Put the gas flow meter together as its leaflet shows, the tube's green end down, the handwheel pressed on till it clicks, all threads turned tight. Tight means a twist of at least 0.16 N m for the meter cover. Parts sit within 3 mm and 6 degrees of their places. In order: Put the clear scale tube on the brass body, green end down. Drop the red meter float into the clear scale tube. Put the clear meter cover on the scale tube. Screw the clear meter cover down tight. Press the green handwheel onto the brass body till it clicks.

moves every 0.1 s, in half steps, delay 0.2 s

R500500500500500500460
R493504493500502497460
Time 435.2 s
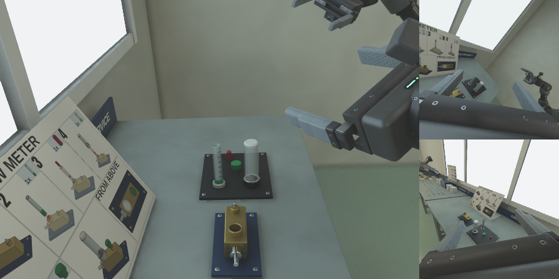C528 R559543485423512437438462569110e658577516 L532538352455512588579459546110e573563238

R482512484501504493460
R462522470502510487500
R444534457500514480500
R431542447502518476500
R424546440502520473460
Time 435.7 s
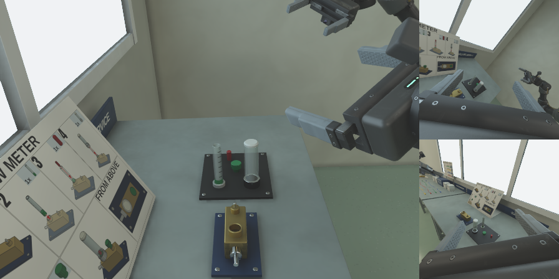C528 R550549478420521443440468573096e654575518 L533538352454512588579459546110e573563238

R427544443502518473460
R435540449502518476466
R444538454502516479500e425448518
R448536459500516480500e411480501
R447534460500516480500e391508483
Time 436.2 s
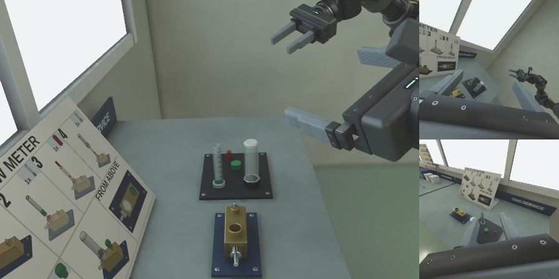C528 R535559466419537455445478581041e638560525 L532538352454512588579459546110e573563238

R444534457500514480500e381518471
R438538449502516476500
R430544440502518473500e356492451
R424546437503520472500e358466446
R424548437503520472500e369448444
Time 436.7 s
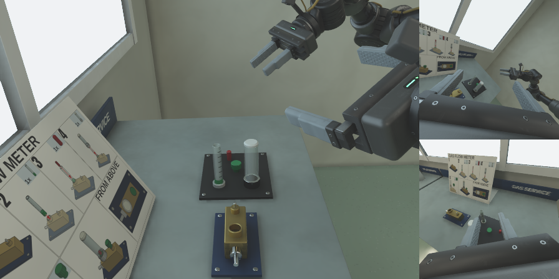C528 R519568454422553466454488588041e607562517 L532538352454512588579459546110e573563238

R428546439503520472500e380438441
R430548440503520472500e389438433
R433552443502522470500e396436423
R438558446502522470500e410442423
R455564460500520472500e431452430
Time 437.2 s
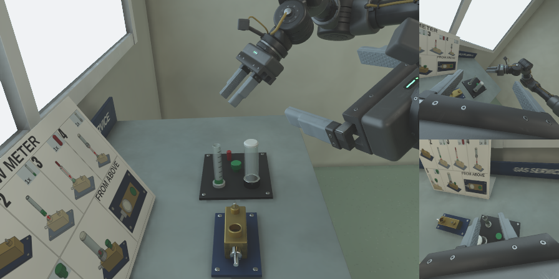C528 R501581438434572480468496595041e577548501 L532538352454512588579459546110e573563238

R473568476500516475500e454470447
R492558491500512483500e475482469
R499540499502508490500e486490483
R501522501e496496496
R501510499e499496499
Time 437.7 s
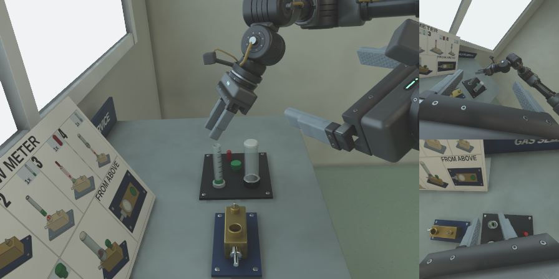C528 R494596432446584490481499598041e566540489 L532538352455512588579459546110e573563238

R501504499e501494504
hold
hold
hold
R500516500499500499500
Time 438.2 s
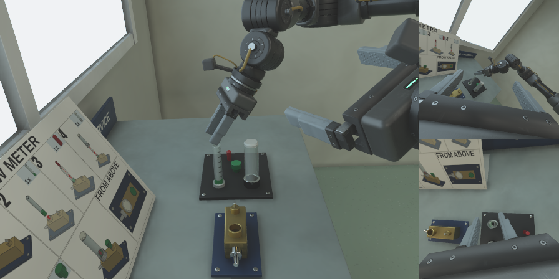C528 R494597432446584490481500598041e565539489 L532538352455512588579459546110e573563238

R501534499
R501550499
R500556500
R500552500
R500540500
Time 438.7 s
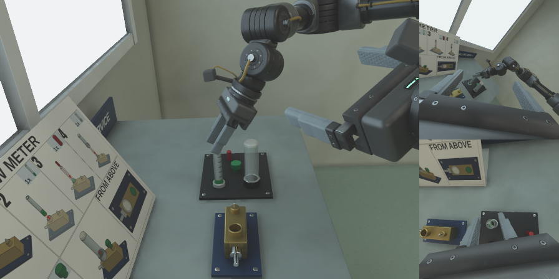C528 R494606432447584489481500598041e566545489 L532538352455512588579459546110e573563238

R501522499
hold
hold
hold
R500498500500500500474
hold
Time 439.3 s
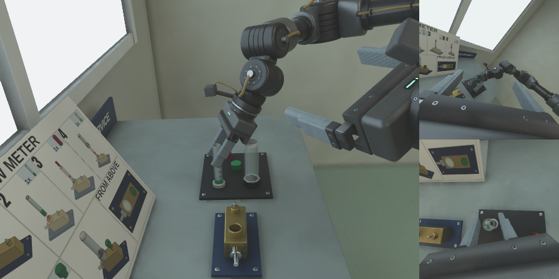C528 R494611431447584489481500598041e567548489 L532538352455512588579459546110e573563238

R500500500
hold
hold
hold
R500490500500500500495
R500470500
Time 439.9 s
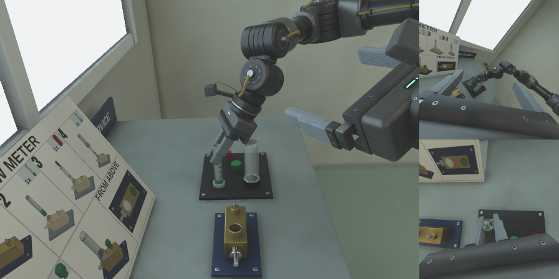C528 R494611432447584489481500598019e567548489 L532538352455512588579459546110e573563238

R503450489499498501500
R506434469499494504500
R510438436499490507500
R514452408499490507500
R517468388499490507500
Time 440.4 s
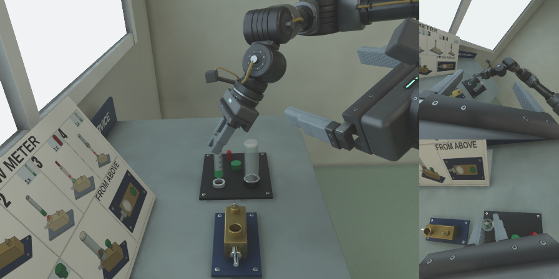C528 R495599426445582486477501597019e565542487 L533538352455512588579459546110e573563238

R518472381499490507500e458472429
R521474381499490507500e460460425
R521472384497490506500e462460425
R521474387497490506500e467458421
R518478395497492506500e471464422
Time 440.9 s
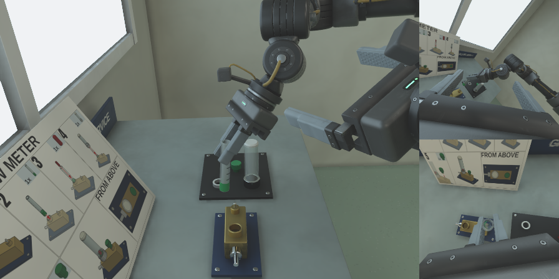C528 R500592396441578480468500595019e555535469 L532538352455512588579459546110e573563238

R513492414499492507500e481486435
R510516445497492506500e490514467
R506530475499494504500
R503530494
R500518500
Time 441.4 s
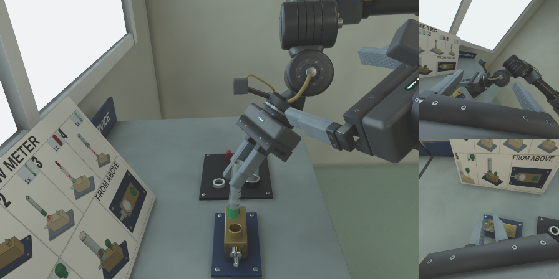C528 R503593378439575475462500593019e551533456 L532539351455512588579459546110e572563238

hold
hold
hold
hold
hold
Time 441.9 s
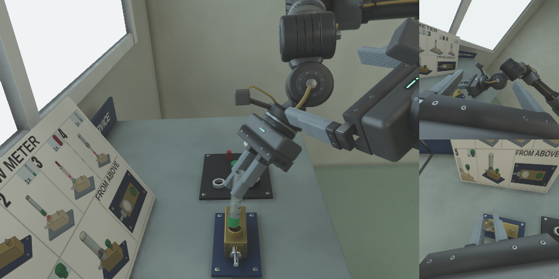C528 R503595377439575475462500592019e551535456 L532538351455512588579459546110e572563238

hold
R500500500
R500504500
R501508501
R503510503499500501500
R503510503
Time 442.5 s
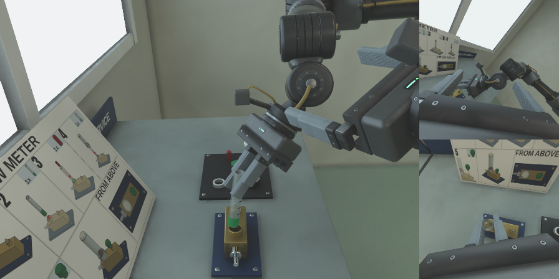C528 R503595378439575475462500592019e551536456 L532538351455512588579459546110e572563238

R506506503
R506504503
R503504500501500496500
R496506499504500490500
R493508499506500489500
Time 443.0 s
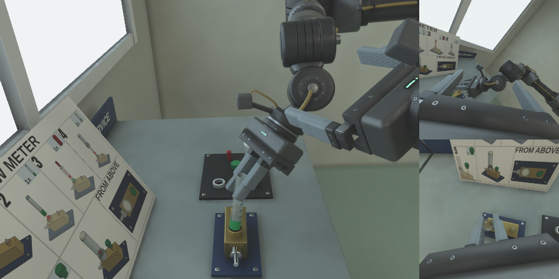C528 R504597378439575474462501592019e551537457 L532538352455512588579459546110e572563238

R493508499506500489500
R493508499504500490500
R493506499504500490500
R493506499504500490500
R496506499504500493500
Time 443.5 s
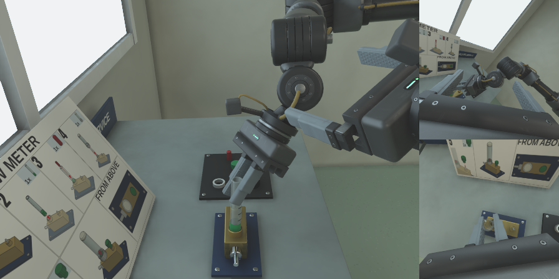C528 R502599377446581477462501592019e550536453 L532538352455512588579459546110e572563238

R499508499
R500506500
hold
hold
hold
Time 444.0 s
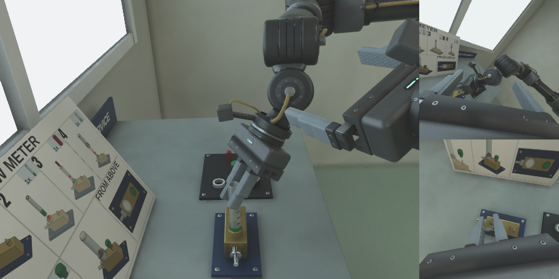C528 R502601377450584479462500592019e550536451 L532538352455512588579459546110e572563238

R500502500500500500517
hold
hold
hold
hold
R500498500
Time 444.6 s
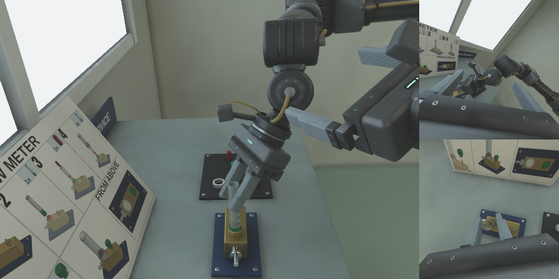C528 R502601377450584479462500592036e550536451 L532538352455512588579459546110e572563238

hold
hold
hold
R500482500
R500458500
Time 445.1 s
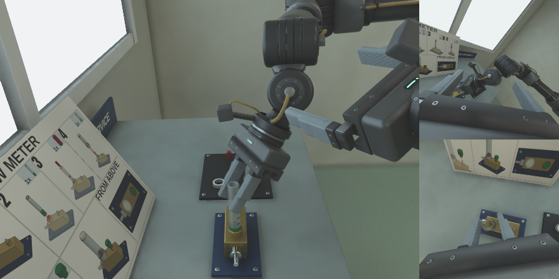C528 R501601377450584479462500592036e550536451 L532538352455512588579459546110e572563238

R500430500500502500500e497438494
R501418507500504500500e501406493
R501434530500510500500e508408511
R502468557501514499500e512448533
R501498583500514497500e515488561
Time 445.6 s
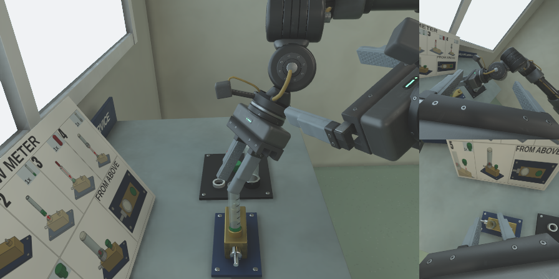C528 R501587378449583480464500593036e550520451 L532539352455512588579459546110e572563238

R500522606500512497500
R502534616500512500500
R503534615500512500500
R505532613500512500500
R503532615500512500500
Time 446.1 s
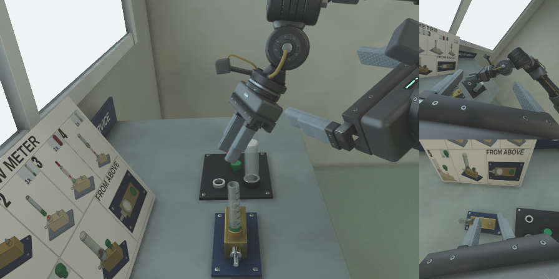C528 R502589402448584486475500597036e556522471 L532538352455512588579459546110e572563238

R505534616500512500500
R503534615500512500500
R505534616501512499500
R503532615501512499500
R503534615500514500500
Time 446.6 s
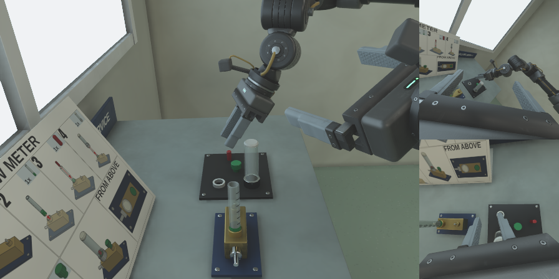C528 R503598431447584491485501599036e567529493 L532538352455512588579459546110e572563238

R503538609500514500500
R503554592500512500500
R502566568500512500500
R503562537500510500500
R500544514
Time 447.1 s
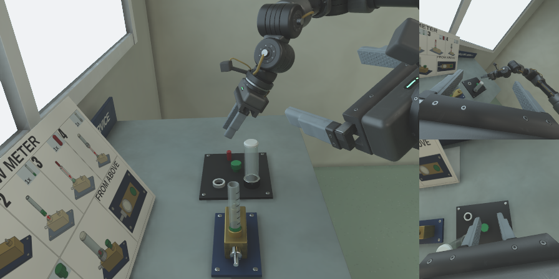C528 R503609457447585498496500600036e579537505 L533538352455512588579459546110e572563238

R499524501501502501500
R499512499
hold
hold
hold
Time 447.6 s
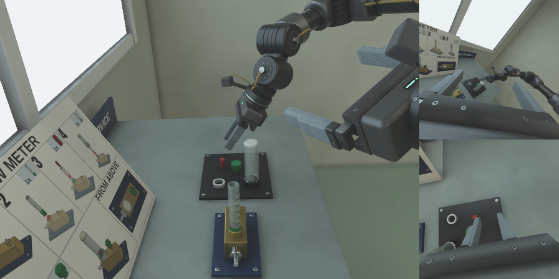C528 R503617461446584500500500600036e580541505 L532538352455512588579459546110e572563238

R500498497500496500500
R499496496500490500500
R497496494500480500500
R497494491500474500500
R496494490499468501500
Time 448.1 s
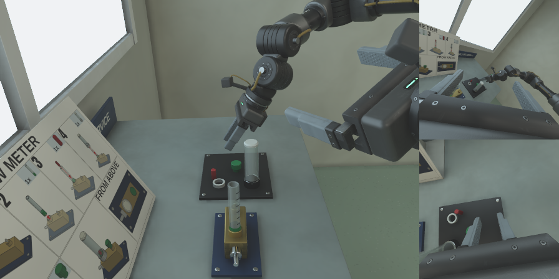C528 R503617460446584498496500600036e581541506 L532538352455512588579459546110e572563238

R494492489499468501500
R497496491500470500500
R497498491500476500500
R500504494500484500500
R500508497500490500500
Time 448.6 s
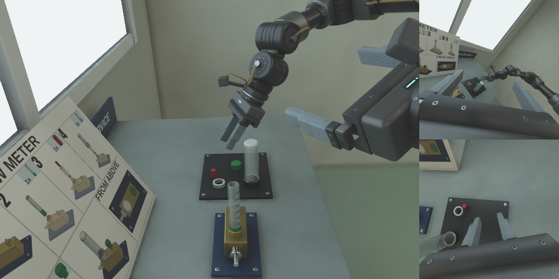C528 R502616458449584484470500595036e583540508 L532538352455512588579459546110e572563238

R501508501
R501506501
hold
hold
hold
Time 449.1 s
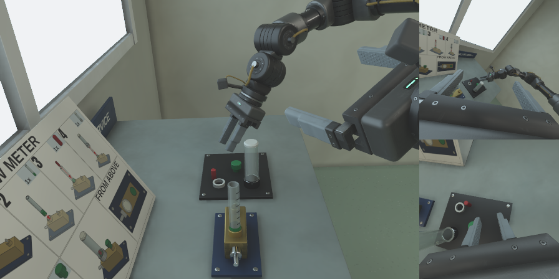C528 R502618457450584481464500593036e583541508 L532538352455512588579459546110e572563238

R496496493500492500500
R492494483500482500500
R486490472499468501500e482486487
R482488462499458501500e476484481
R479484456500450500500
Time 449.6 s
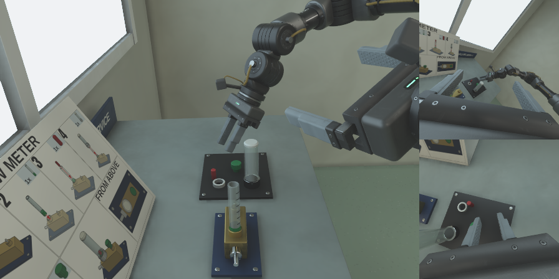C528 R500617454452584475453500588036e581540507 L532538352455512588579459546110e572563238

R478484455500448500500
R479486456500446500500
R481488457497448500500
R486498463497452500500
R490510473500458500500
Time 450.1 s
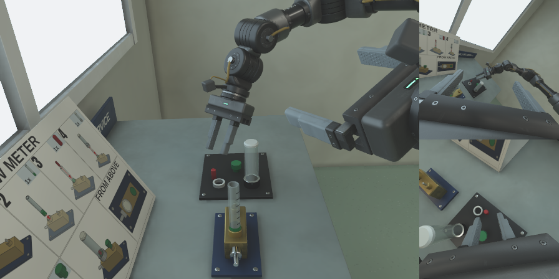C528 R495613442470584454416501555036e572536498 L532538352454512588579459546110e572563238

R494518483501468501500
R497520491500482500500
R501518499500492500500
R501510501
hold
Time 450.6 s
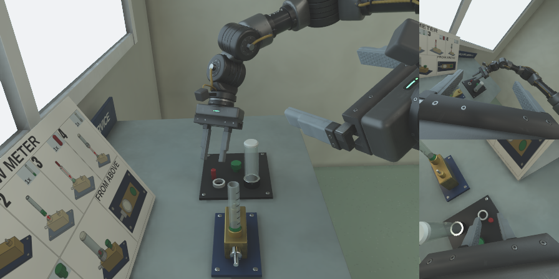C528 R494617439480584449407500537036e566537490 L532538352455512588579459546110e572563238

hold
hold
R499516499500500500490
R499530499
R500540497
R500534500
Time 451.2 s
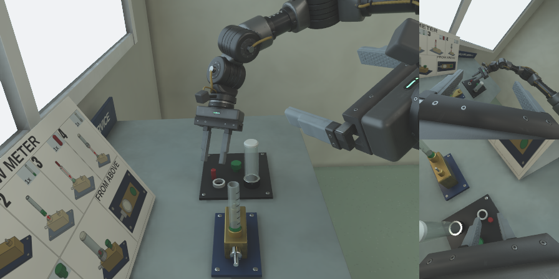C528 R494619439480584449407500537034e565539489 L533538352455512588579459546110e572563238

R500522500
hold
hold
hold
R500498500500500500483
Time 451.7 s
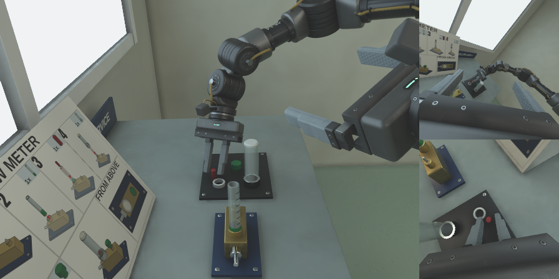C528 R494625439480584449407500537026e565542488 L532538352455512588579459546110e572563238

hold
hold
hold
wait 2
R500490500500502500497
R500474500
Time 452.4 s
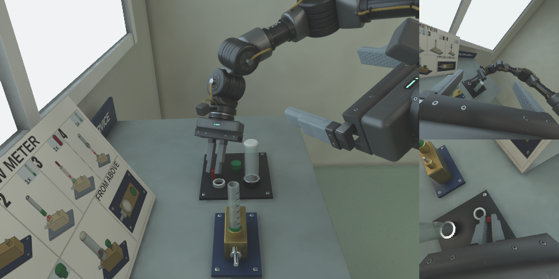C528 R494625439480584449407500537012e565542488 L532538352455512588579459546110e572563238

R501448493500508500500
R504424479500516500500
R506414455500522500500
R511422431500522500500
R514436411500522500500
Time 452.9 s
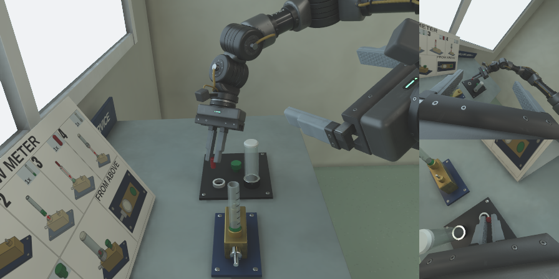C528 R494611434475584451411500546011e567535492 L532538352455512588579459546110e572563238

R514442403500522500500
R515444401499522499500
R516446403499522499500
R516446403500522500500
R516446403500522500500e467462437
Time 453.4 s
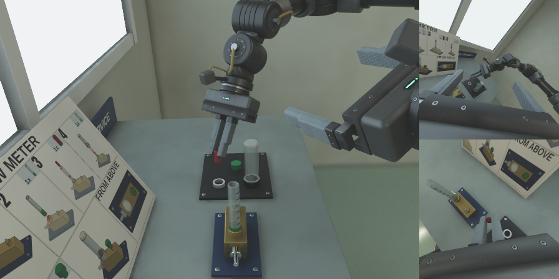C528 R498596410466584457422501563011e563529486 L532538352455512588579459546110e572563238

R515446401500522500500e465454425
R516446403500522500500
R515452410500522500500
R513462422500520500500
R509484444500518500500
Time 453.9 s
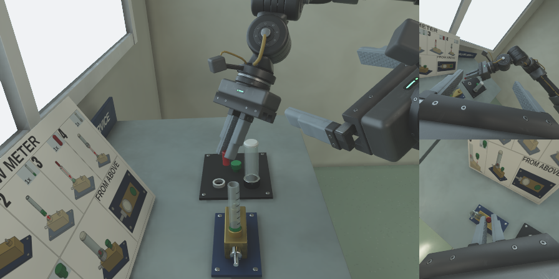C528 R502582386458583465436500577011e555519467 L532538352455512588579459546110e572563238

R505510468500518500500
R502526487500514500500
R501528499
R501518501
hold
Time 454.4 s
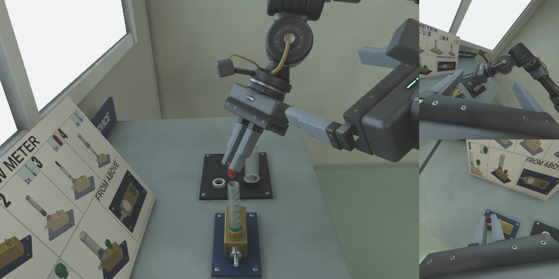C528 R503584378454584470446500584011e552518457 L532538352455512588579459546110e572563238

R500502500
hold
hold
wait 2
R501504501
R503508500
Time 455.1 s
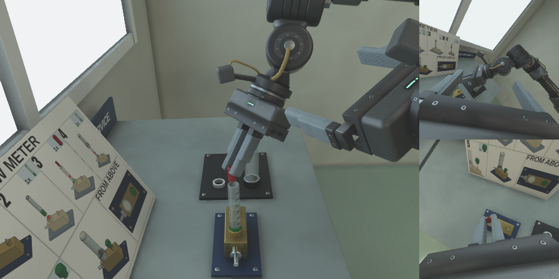C528 R503585378454583470446500584011e551519457 L532538352455512588579459546110e572563238

R503512500
R500512500
R500510500
R500510500
R500510500
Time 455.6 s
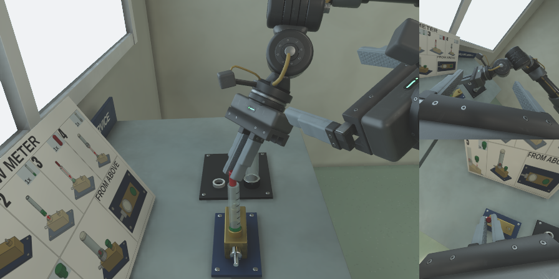C528 R503588378454584470446500584011e551521457 L532538352455512588579459546110e572563238

R500510500
hold
hold
R501500501
hold
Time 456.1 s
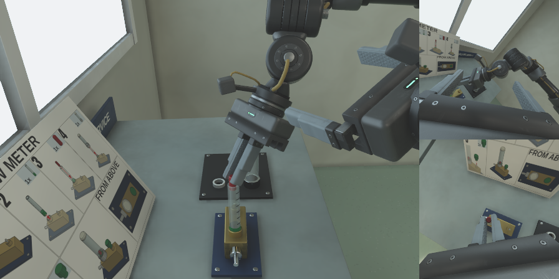C528 R503590378454583470446500584011e551522457 L532538352455512588579459546110e572563238

hold
R500500500500500500521
hold
hold
hold
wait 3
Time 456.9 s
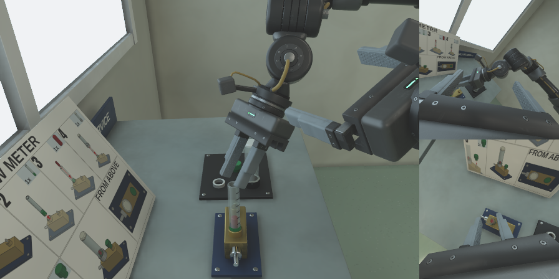C528 R503590378454583470446500584032e551523457 L532538352455512588579459546110e572563238

hold
R500486500501498499520
R501472501503496497500
R504464507507486496500
R510466518513478493500
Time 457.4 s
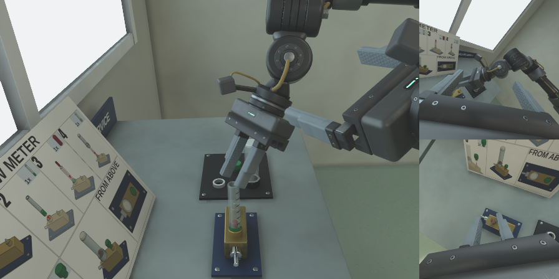C528 R503588378455584470445500584038e551520457 L532538352455512588579459546110e572563238

R512480541516472490500
R515494558517470489500
R518508572518468487500
R519510579520468489500
R519514582518468490500
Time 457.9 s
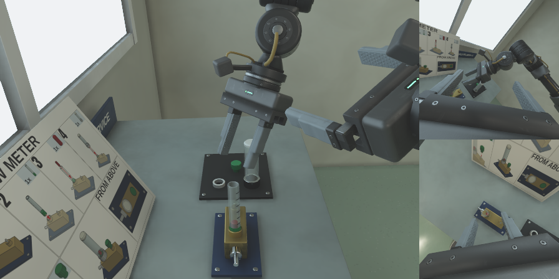C528 R506583387467590473429495570052e554514462 L532538351455512588579459546110e572563238

R521514581517468489500
R521514581518468487500
R519512582518468487500e517468523
R519514582520468489500e518460519
R519512582518470490500e515470516
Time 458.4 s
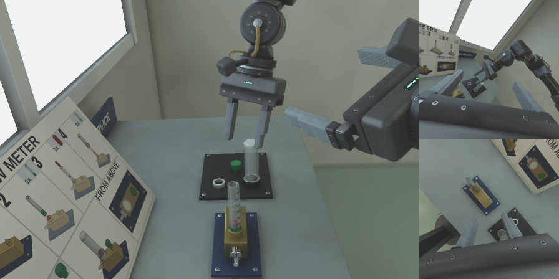C528 R511586407483597481411493546052e558510471 L532538352455512588579459546110e572563238

R519514579517470489500e511484514
R518518575517470489500e507486507
R514524557517470489500e499486490
R508530534516474490500e493488476
R503526514511482494500e490494473
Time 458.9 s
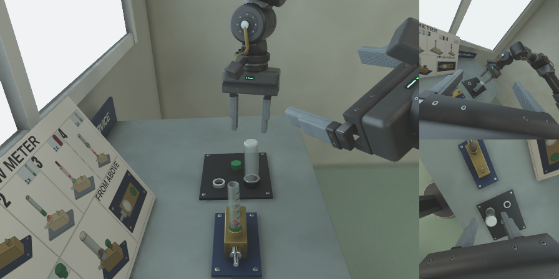C528 R516591429497600494401498516052e560505474 L532538352455512588579459546110e572563238

R501520504507490496500
R501512501
R501508501
hold
R500502500
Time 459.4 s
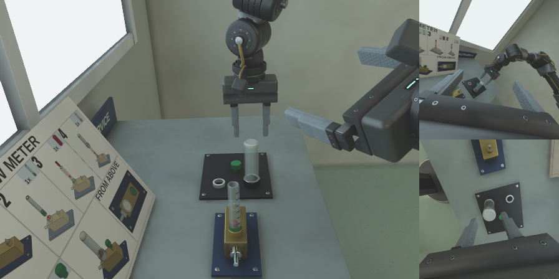C528 R516596431501600500400501507052e559505470 L532538351455512588579459546110e572563238

hold
hold
hold
R500514500
R500532500
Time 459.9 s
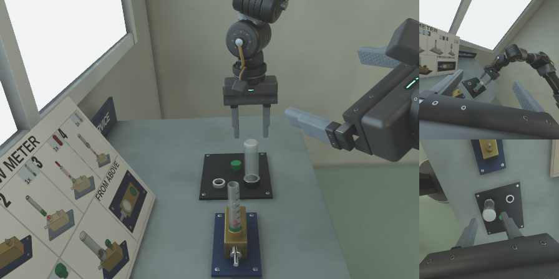C528 R516596431501600500400501507052e559505470 L532538352455512588579459546110e572563238

R501552499
R500558500501500501500
R501552501
R501540501
R503522500
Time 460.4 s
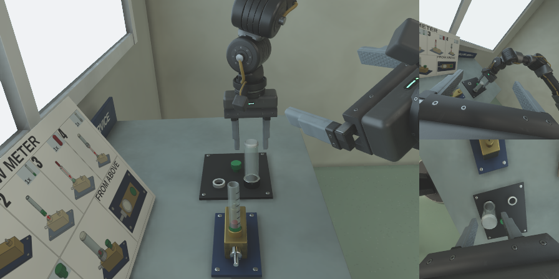C528 R516607431500600500400500507052e557513469 L532538352455512588579459546110e572563238

hold
hold
R500500500
hold
R500500500500500500472
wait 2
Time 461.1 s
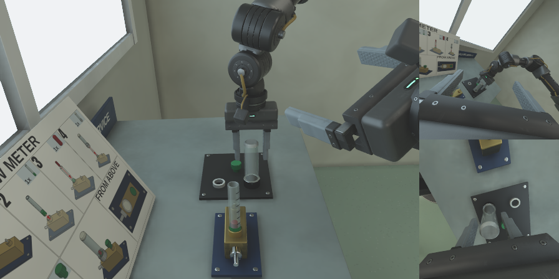C528 R516611431500600500400500507052e556515469 L532538352455512588579459546110e572563238

hold
hold
hold
R500490500
R500474500500496500500
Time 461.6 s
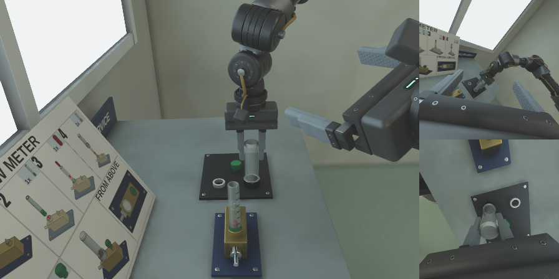C528 R517611431500600500400500507033e556515469 L532538352455512588579459546110e572563238

R499448493500490500500
R496422482500480500500
R490412459500472500500
R485416436500468500500
R481428418500468500500
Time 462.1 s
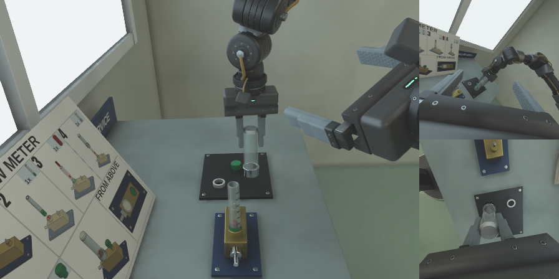C528 R515597427500600500400500495033e557505466 L532538352455512588579459546110e572563238

R478434409500468500500
R477438408500468500500
R478438406500468500500
R478438406500468500500
R478438406500468500500
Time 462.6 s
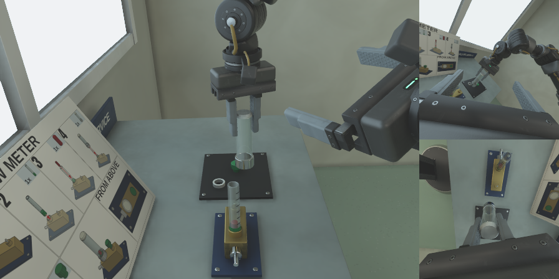C528 R510580404500600500406500466033e556495444 L532538352455512588579459546110e572563238

R478440409500470500500
R480444416500472500500
R484460429500472500500
R488482448500472503500
R492504469500478503500
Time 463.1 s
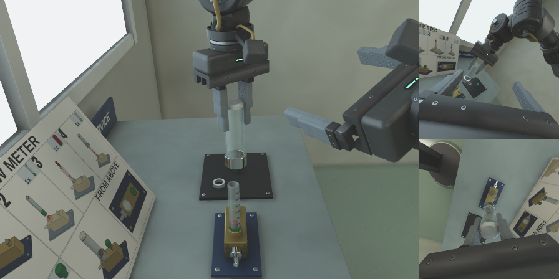C528 R505565382501600500418501443033e560490415 L532538351455512588579459546110e572563238

R496516487499484501500
R499518499
R499514501
R500510500500500500500
R500510500
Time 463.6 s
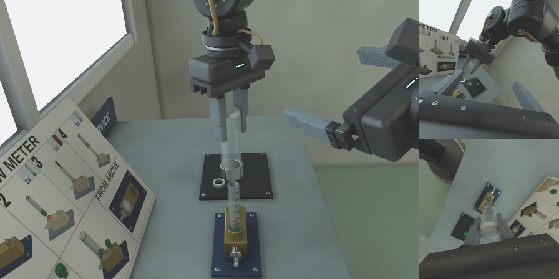C528 R504568378500600500426500433033e560492411 L532538352455512588579459546110e572563238

R501508501
R501504501
hold
hold
hold
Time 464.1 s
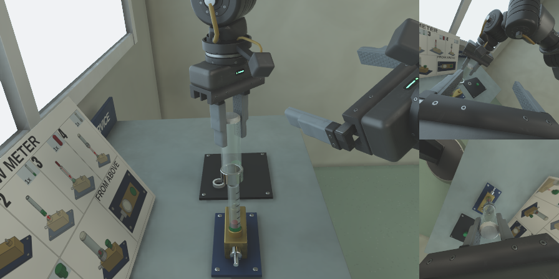C528 R504570378500600500426500433033e560493412 L532538352455512588579459546110e572563238

hold
R500514500
R503532500
R503554500500498500500
R500568500
R500576500
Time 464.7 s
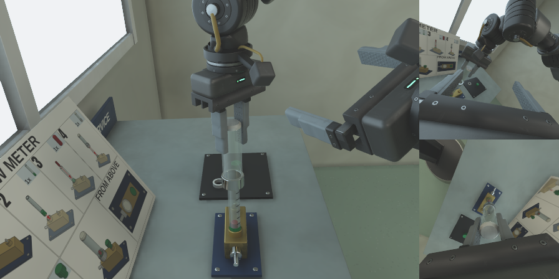C528 R504576378500600500426500433033e558496413 L532538352455512588579459546110e572563238

R500574500
R500564500500498500500
R501550501
R500534500
R501520501
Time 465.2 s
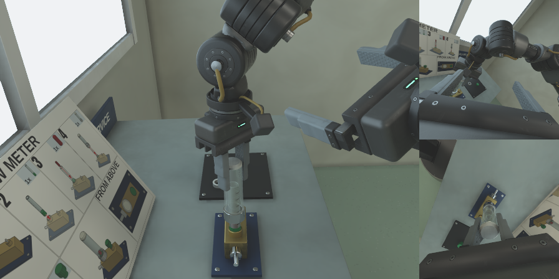C528 R504594378500600500427500432033e554506414 L532538352455512588579459546110e572563238

R500512500
R500508500
R501508499
R500506500
hold
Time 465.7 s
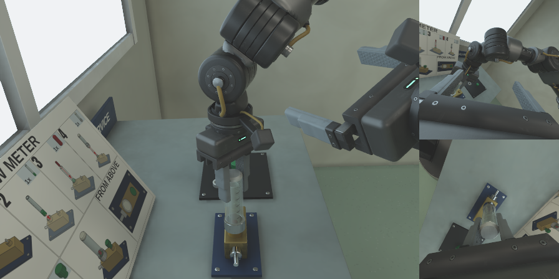C528 R504597378500600500427500432033e554508414 L532538352455512588579459546110e572563238

R500500500
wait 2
R500502500
R500506500
R500508500500504500500
R500506500500516500500
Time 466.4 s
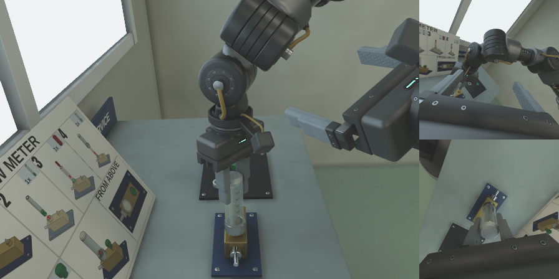C528 R504598378500600500427500432033e553509414 L532538352455512588579459546110e572563238

R500502500500552500500
R500500500499588501500
R500500500499606501500
R500500500500610500500
R500500500500614500500e497516503
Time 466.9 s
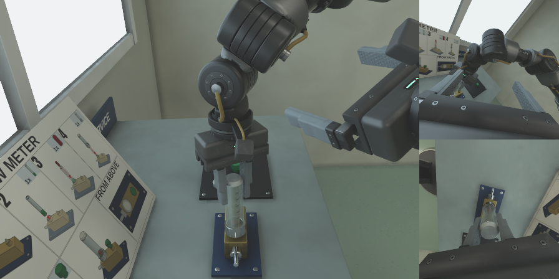C528 R504599378500600500402500478033e552513415 L532539352455512588579459546110e572563238

R500500500499614501500e497508503
R500500500500612500500e500500503
R500500500500612500500e500498503
R501500501500612500500e500498503
R503500500500612500500e499502501
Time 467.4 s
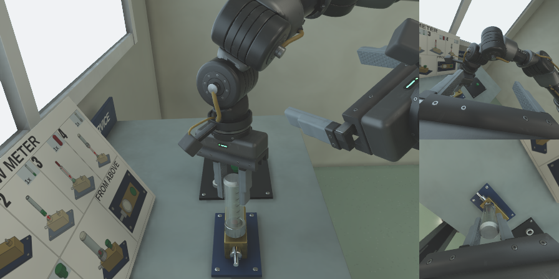C528 R504599378500600500429500570033e552515415 L532538352455512588579459546110e572563238

R503500500500612500500e499504501
R503500500500614500500e500498500
R503500500500612500500e500500500
R503500500500612500500e500498500
R501500499500612500500e500500497
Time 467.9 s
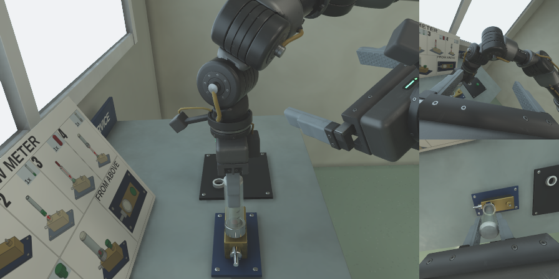C528 R504599378500600500520500598033e552515415 L532539352455512588579459546110e572563238

R501500499500612500500e500500497
R501500499500610500500e500502497
R501500499500612500500e500502497
R501500499500614500500e500500497
R501500499500614500500e500500497
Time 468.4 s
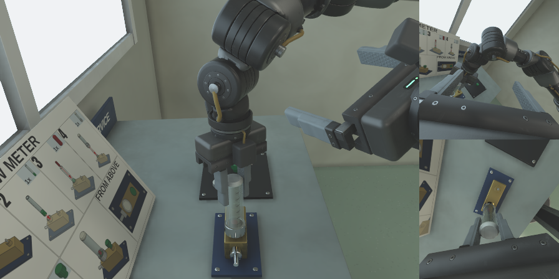C528 R504599378500600500593500537033e552515415 L532538352455512588579459546110e572563238

R501500499500612500500e500502497
R501500499500612500500e500502497
R501500499500614500500e501496496
R501500499500614500500e501496496
R501500499499612499500e500500497
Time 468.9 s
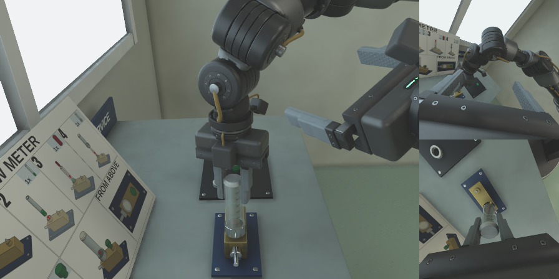C528 R504599378500600500581500442033e552515415 L532538352455512588579459546110e572563238

R501500499499608499500
R501500499500588500500e500502497
R500500500499566499500
R500500500499538499500
hold
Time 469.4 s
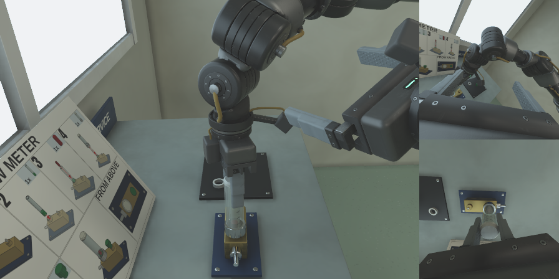C528 R504599378500600500512500401033e552516415 L532538352455512588579459546110e572563238

hold
R500500500500496500510
R500500500500484500509
R500500500499448499500
R500500500499412499500e504476499
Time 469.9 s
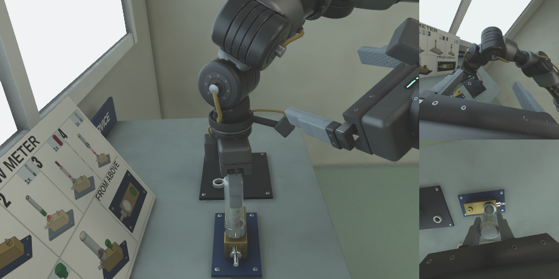C528 R504599378500600500509500400043e552516415 L532538352455512588579459546110e572563238

R500500500500390500500
R503500500500386500500
R503500500500386500500e504484499
R500500500500386500500e503492500
R499500501500386500500e500500500
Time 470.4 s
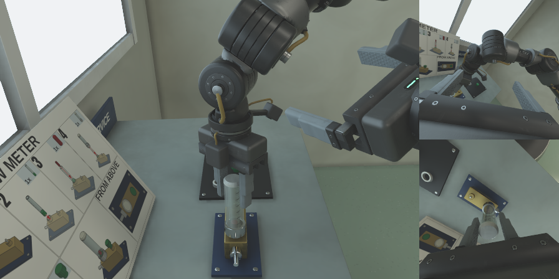C528 R504599378500600500584500445042e553510414 L533538351455512588579459546110e572563238

R500500500500386500500e500500500
R500500500500386500500e500502500
R500500500500388500500e501498499
R500498500500388500500e500500503
R500500500500386500500e500500503
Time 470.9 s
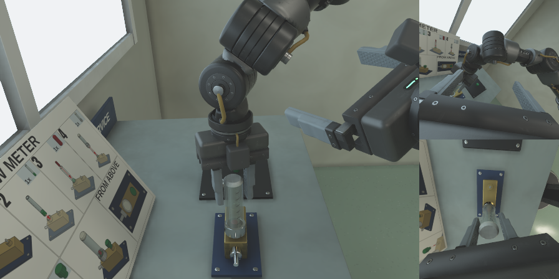C528 R504599378500600500591500542042e553510414 L532538352455512588579459546110e572563238

R500500500500384500500e500500503
R500500500500386500500e500500500
R500498500500388500500e501496501
R500500500500386500500e501496499
R500500500500386500500e500502500
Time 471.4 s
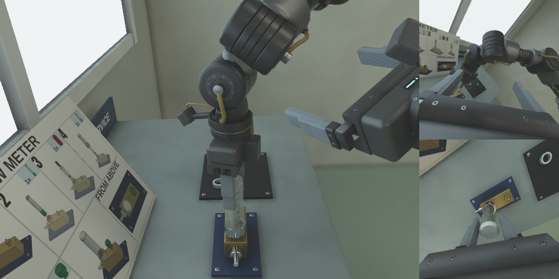C528 R504599378500600500513500599042e553510414 L532538352455512588579459546110e572563238

R501500501500386500500e499504501
R501500501500388500500e499504501
R500500500500388500500e500500503
R500500500500386500500e500500500
R500500500500384500500e500500500
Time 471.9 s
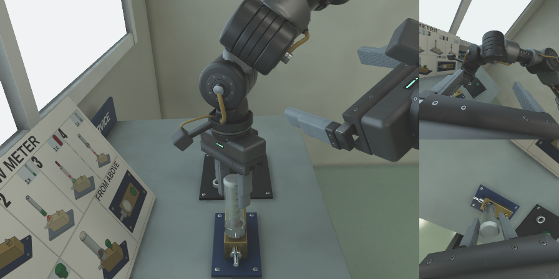C528 R504599378500600500423500564042e553510414 L532538352455512588579459546110e572563238

R500500500500386500500e500498500
R500500500500390500500e500498500
R501498501500408500500e499502501
R501500501499434499500
R500500500499464499500
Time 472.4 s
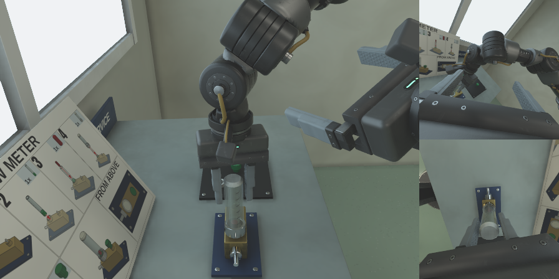C528 R504599378500600500403500474042e553510415 L532538352455512588579459546110e572563238

hold
hold
hold
R501500501500504500487
R501500501500516500500
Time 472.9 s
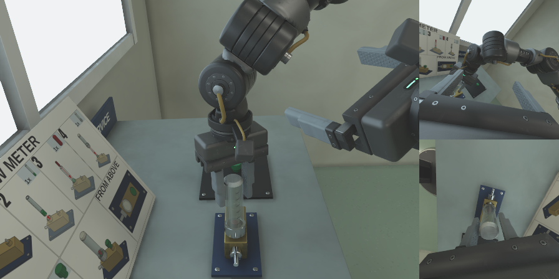C528 R504599378500600500409500459042e553510414 L532538352455512588579459546110e572563238

R500500500500552500500
R500500500500588500500
R500500500500608500500
R501500501500614500500
R501500501500616500495e497514500
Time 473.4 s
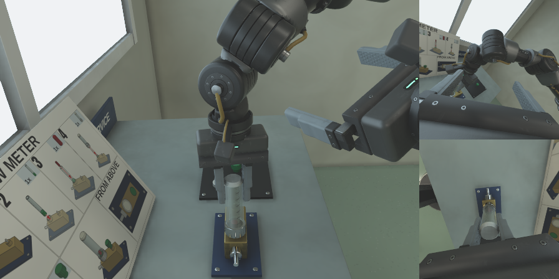C528 R504599378500600500401500511033e552513415 L532538352455512588579459546110e572563238

R501500501500614500500e499508499
R501500501500614500500e500502497
R503500500500616500500e500500497
R503500500500614500500e500498497
R503500500500612500500e500500497
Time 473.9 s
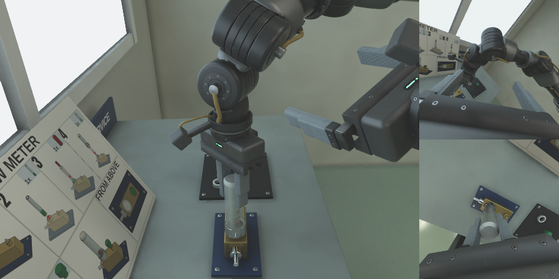C528 R504599378500600500457500590032e552515415 L532538352455512588579459546110e572563238

R503500500500612500500e500500497
R503500500500614500500e500502497
R503500500500614500500e500500497
R501500499500614500500e500504497
R501500499499614499500e500502497
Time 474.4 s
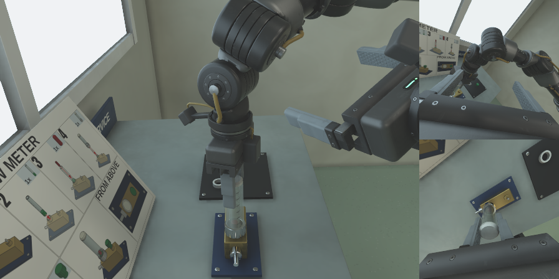C528 R504599378500600500553500585032e552515415 L532539352455512588579459546110e572563238

R501500499500614500500e501498499
R501500499500614500500e501496499
R501500499500616500500e500500500
R501500499500616500500e500500500
R501500499500614500500e500500500
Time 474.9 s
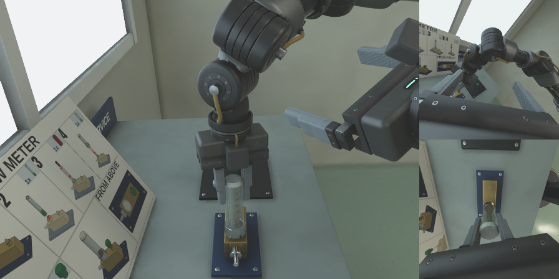C528 R504599378500600500600500500032e552515415 L532538352455512588579459546110e572563238

R501500499500612500500e500500500
R500500497500614500500e500502500
R500500497500616500500e500502500
R500500497500612500500e500502500
R499500499500590500500
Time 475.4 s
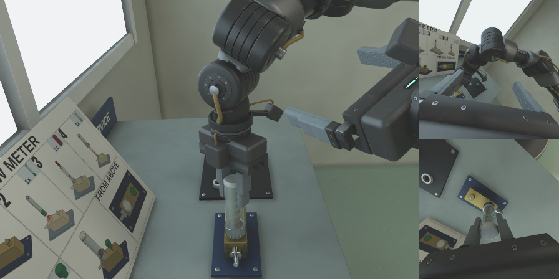C528 R504600378500600500553500415032e552515415 L532538352455512588579459546110e572563238

R499500499500566500500
R500500500500538500500
hold
hold
hold
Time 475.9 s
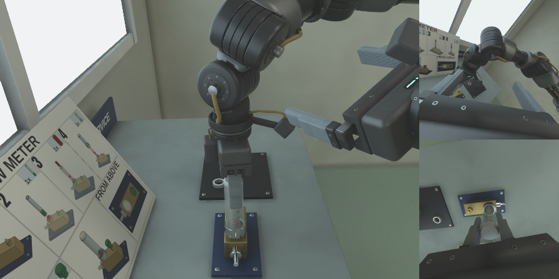C528 R504600378500600500505500400032e552517415 L532538352455512588579459546110e572563238

R500500500500494500510
R499500499500484500509
R499500499500448500500
R500500500500410500500e504476501
R501498501500390500500
R501498501500386500500
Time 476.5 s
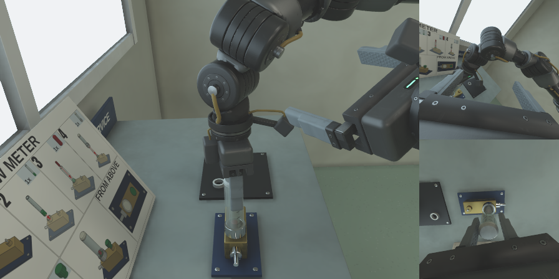C528 R504600378500600500529500404041e552515415 L532538352455512588579459546110e572563238

R500500500500386500500
R500500500500386500500e503488500
R500498500500388500500
R500500500500388500500e500500503
R501500501500384500500e499504501
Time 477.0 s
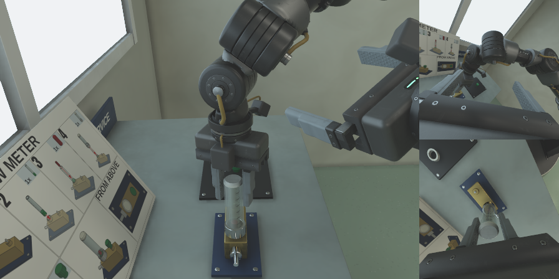C528 R504600378500600500596500473041e553510414 L532538351455512588579459546110e572563238

R501500501500386500500
R499498501500386500500e501496499
R500500500500388500500e500504500
R501500499500386500500e499506501
R500500500500386500500e500500500
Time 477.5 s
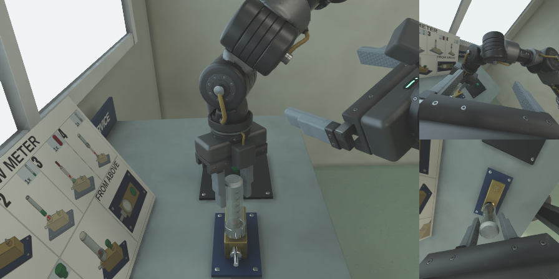C528 R504600378500600500567500574041e553510414 L532538352455512588579459546110e572563238

R500500500500386500500e500500500
R500500500500384500500e500502500
R500500500500384500500e500500500
R500500500500386500500e500498503
R500500500500386500500e500500503
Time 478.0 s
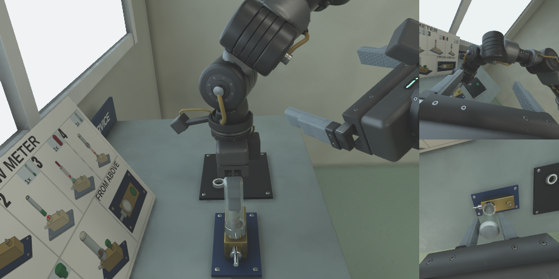C528 R504600378500600500482500598041e553510414 L532538352455512588579459546110e572563238

R501500501500386500500e500498500
R501500501500386500500e500500500
R500498500500386500500e500500500
R500500500499386499500e500500500
R500500500499390499500e500500500
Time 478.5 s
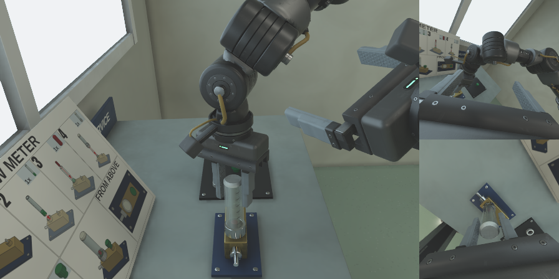C528 R504600378500600500407500537041e553510414 L532538352455512588579459546110e572563238

R500500500500408500500
R501500501500434500500e501496499
R501498501500464500500
hold
hold
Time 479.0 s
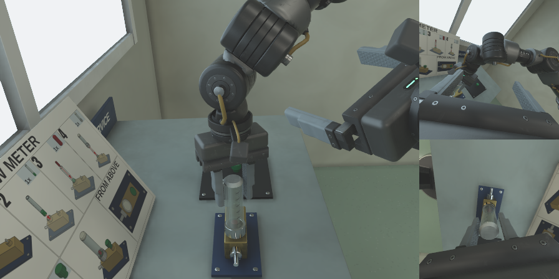C528 R504600378500600500408500460041e553509414 L532538352455512588579459546110e572563238

R500500500
hold
R500500500500502500487
R500500500500506500500
R500500500500532500500
R500500500500572500500
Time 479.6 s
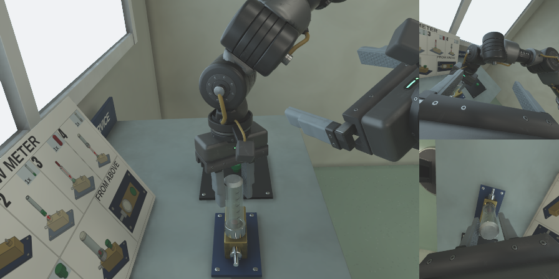C528 R504600378500600500408500460032e553509414 L532538352455512588579459546110e572563238

R500500500500602500500
R500500500500612500496
R500500500500614500500
R500500500500612500500e497514500
R500500500500612500500
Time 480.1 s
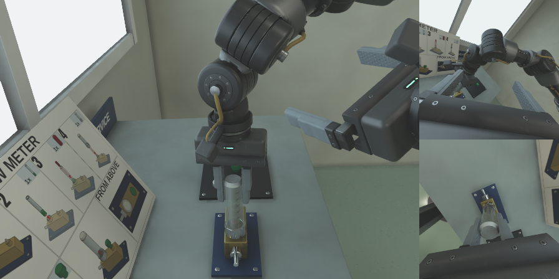C528 R504600378500600500408500540032e552515415 L532538352455512588579459546110e572563238

R501500499500614500500e500500500
R501500499500614500500e500498500
R501500499500612500500e500498500
R501500499500614500500e500500500
R501500499500616500500e501496499
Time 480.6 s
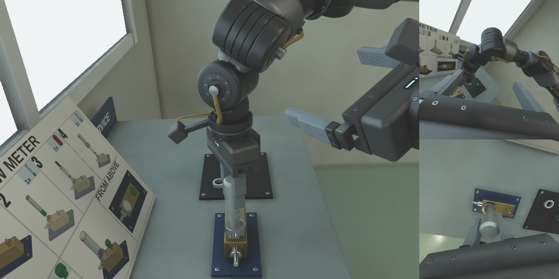C528 R504600378500600500483500599032e552516415 L532538352455512588579459546110e572563238

R501500499500616500500
R501500499500614500500e500502497
R501500499500614500500e500498500
R501500499500614500500e501494499
R501500499500614500500e500500500
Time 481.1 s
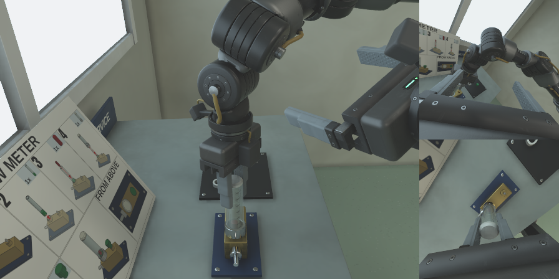C528 R504600378500600500581500558032e552516415 L532538352455512588579459546110e572563238

R501500499500614500500e500502500
R501500499500612500500e500502497
R501500499500612500500e500502500
R501500499500612500500e500500500
R501500499500614500500e500500500
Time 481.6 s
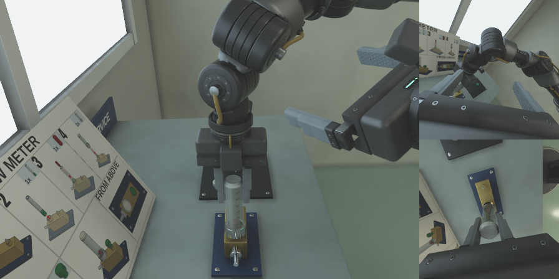C528 R504600378500600500596500473032e552516415 L532538352455512588579459546110e572563238

R501500499500614500500e500500500
R501500499500616500500e500500500
R501500499500604500500e501496499
R501500499500582500500
R501500499500550500500
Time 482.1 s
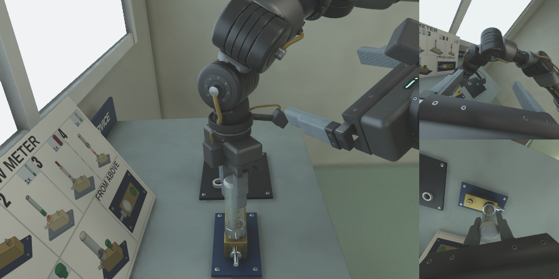C528 R504600378500600500530500405032e552515415 L532538352455512588579459546110e572563238

R500500500500524500500
hold
hold
hold
R501500499500494500510
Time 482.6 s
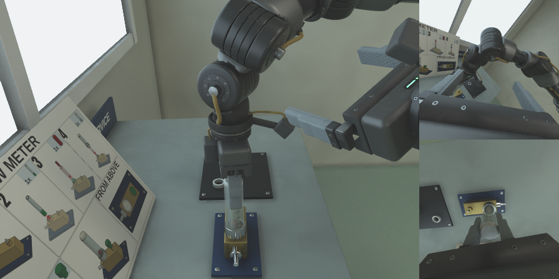C528 R504600378500600500507500400032e552516415 L532538352455512588579459546110e572563238

R501500499500484500509
R501500499500448500500
R500500500500410500500
R499498501500390500500
R501500501500386500500
R500498500500384500500
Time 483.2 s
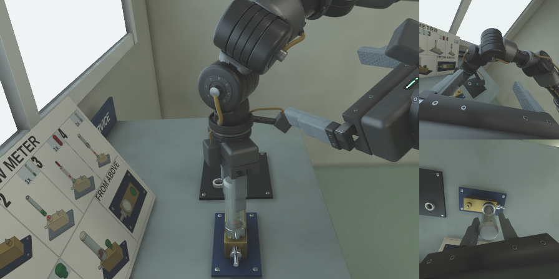C528 R504600378500600500549500413041e552514415 L532538351455512588579459546110e572563238

R500500500500386500500e503488500
R500498500500386500500e501494501
R500500500500386500500e500500503
R500500500500384500500e500500503
R500500500500384500500e500500500
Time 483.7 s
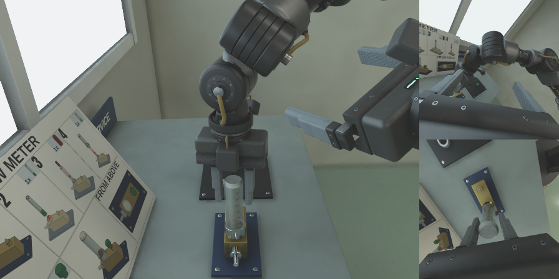C528 R504600378500600500600500496041e553511414 L532538351455512588579459546110e572563238

R501500501500384500500e500498500
R500500500500386500500e500502500
R500500500500384500500e500500500
R500500500500384500500e500500500
R500498500500386500500e500500503
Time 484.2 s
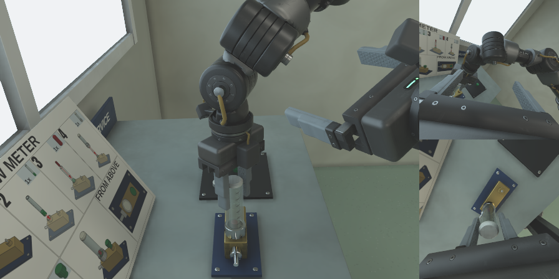C528 R504600378500600500555500584041e553511414 L532538352455512588579459546110e572563238

R500500500500386500500e500500500
R500500500500386500500e501496499
R500500500500384500500e500500500
R501500501500384500500e499504501
R501500501500386500500e499504501
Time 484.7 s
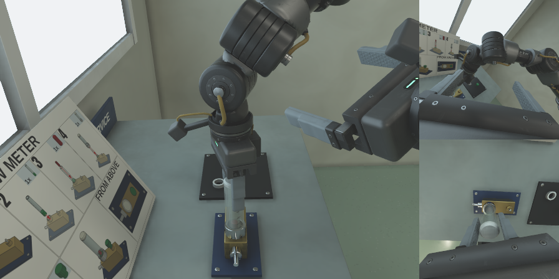C528 R504600378500600500449500586041e553510414 L532538352455512588579459546110e572563238

R500500500500386500500e500500500
R500498500500386500500e500500500
R500498500500384500500
R500500500499388499500e501496499
R501500501500408500500e499502501
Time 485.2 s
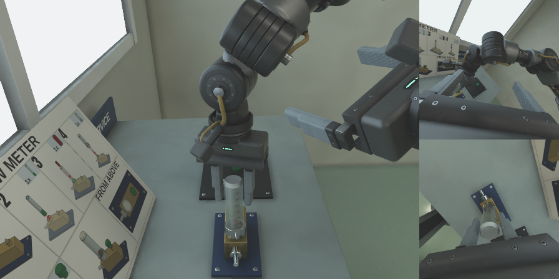C528 R504600378500600500401500512041e553510414 L532538352455512588579459546110e572563238

R501500501500432500500
R501500501500462500500
R500500500
hold
hold
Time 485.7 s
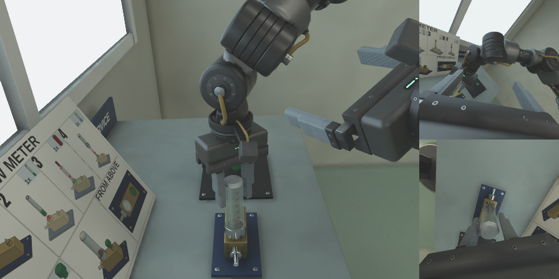C528 R504600378500600500412500452041e553510414 L532538352455512588579459546110e572563238

R500500500500506500487
R500500500500516500500
R500500500500552500500
R500500500500590500500
R500500500500612500500
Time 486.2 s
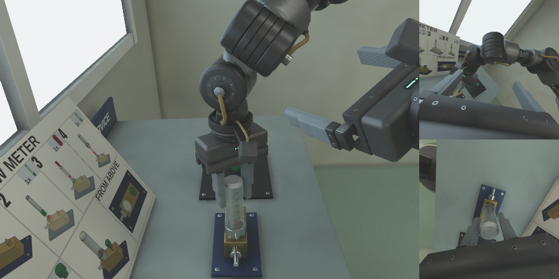C528 R504600378500600500409500459033e553511414 L532538352455512588579459546110e572563238

R501500501500616500500
R501500501500616500500
R501500501500616500500e499508501
R501500501500614500500e500500500
R503500500500614500500e500500500
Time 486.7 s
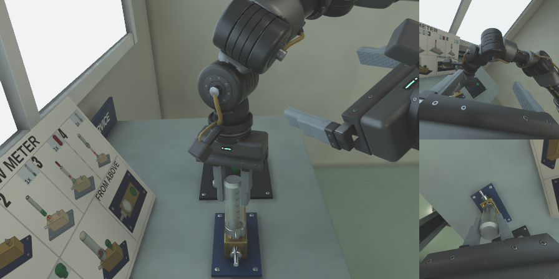C528 R504600378500600500421500562033e552516415 L532538352455512588579459546110e572563238

R503500500500616500500e500498500
R503500500500616500500e500500500
R503500500500616500500e500500500
R503500500500616500500e500500500
R501500499500614500500e500500500
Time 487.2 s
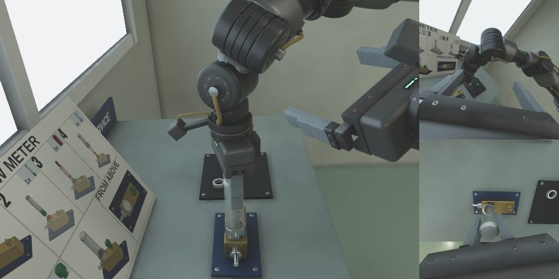C528 R504600378500600500501500600033e552516415 L532539352455512588579459546110e572563238

R501500499500614500500e500500500
R501500499500616500500e500500500
R501500499500616500500e501496499
R501500499500616500500
R501500499500616500500e500502500
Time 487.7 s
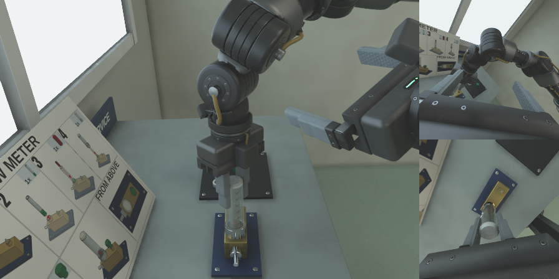C528 R504600378500600500586500551033e552516415 L532538352455512588579459546110e572563238

R501500499500616500500e500500500
R501500499500614500500e500498500
R501500499500616500500e500500497
R501500499500616500500e500500497
R501500499500614500500e500502497
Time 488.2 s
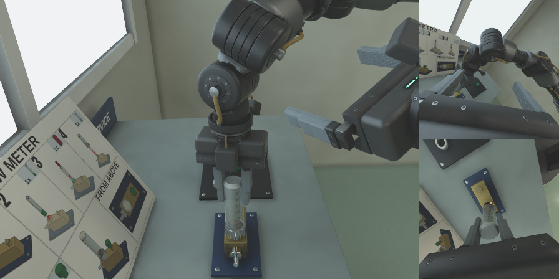C528 R504600378500600500589500454033e552516415 L532538352455512588579459546110e572563238

R501500499500612500500e500502497
R500500500500594500500
R500500500500568500500
R500500500500536500500
hold
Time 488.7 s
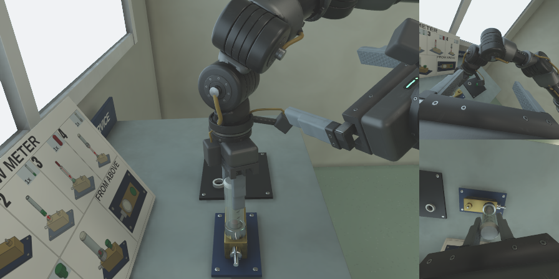C528 R504600378500600500512500401033e552517415 L532538352455512588579459546110e572563238

R500500500500502500500
hold
hold
R500500500500496500510
R500500500500484500509
R500500500500448500500
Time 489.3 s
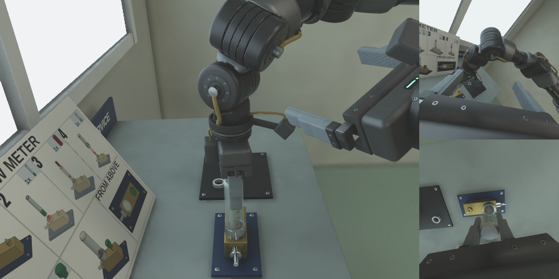C528 R504600378500600500507500400035e551518415 L532538352455512588579459546110e572563238

R500498500500410500500e504476496
R500498500500390500500
R500498500500386500500
R503500500500386500500
R500500500500384500500
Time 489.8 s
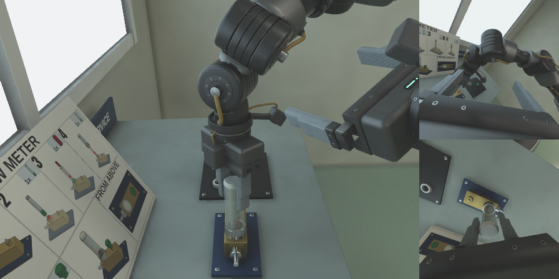C528 R504600378500600500573500431042e552513415 L533538352455512588579459546110e572563238

R500500500500384500500e501494499
R500500500500384500500e500502500
R501500501500386500500e499504504
R499500501500384500500
R500500500500386500500e500500500
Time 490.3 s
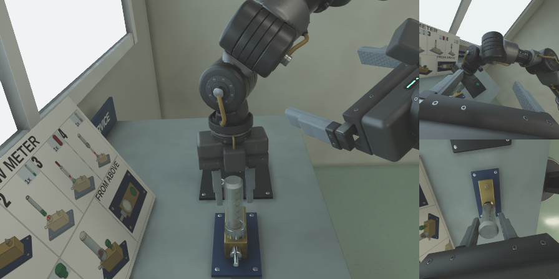C528 R504600378500600500596500527042e553511414 L532538352455512588579459546110e572563238

R500500500500384500500e500502500
R501500501500384500500e499502504
R500498500500384500500e500500503
R500500500500384500500e500502500
R500500500500386500500e501498499
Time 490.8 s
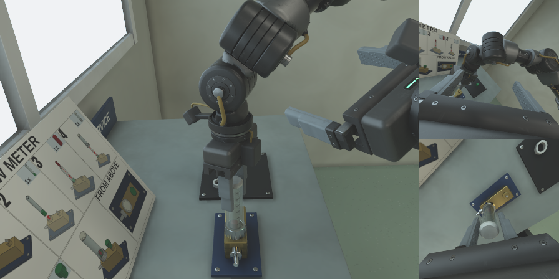C528 R504600378500600500517500599042e553511414 L532538352455512588579459546110e572563238

R500498500500386500500e501496501
R500498500500384500500e500500503
R500500500500384500500e499504501
R500502500500386500500e500500500
R500500500500386500500e500498500
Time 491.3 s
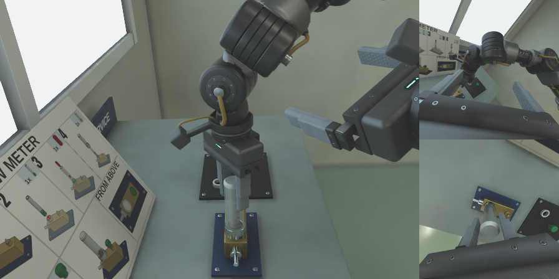C528 R504600378500600500432500573042e553511414 L532538352455512588579459546110e572563238

R501500501499386499500e500500503
R500498500499384499500e500500503
R500500500500388500500e500500500
R500500500500408500500
R501500501500432500500
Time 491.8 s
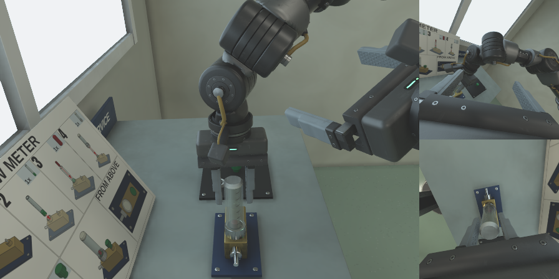C528 R504600378500600500404500473042e553511414 L532538352455512588579459546110e572563238

R501498501500464500500
R501500501500486500500
R500500500
hold
hold
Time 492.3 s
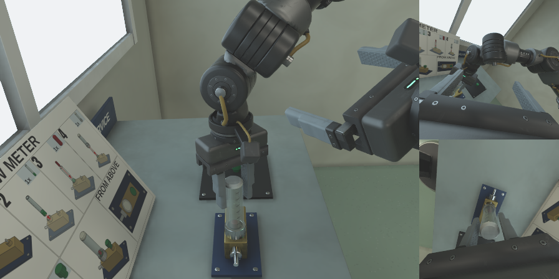C528 R504600378500600500413500451042e553509414 L532538352455512588579459546110e572563238

R500500500500506500484
R500500500500516500500
R500500500500554500500
R500500500500592500500e493528507
R500500500500612500500
R501500501500616500492
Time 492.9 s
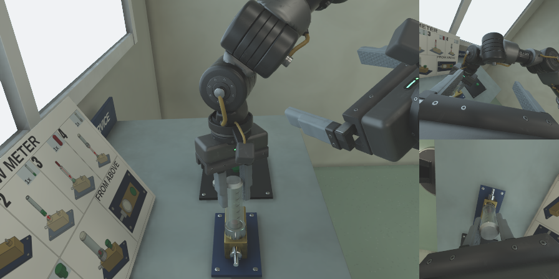C528 R504600378500600500403500475033e553512415 L532538352455512588579459546110e572563238

R501500501500616500500
R501500501500618500500e499506501
R501500501500616500500e500498500
R501500501500616500500e500500500
R503500500500618500500e500500500
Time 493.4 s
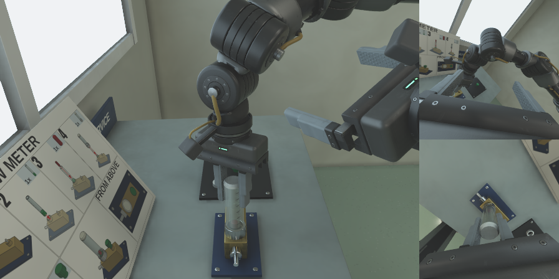C528 R504600378500600500429500570032e552516415 L532538352455512588579459546110e572563238

R503500500500616500500e500500500
R503500500500616500500e500500497
R503500500500616500500e500500497
R503500500500618500500e500500497
R503500500500616500500e500500497
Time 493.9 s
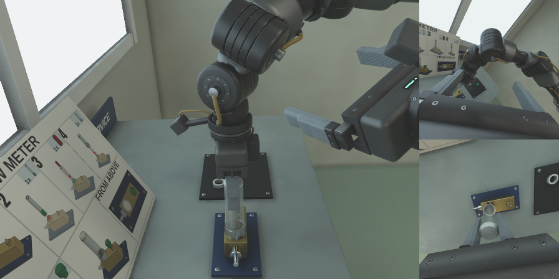C528 R504600378500600500524500597032e552516415 L532538352455512588579459546110e572563238

R501500499500616500500e500502497
R501500499500618500500e500502497
R501500499500616500500e500502497
R501500499500618500500e500502497
R501500499500618500500e501496499
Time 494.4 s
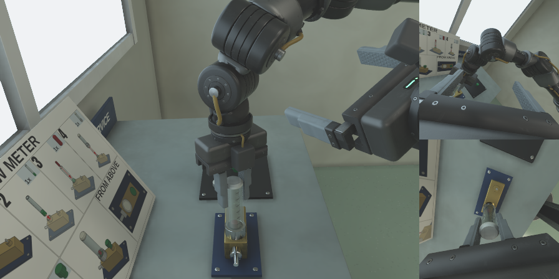C528 R504600378500600500598500519032e552516415 L532538352455512588579459546110e572563238

R501500499500614500500e501496499
R500500497500598500500
R500500497500580500500e500502497
R500500497500562500500
R500500497500548500500
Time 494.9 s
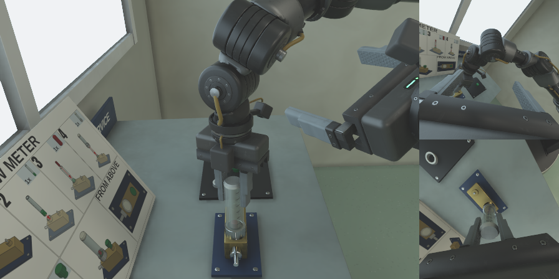C528 R504600378500600500575500434032e552517415 L533538352455512588579459546110e572563238

R500500497500536500500e501494499
R500500497500526500500
R499500499500516500500
hold
hold
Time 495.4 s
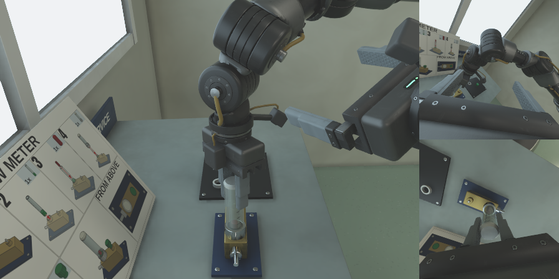C528 R504600378500600500554500416032e552516415 L533538352455512588579459546110e572563238

R500500500500500500500
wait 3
R500500500500500500518
hold
hold
R500500500
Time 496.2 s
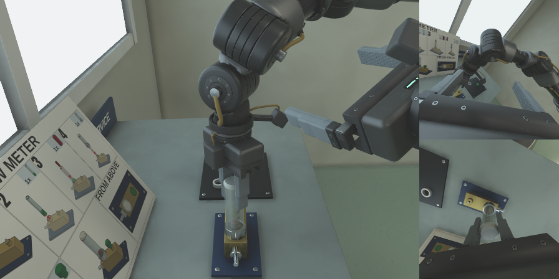C528 R504600378500600500553500415045e552516415 L532538352455512588579459546110e572563238

hold
hold
R500482500
R500460500
R500434500500494500500e511448492
R503424503506484500500e520436486
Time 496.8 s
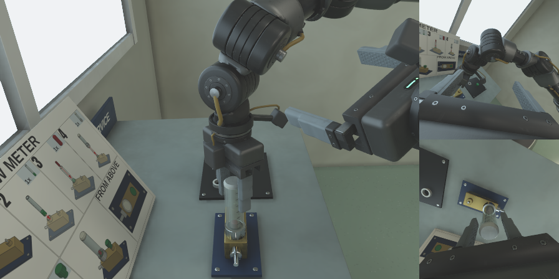C528 R504598378500600500553500415050e552514415 L532538352455512588579459546110e572563238

R501434513513464502500
R503458525517444503500
R502488548520434503500
R504510572521434502500
R503526589521434502500
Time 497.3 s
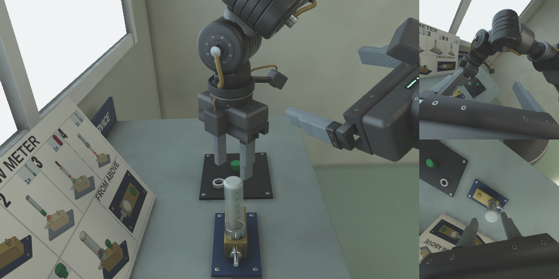C528 R505584381497600509575508435050e556500413 L533538351455512588579459546110e572563238

R505532596521432502500
R506534595520432503500e495488575
R506532595520432503500e492500583
R505532593520432503500e494506585
R505534593520432503500e496510585
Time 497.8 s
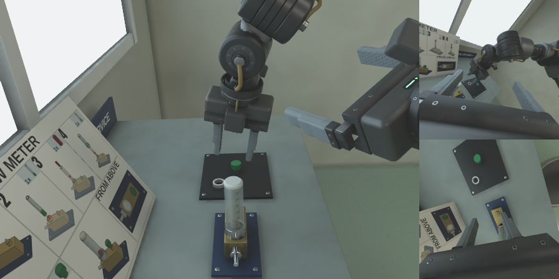C528 R506592407483596523598518497050e555497431 L533538351455512588579459546110e572563238

R506536592521434504500e499520593
R506534592521432504500e501534603
R503534592523432503500e508538610
R503534592521432502500e515546615
R504538583520432503500e523550615
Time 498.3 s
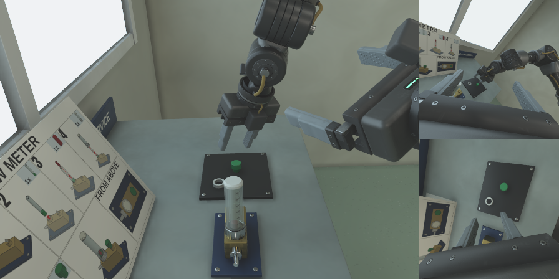C528 R507600428467591525584516552050e555503456 L532538351455512588579459546110e572563238

R505544574520432503500e527556608
R504552552520438503500e527568594
R501558535517444503500e523566572
R500552517513458502500e514546540
R499536504508474503500e507528518
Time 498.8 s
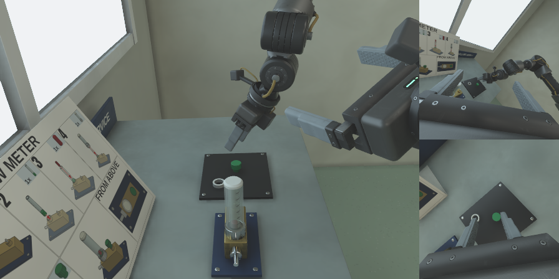C528 R507611446453586517542504591050e561517481 L533538352455512588579459546110e572563238

R500520497504488501500
R501510499
hold
hold
hold
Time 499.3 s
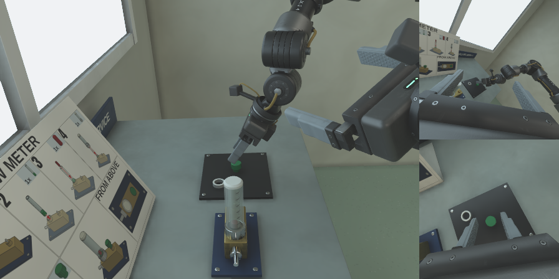C528 R507618447449585514526500597050e562522484 L532538351455512588579459546110e572563238

hold
hold
R500518500500500500494
R500536500
R500544503e497542503
R499538501e503546509
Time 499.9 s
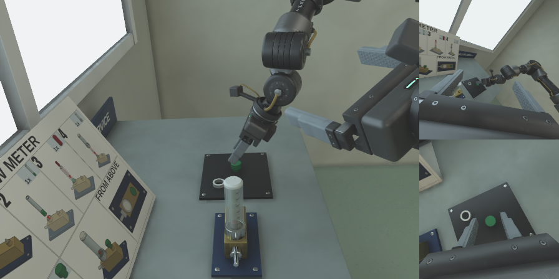C528 R507621447450585514526500597045e562524483 L533538351455512588579459546110e572563238

R500524500e503534509
hold
hold
hold
hold
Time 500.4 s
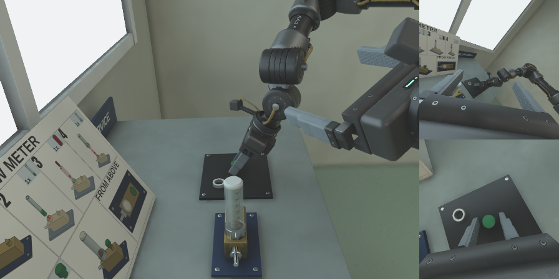C528 R507627447449585514526500597044e562531484 L532538352455512588579459546110e572563238

R500500500500500500470
hold
hold
hold
hold
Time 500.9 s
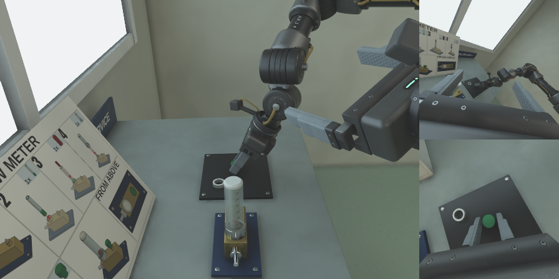C528 R507627447449585514526500597025e562531484 L532538352455512588579459546110e572563238

hold
R500492500500498500500
R500476500500496500500
R500458489500488500500
R499446470500478500500
R495446441500470500500
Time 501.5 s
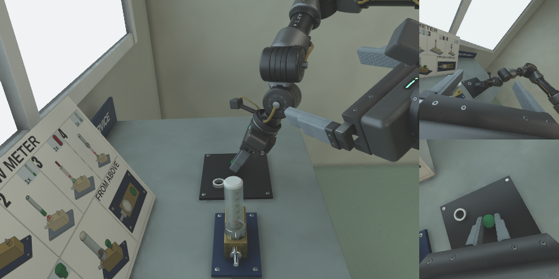C528 R507624447449585513524500597025e563528486 L532538352455512588579459546110e572563238

R494456414500468500500
R491462394500466500500e476472453
R492466390500466500500e474472445
R492464390500466500500
R495466390499466499500
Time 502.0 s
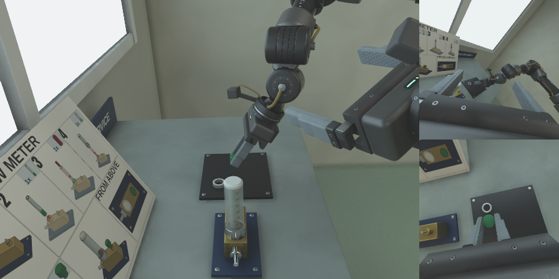C528 R506612428447585499497500600025e559520478 L532538352455512588579459546110e572563238

R494464391497466500500
R495466395499468501500
R495480412500470500500
R496498433500472500500e489498466
R498514460500478500500e494508486
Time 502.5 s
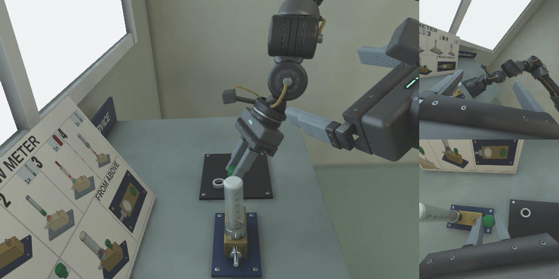C528 R504604400450585483468500595025e554516464 L532538352455512588579459546110e572563238

R500520483499486501500
R503520497499492501500
R501514501
R501510501
R500510500
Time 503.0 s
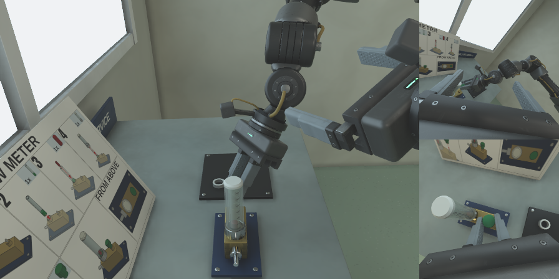C528 R504607393453585476455500589025e553519462 L532538352455512588579459546110e572563238

R500508500
hold
hold
hold
hold
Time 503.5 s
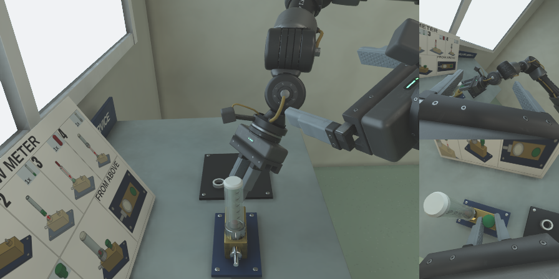C528 R504609393453585476455500589025e553521462 L532538352455512588579459546110e572563238

hold
R500502500501500499500
R499506501500500497500
R500510500
R500510500
R500510500
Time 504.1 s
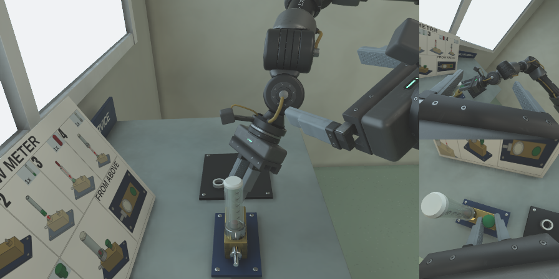C528 R504610393454585476455500589025e553521462 L532538352455512588579459546110e572563238

R500510500
R501512499
R500512500
R500512500
R500510500
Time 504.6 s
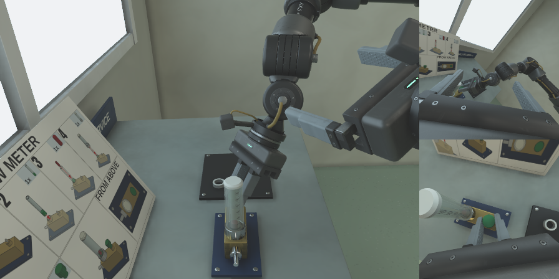C528 R504613393454585476455501589025e552524462 L532538352455512588579459546110e572563238

R501512501
R501516501
R501520501
R501526501
R501530501
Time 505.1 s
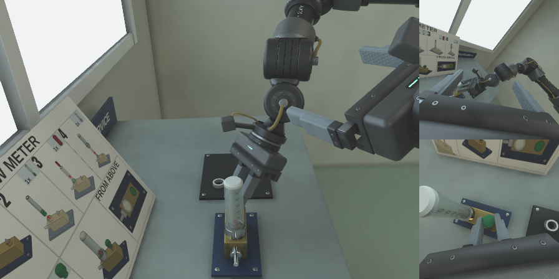C528 R504613393452585476455500589025e552525462 L533538352455512588579459546110e572563238

R501532501
R497502500500500500500
R499504501500500497500
hold
hold
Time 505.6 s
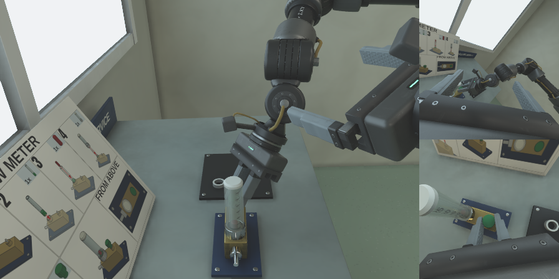C528 R504614393453585476455500589025e552525462 L532539352455512588579459546110e572563238

hold
hold
R500504500501500499500
R501500501
R501498501500500497500
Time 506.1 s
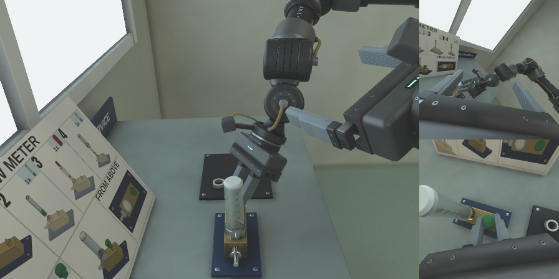C528 R504614393453585476455500589025e552525462 L533538352455512588579459546110e572563238

R501496501
hold
R501500501500500500500
hold
hold
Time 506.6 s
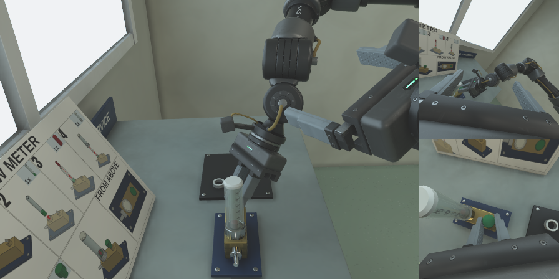C528 R504614393453585476455500589025e552524462 L532538352455512588579459546110e572563238

hold
hold
hold
R501500501501500499518
hold
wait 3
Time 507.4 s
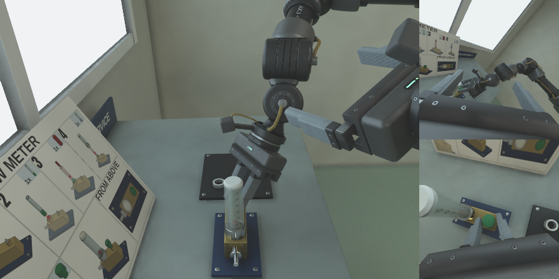C528 R504614393454585477455500589043e552524462 L532538352455512588579459546110e572563238

hold
R500484500
R500468500
R500444500
R504428501
R511412503
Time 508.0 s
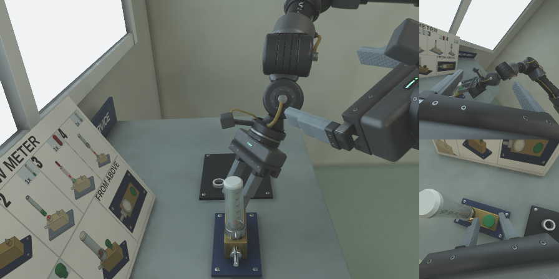C528 R504609393454585477455500589043e553520462 L532538352455512588579459546110e572563238

R521408507
R527414507e521432513
R528426509e521438510
R523444506
R516464504
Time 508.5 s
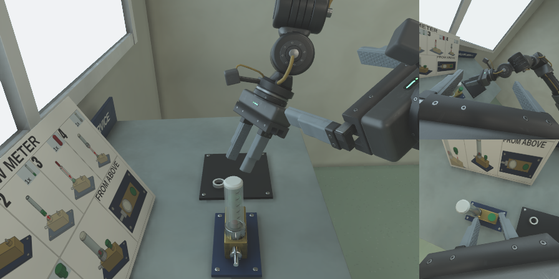C528 R509586395453585477455500589043e558504466 L533538352455512588579459546110e572563238

R507482501
R501494501
hold
hold
hold
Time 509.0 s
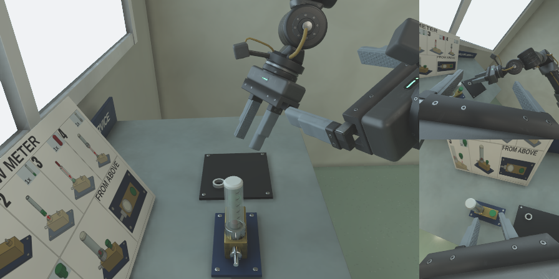C528 R511581395454585477455500589043e559500467 L532538352455512588579459546110e572563238

hold
hold
hold
hold
hold
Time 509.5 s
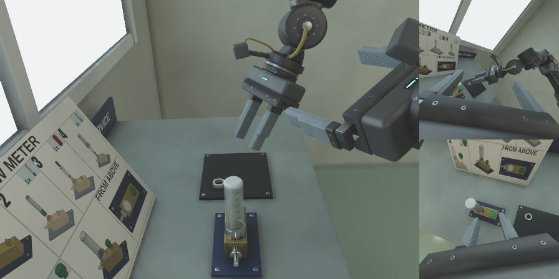C528 R511581395454585477455500589043e559500467 L532538352455512588579459546110e572563238

hold
hold
hold
hold
hold
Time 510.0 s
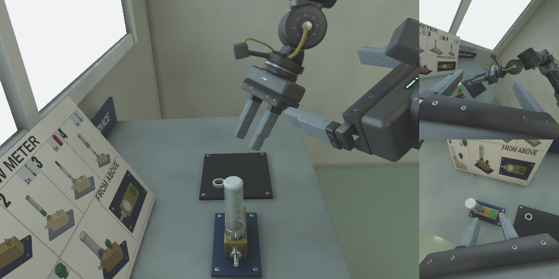C528 R511581395454585477455500589043e559500467 L532538352455512588579459546110e572563238

done
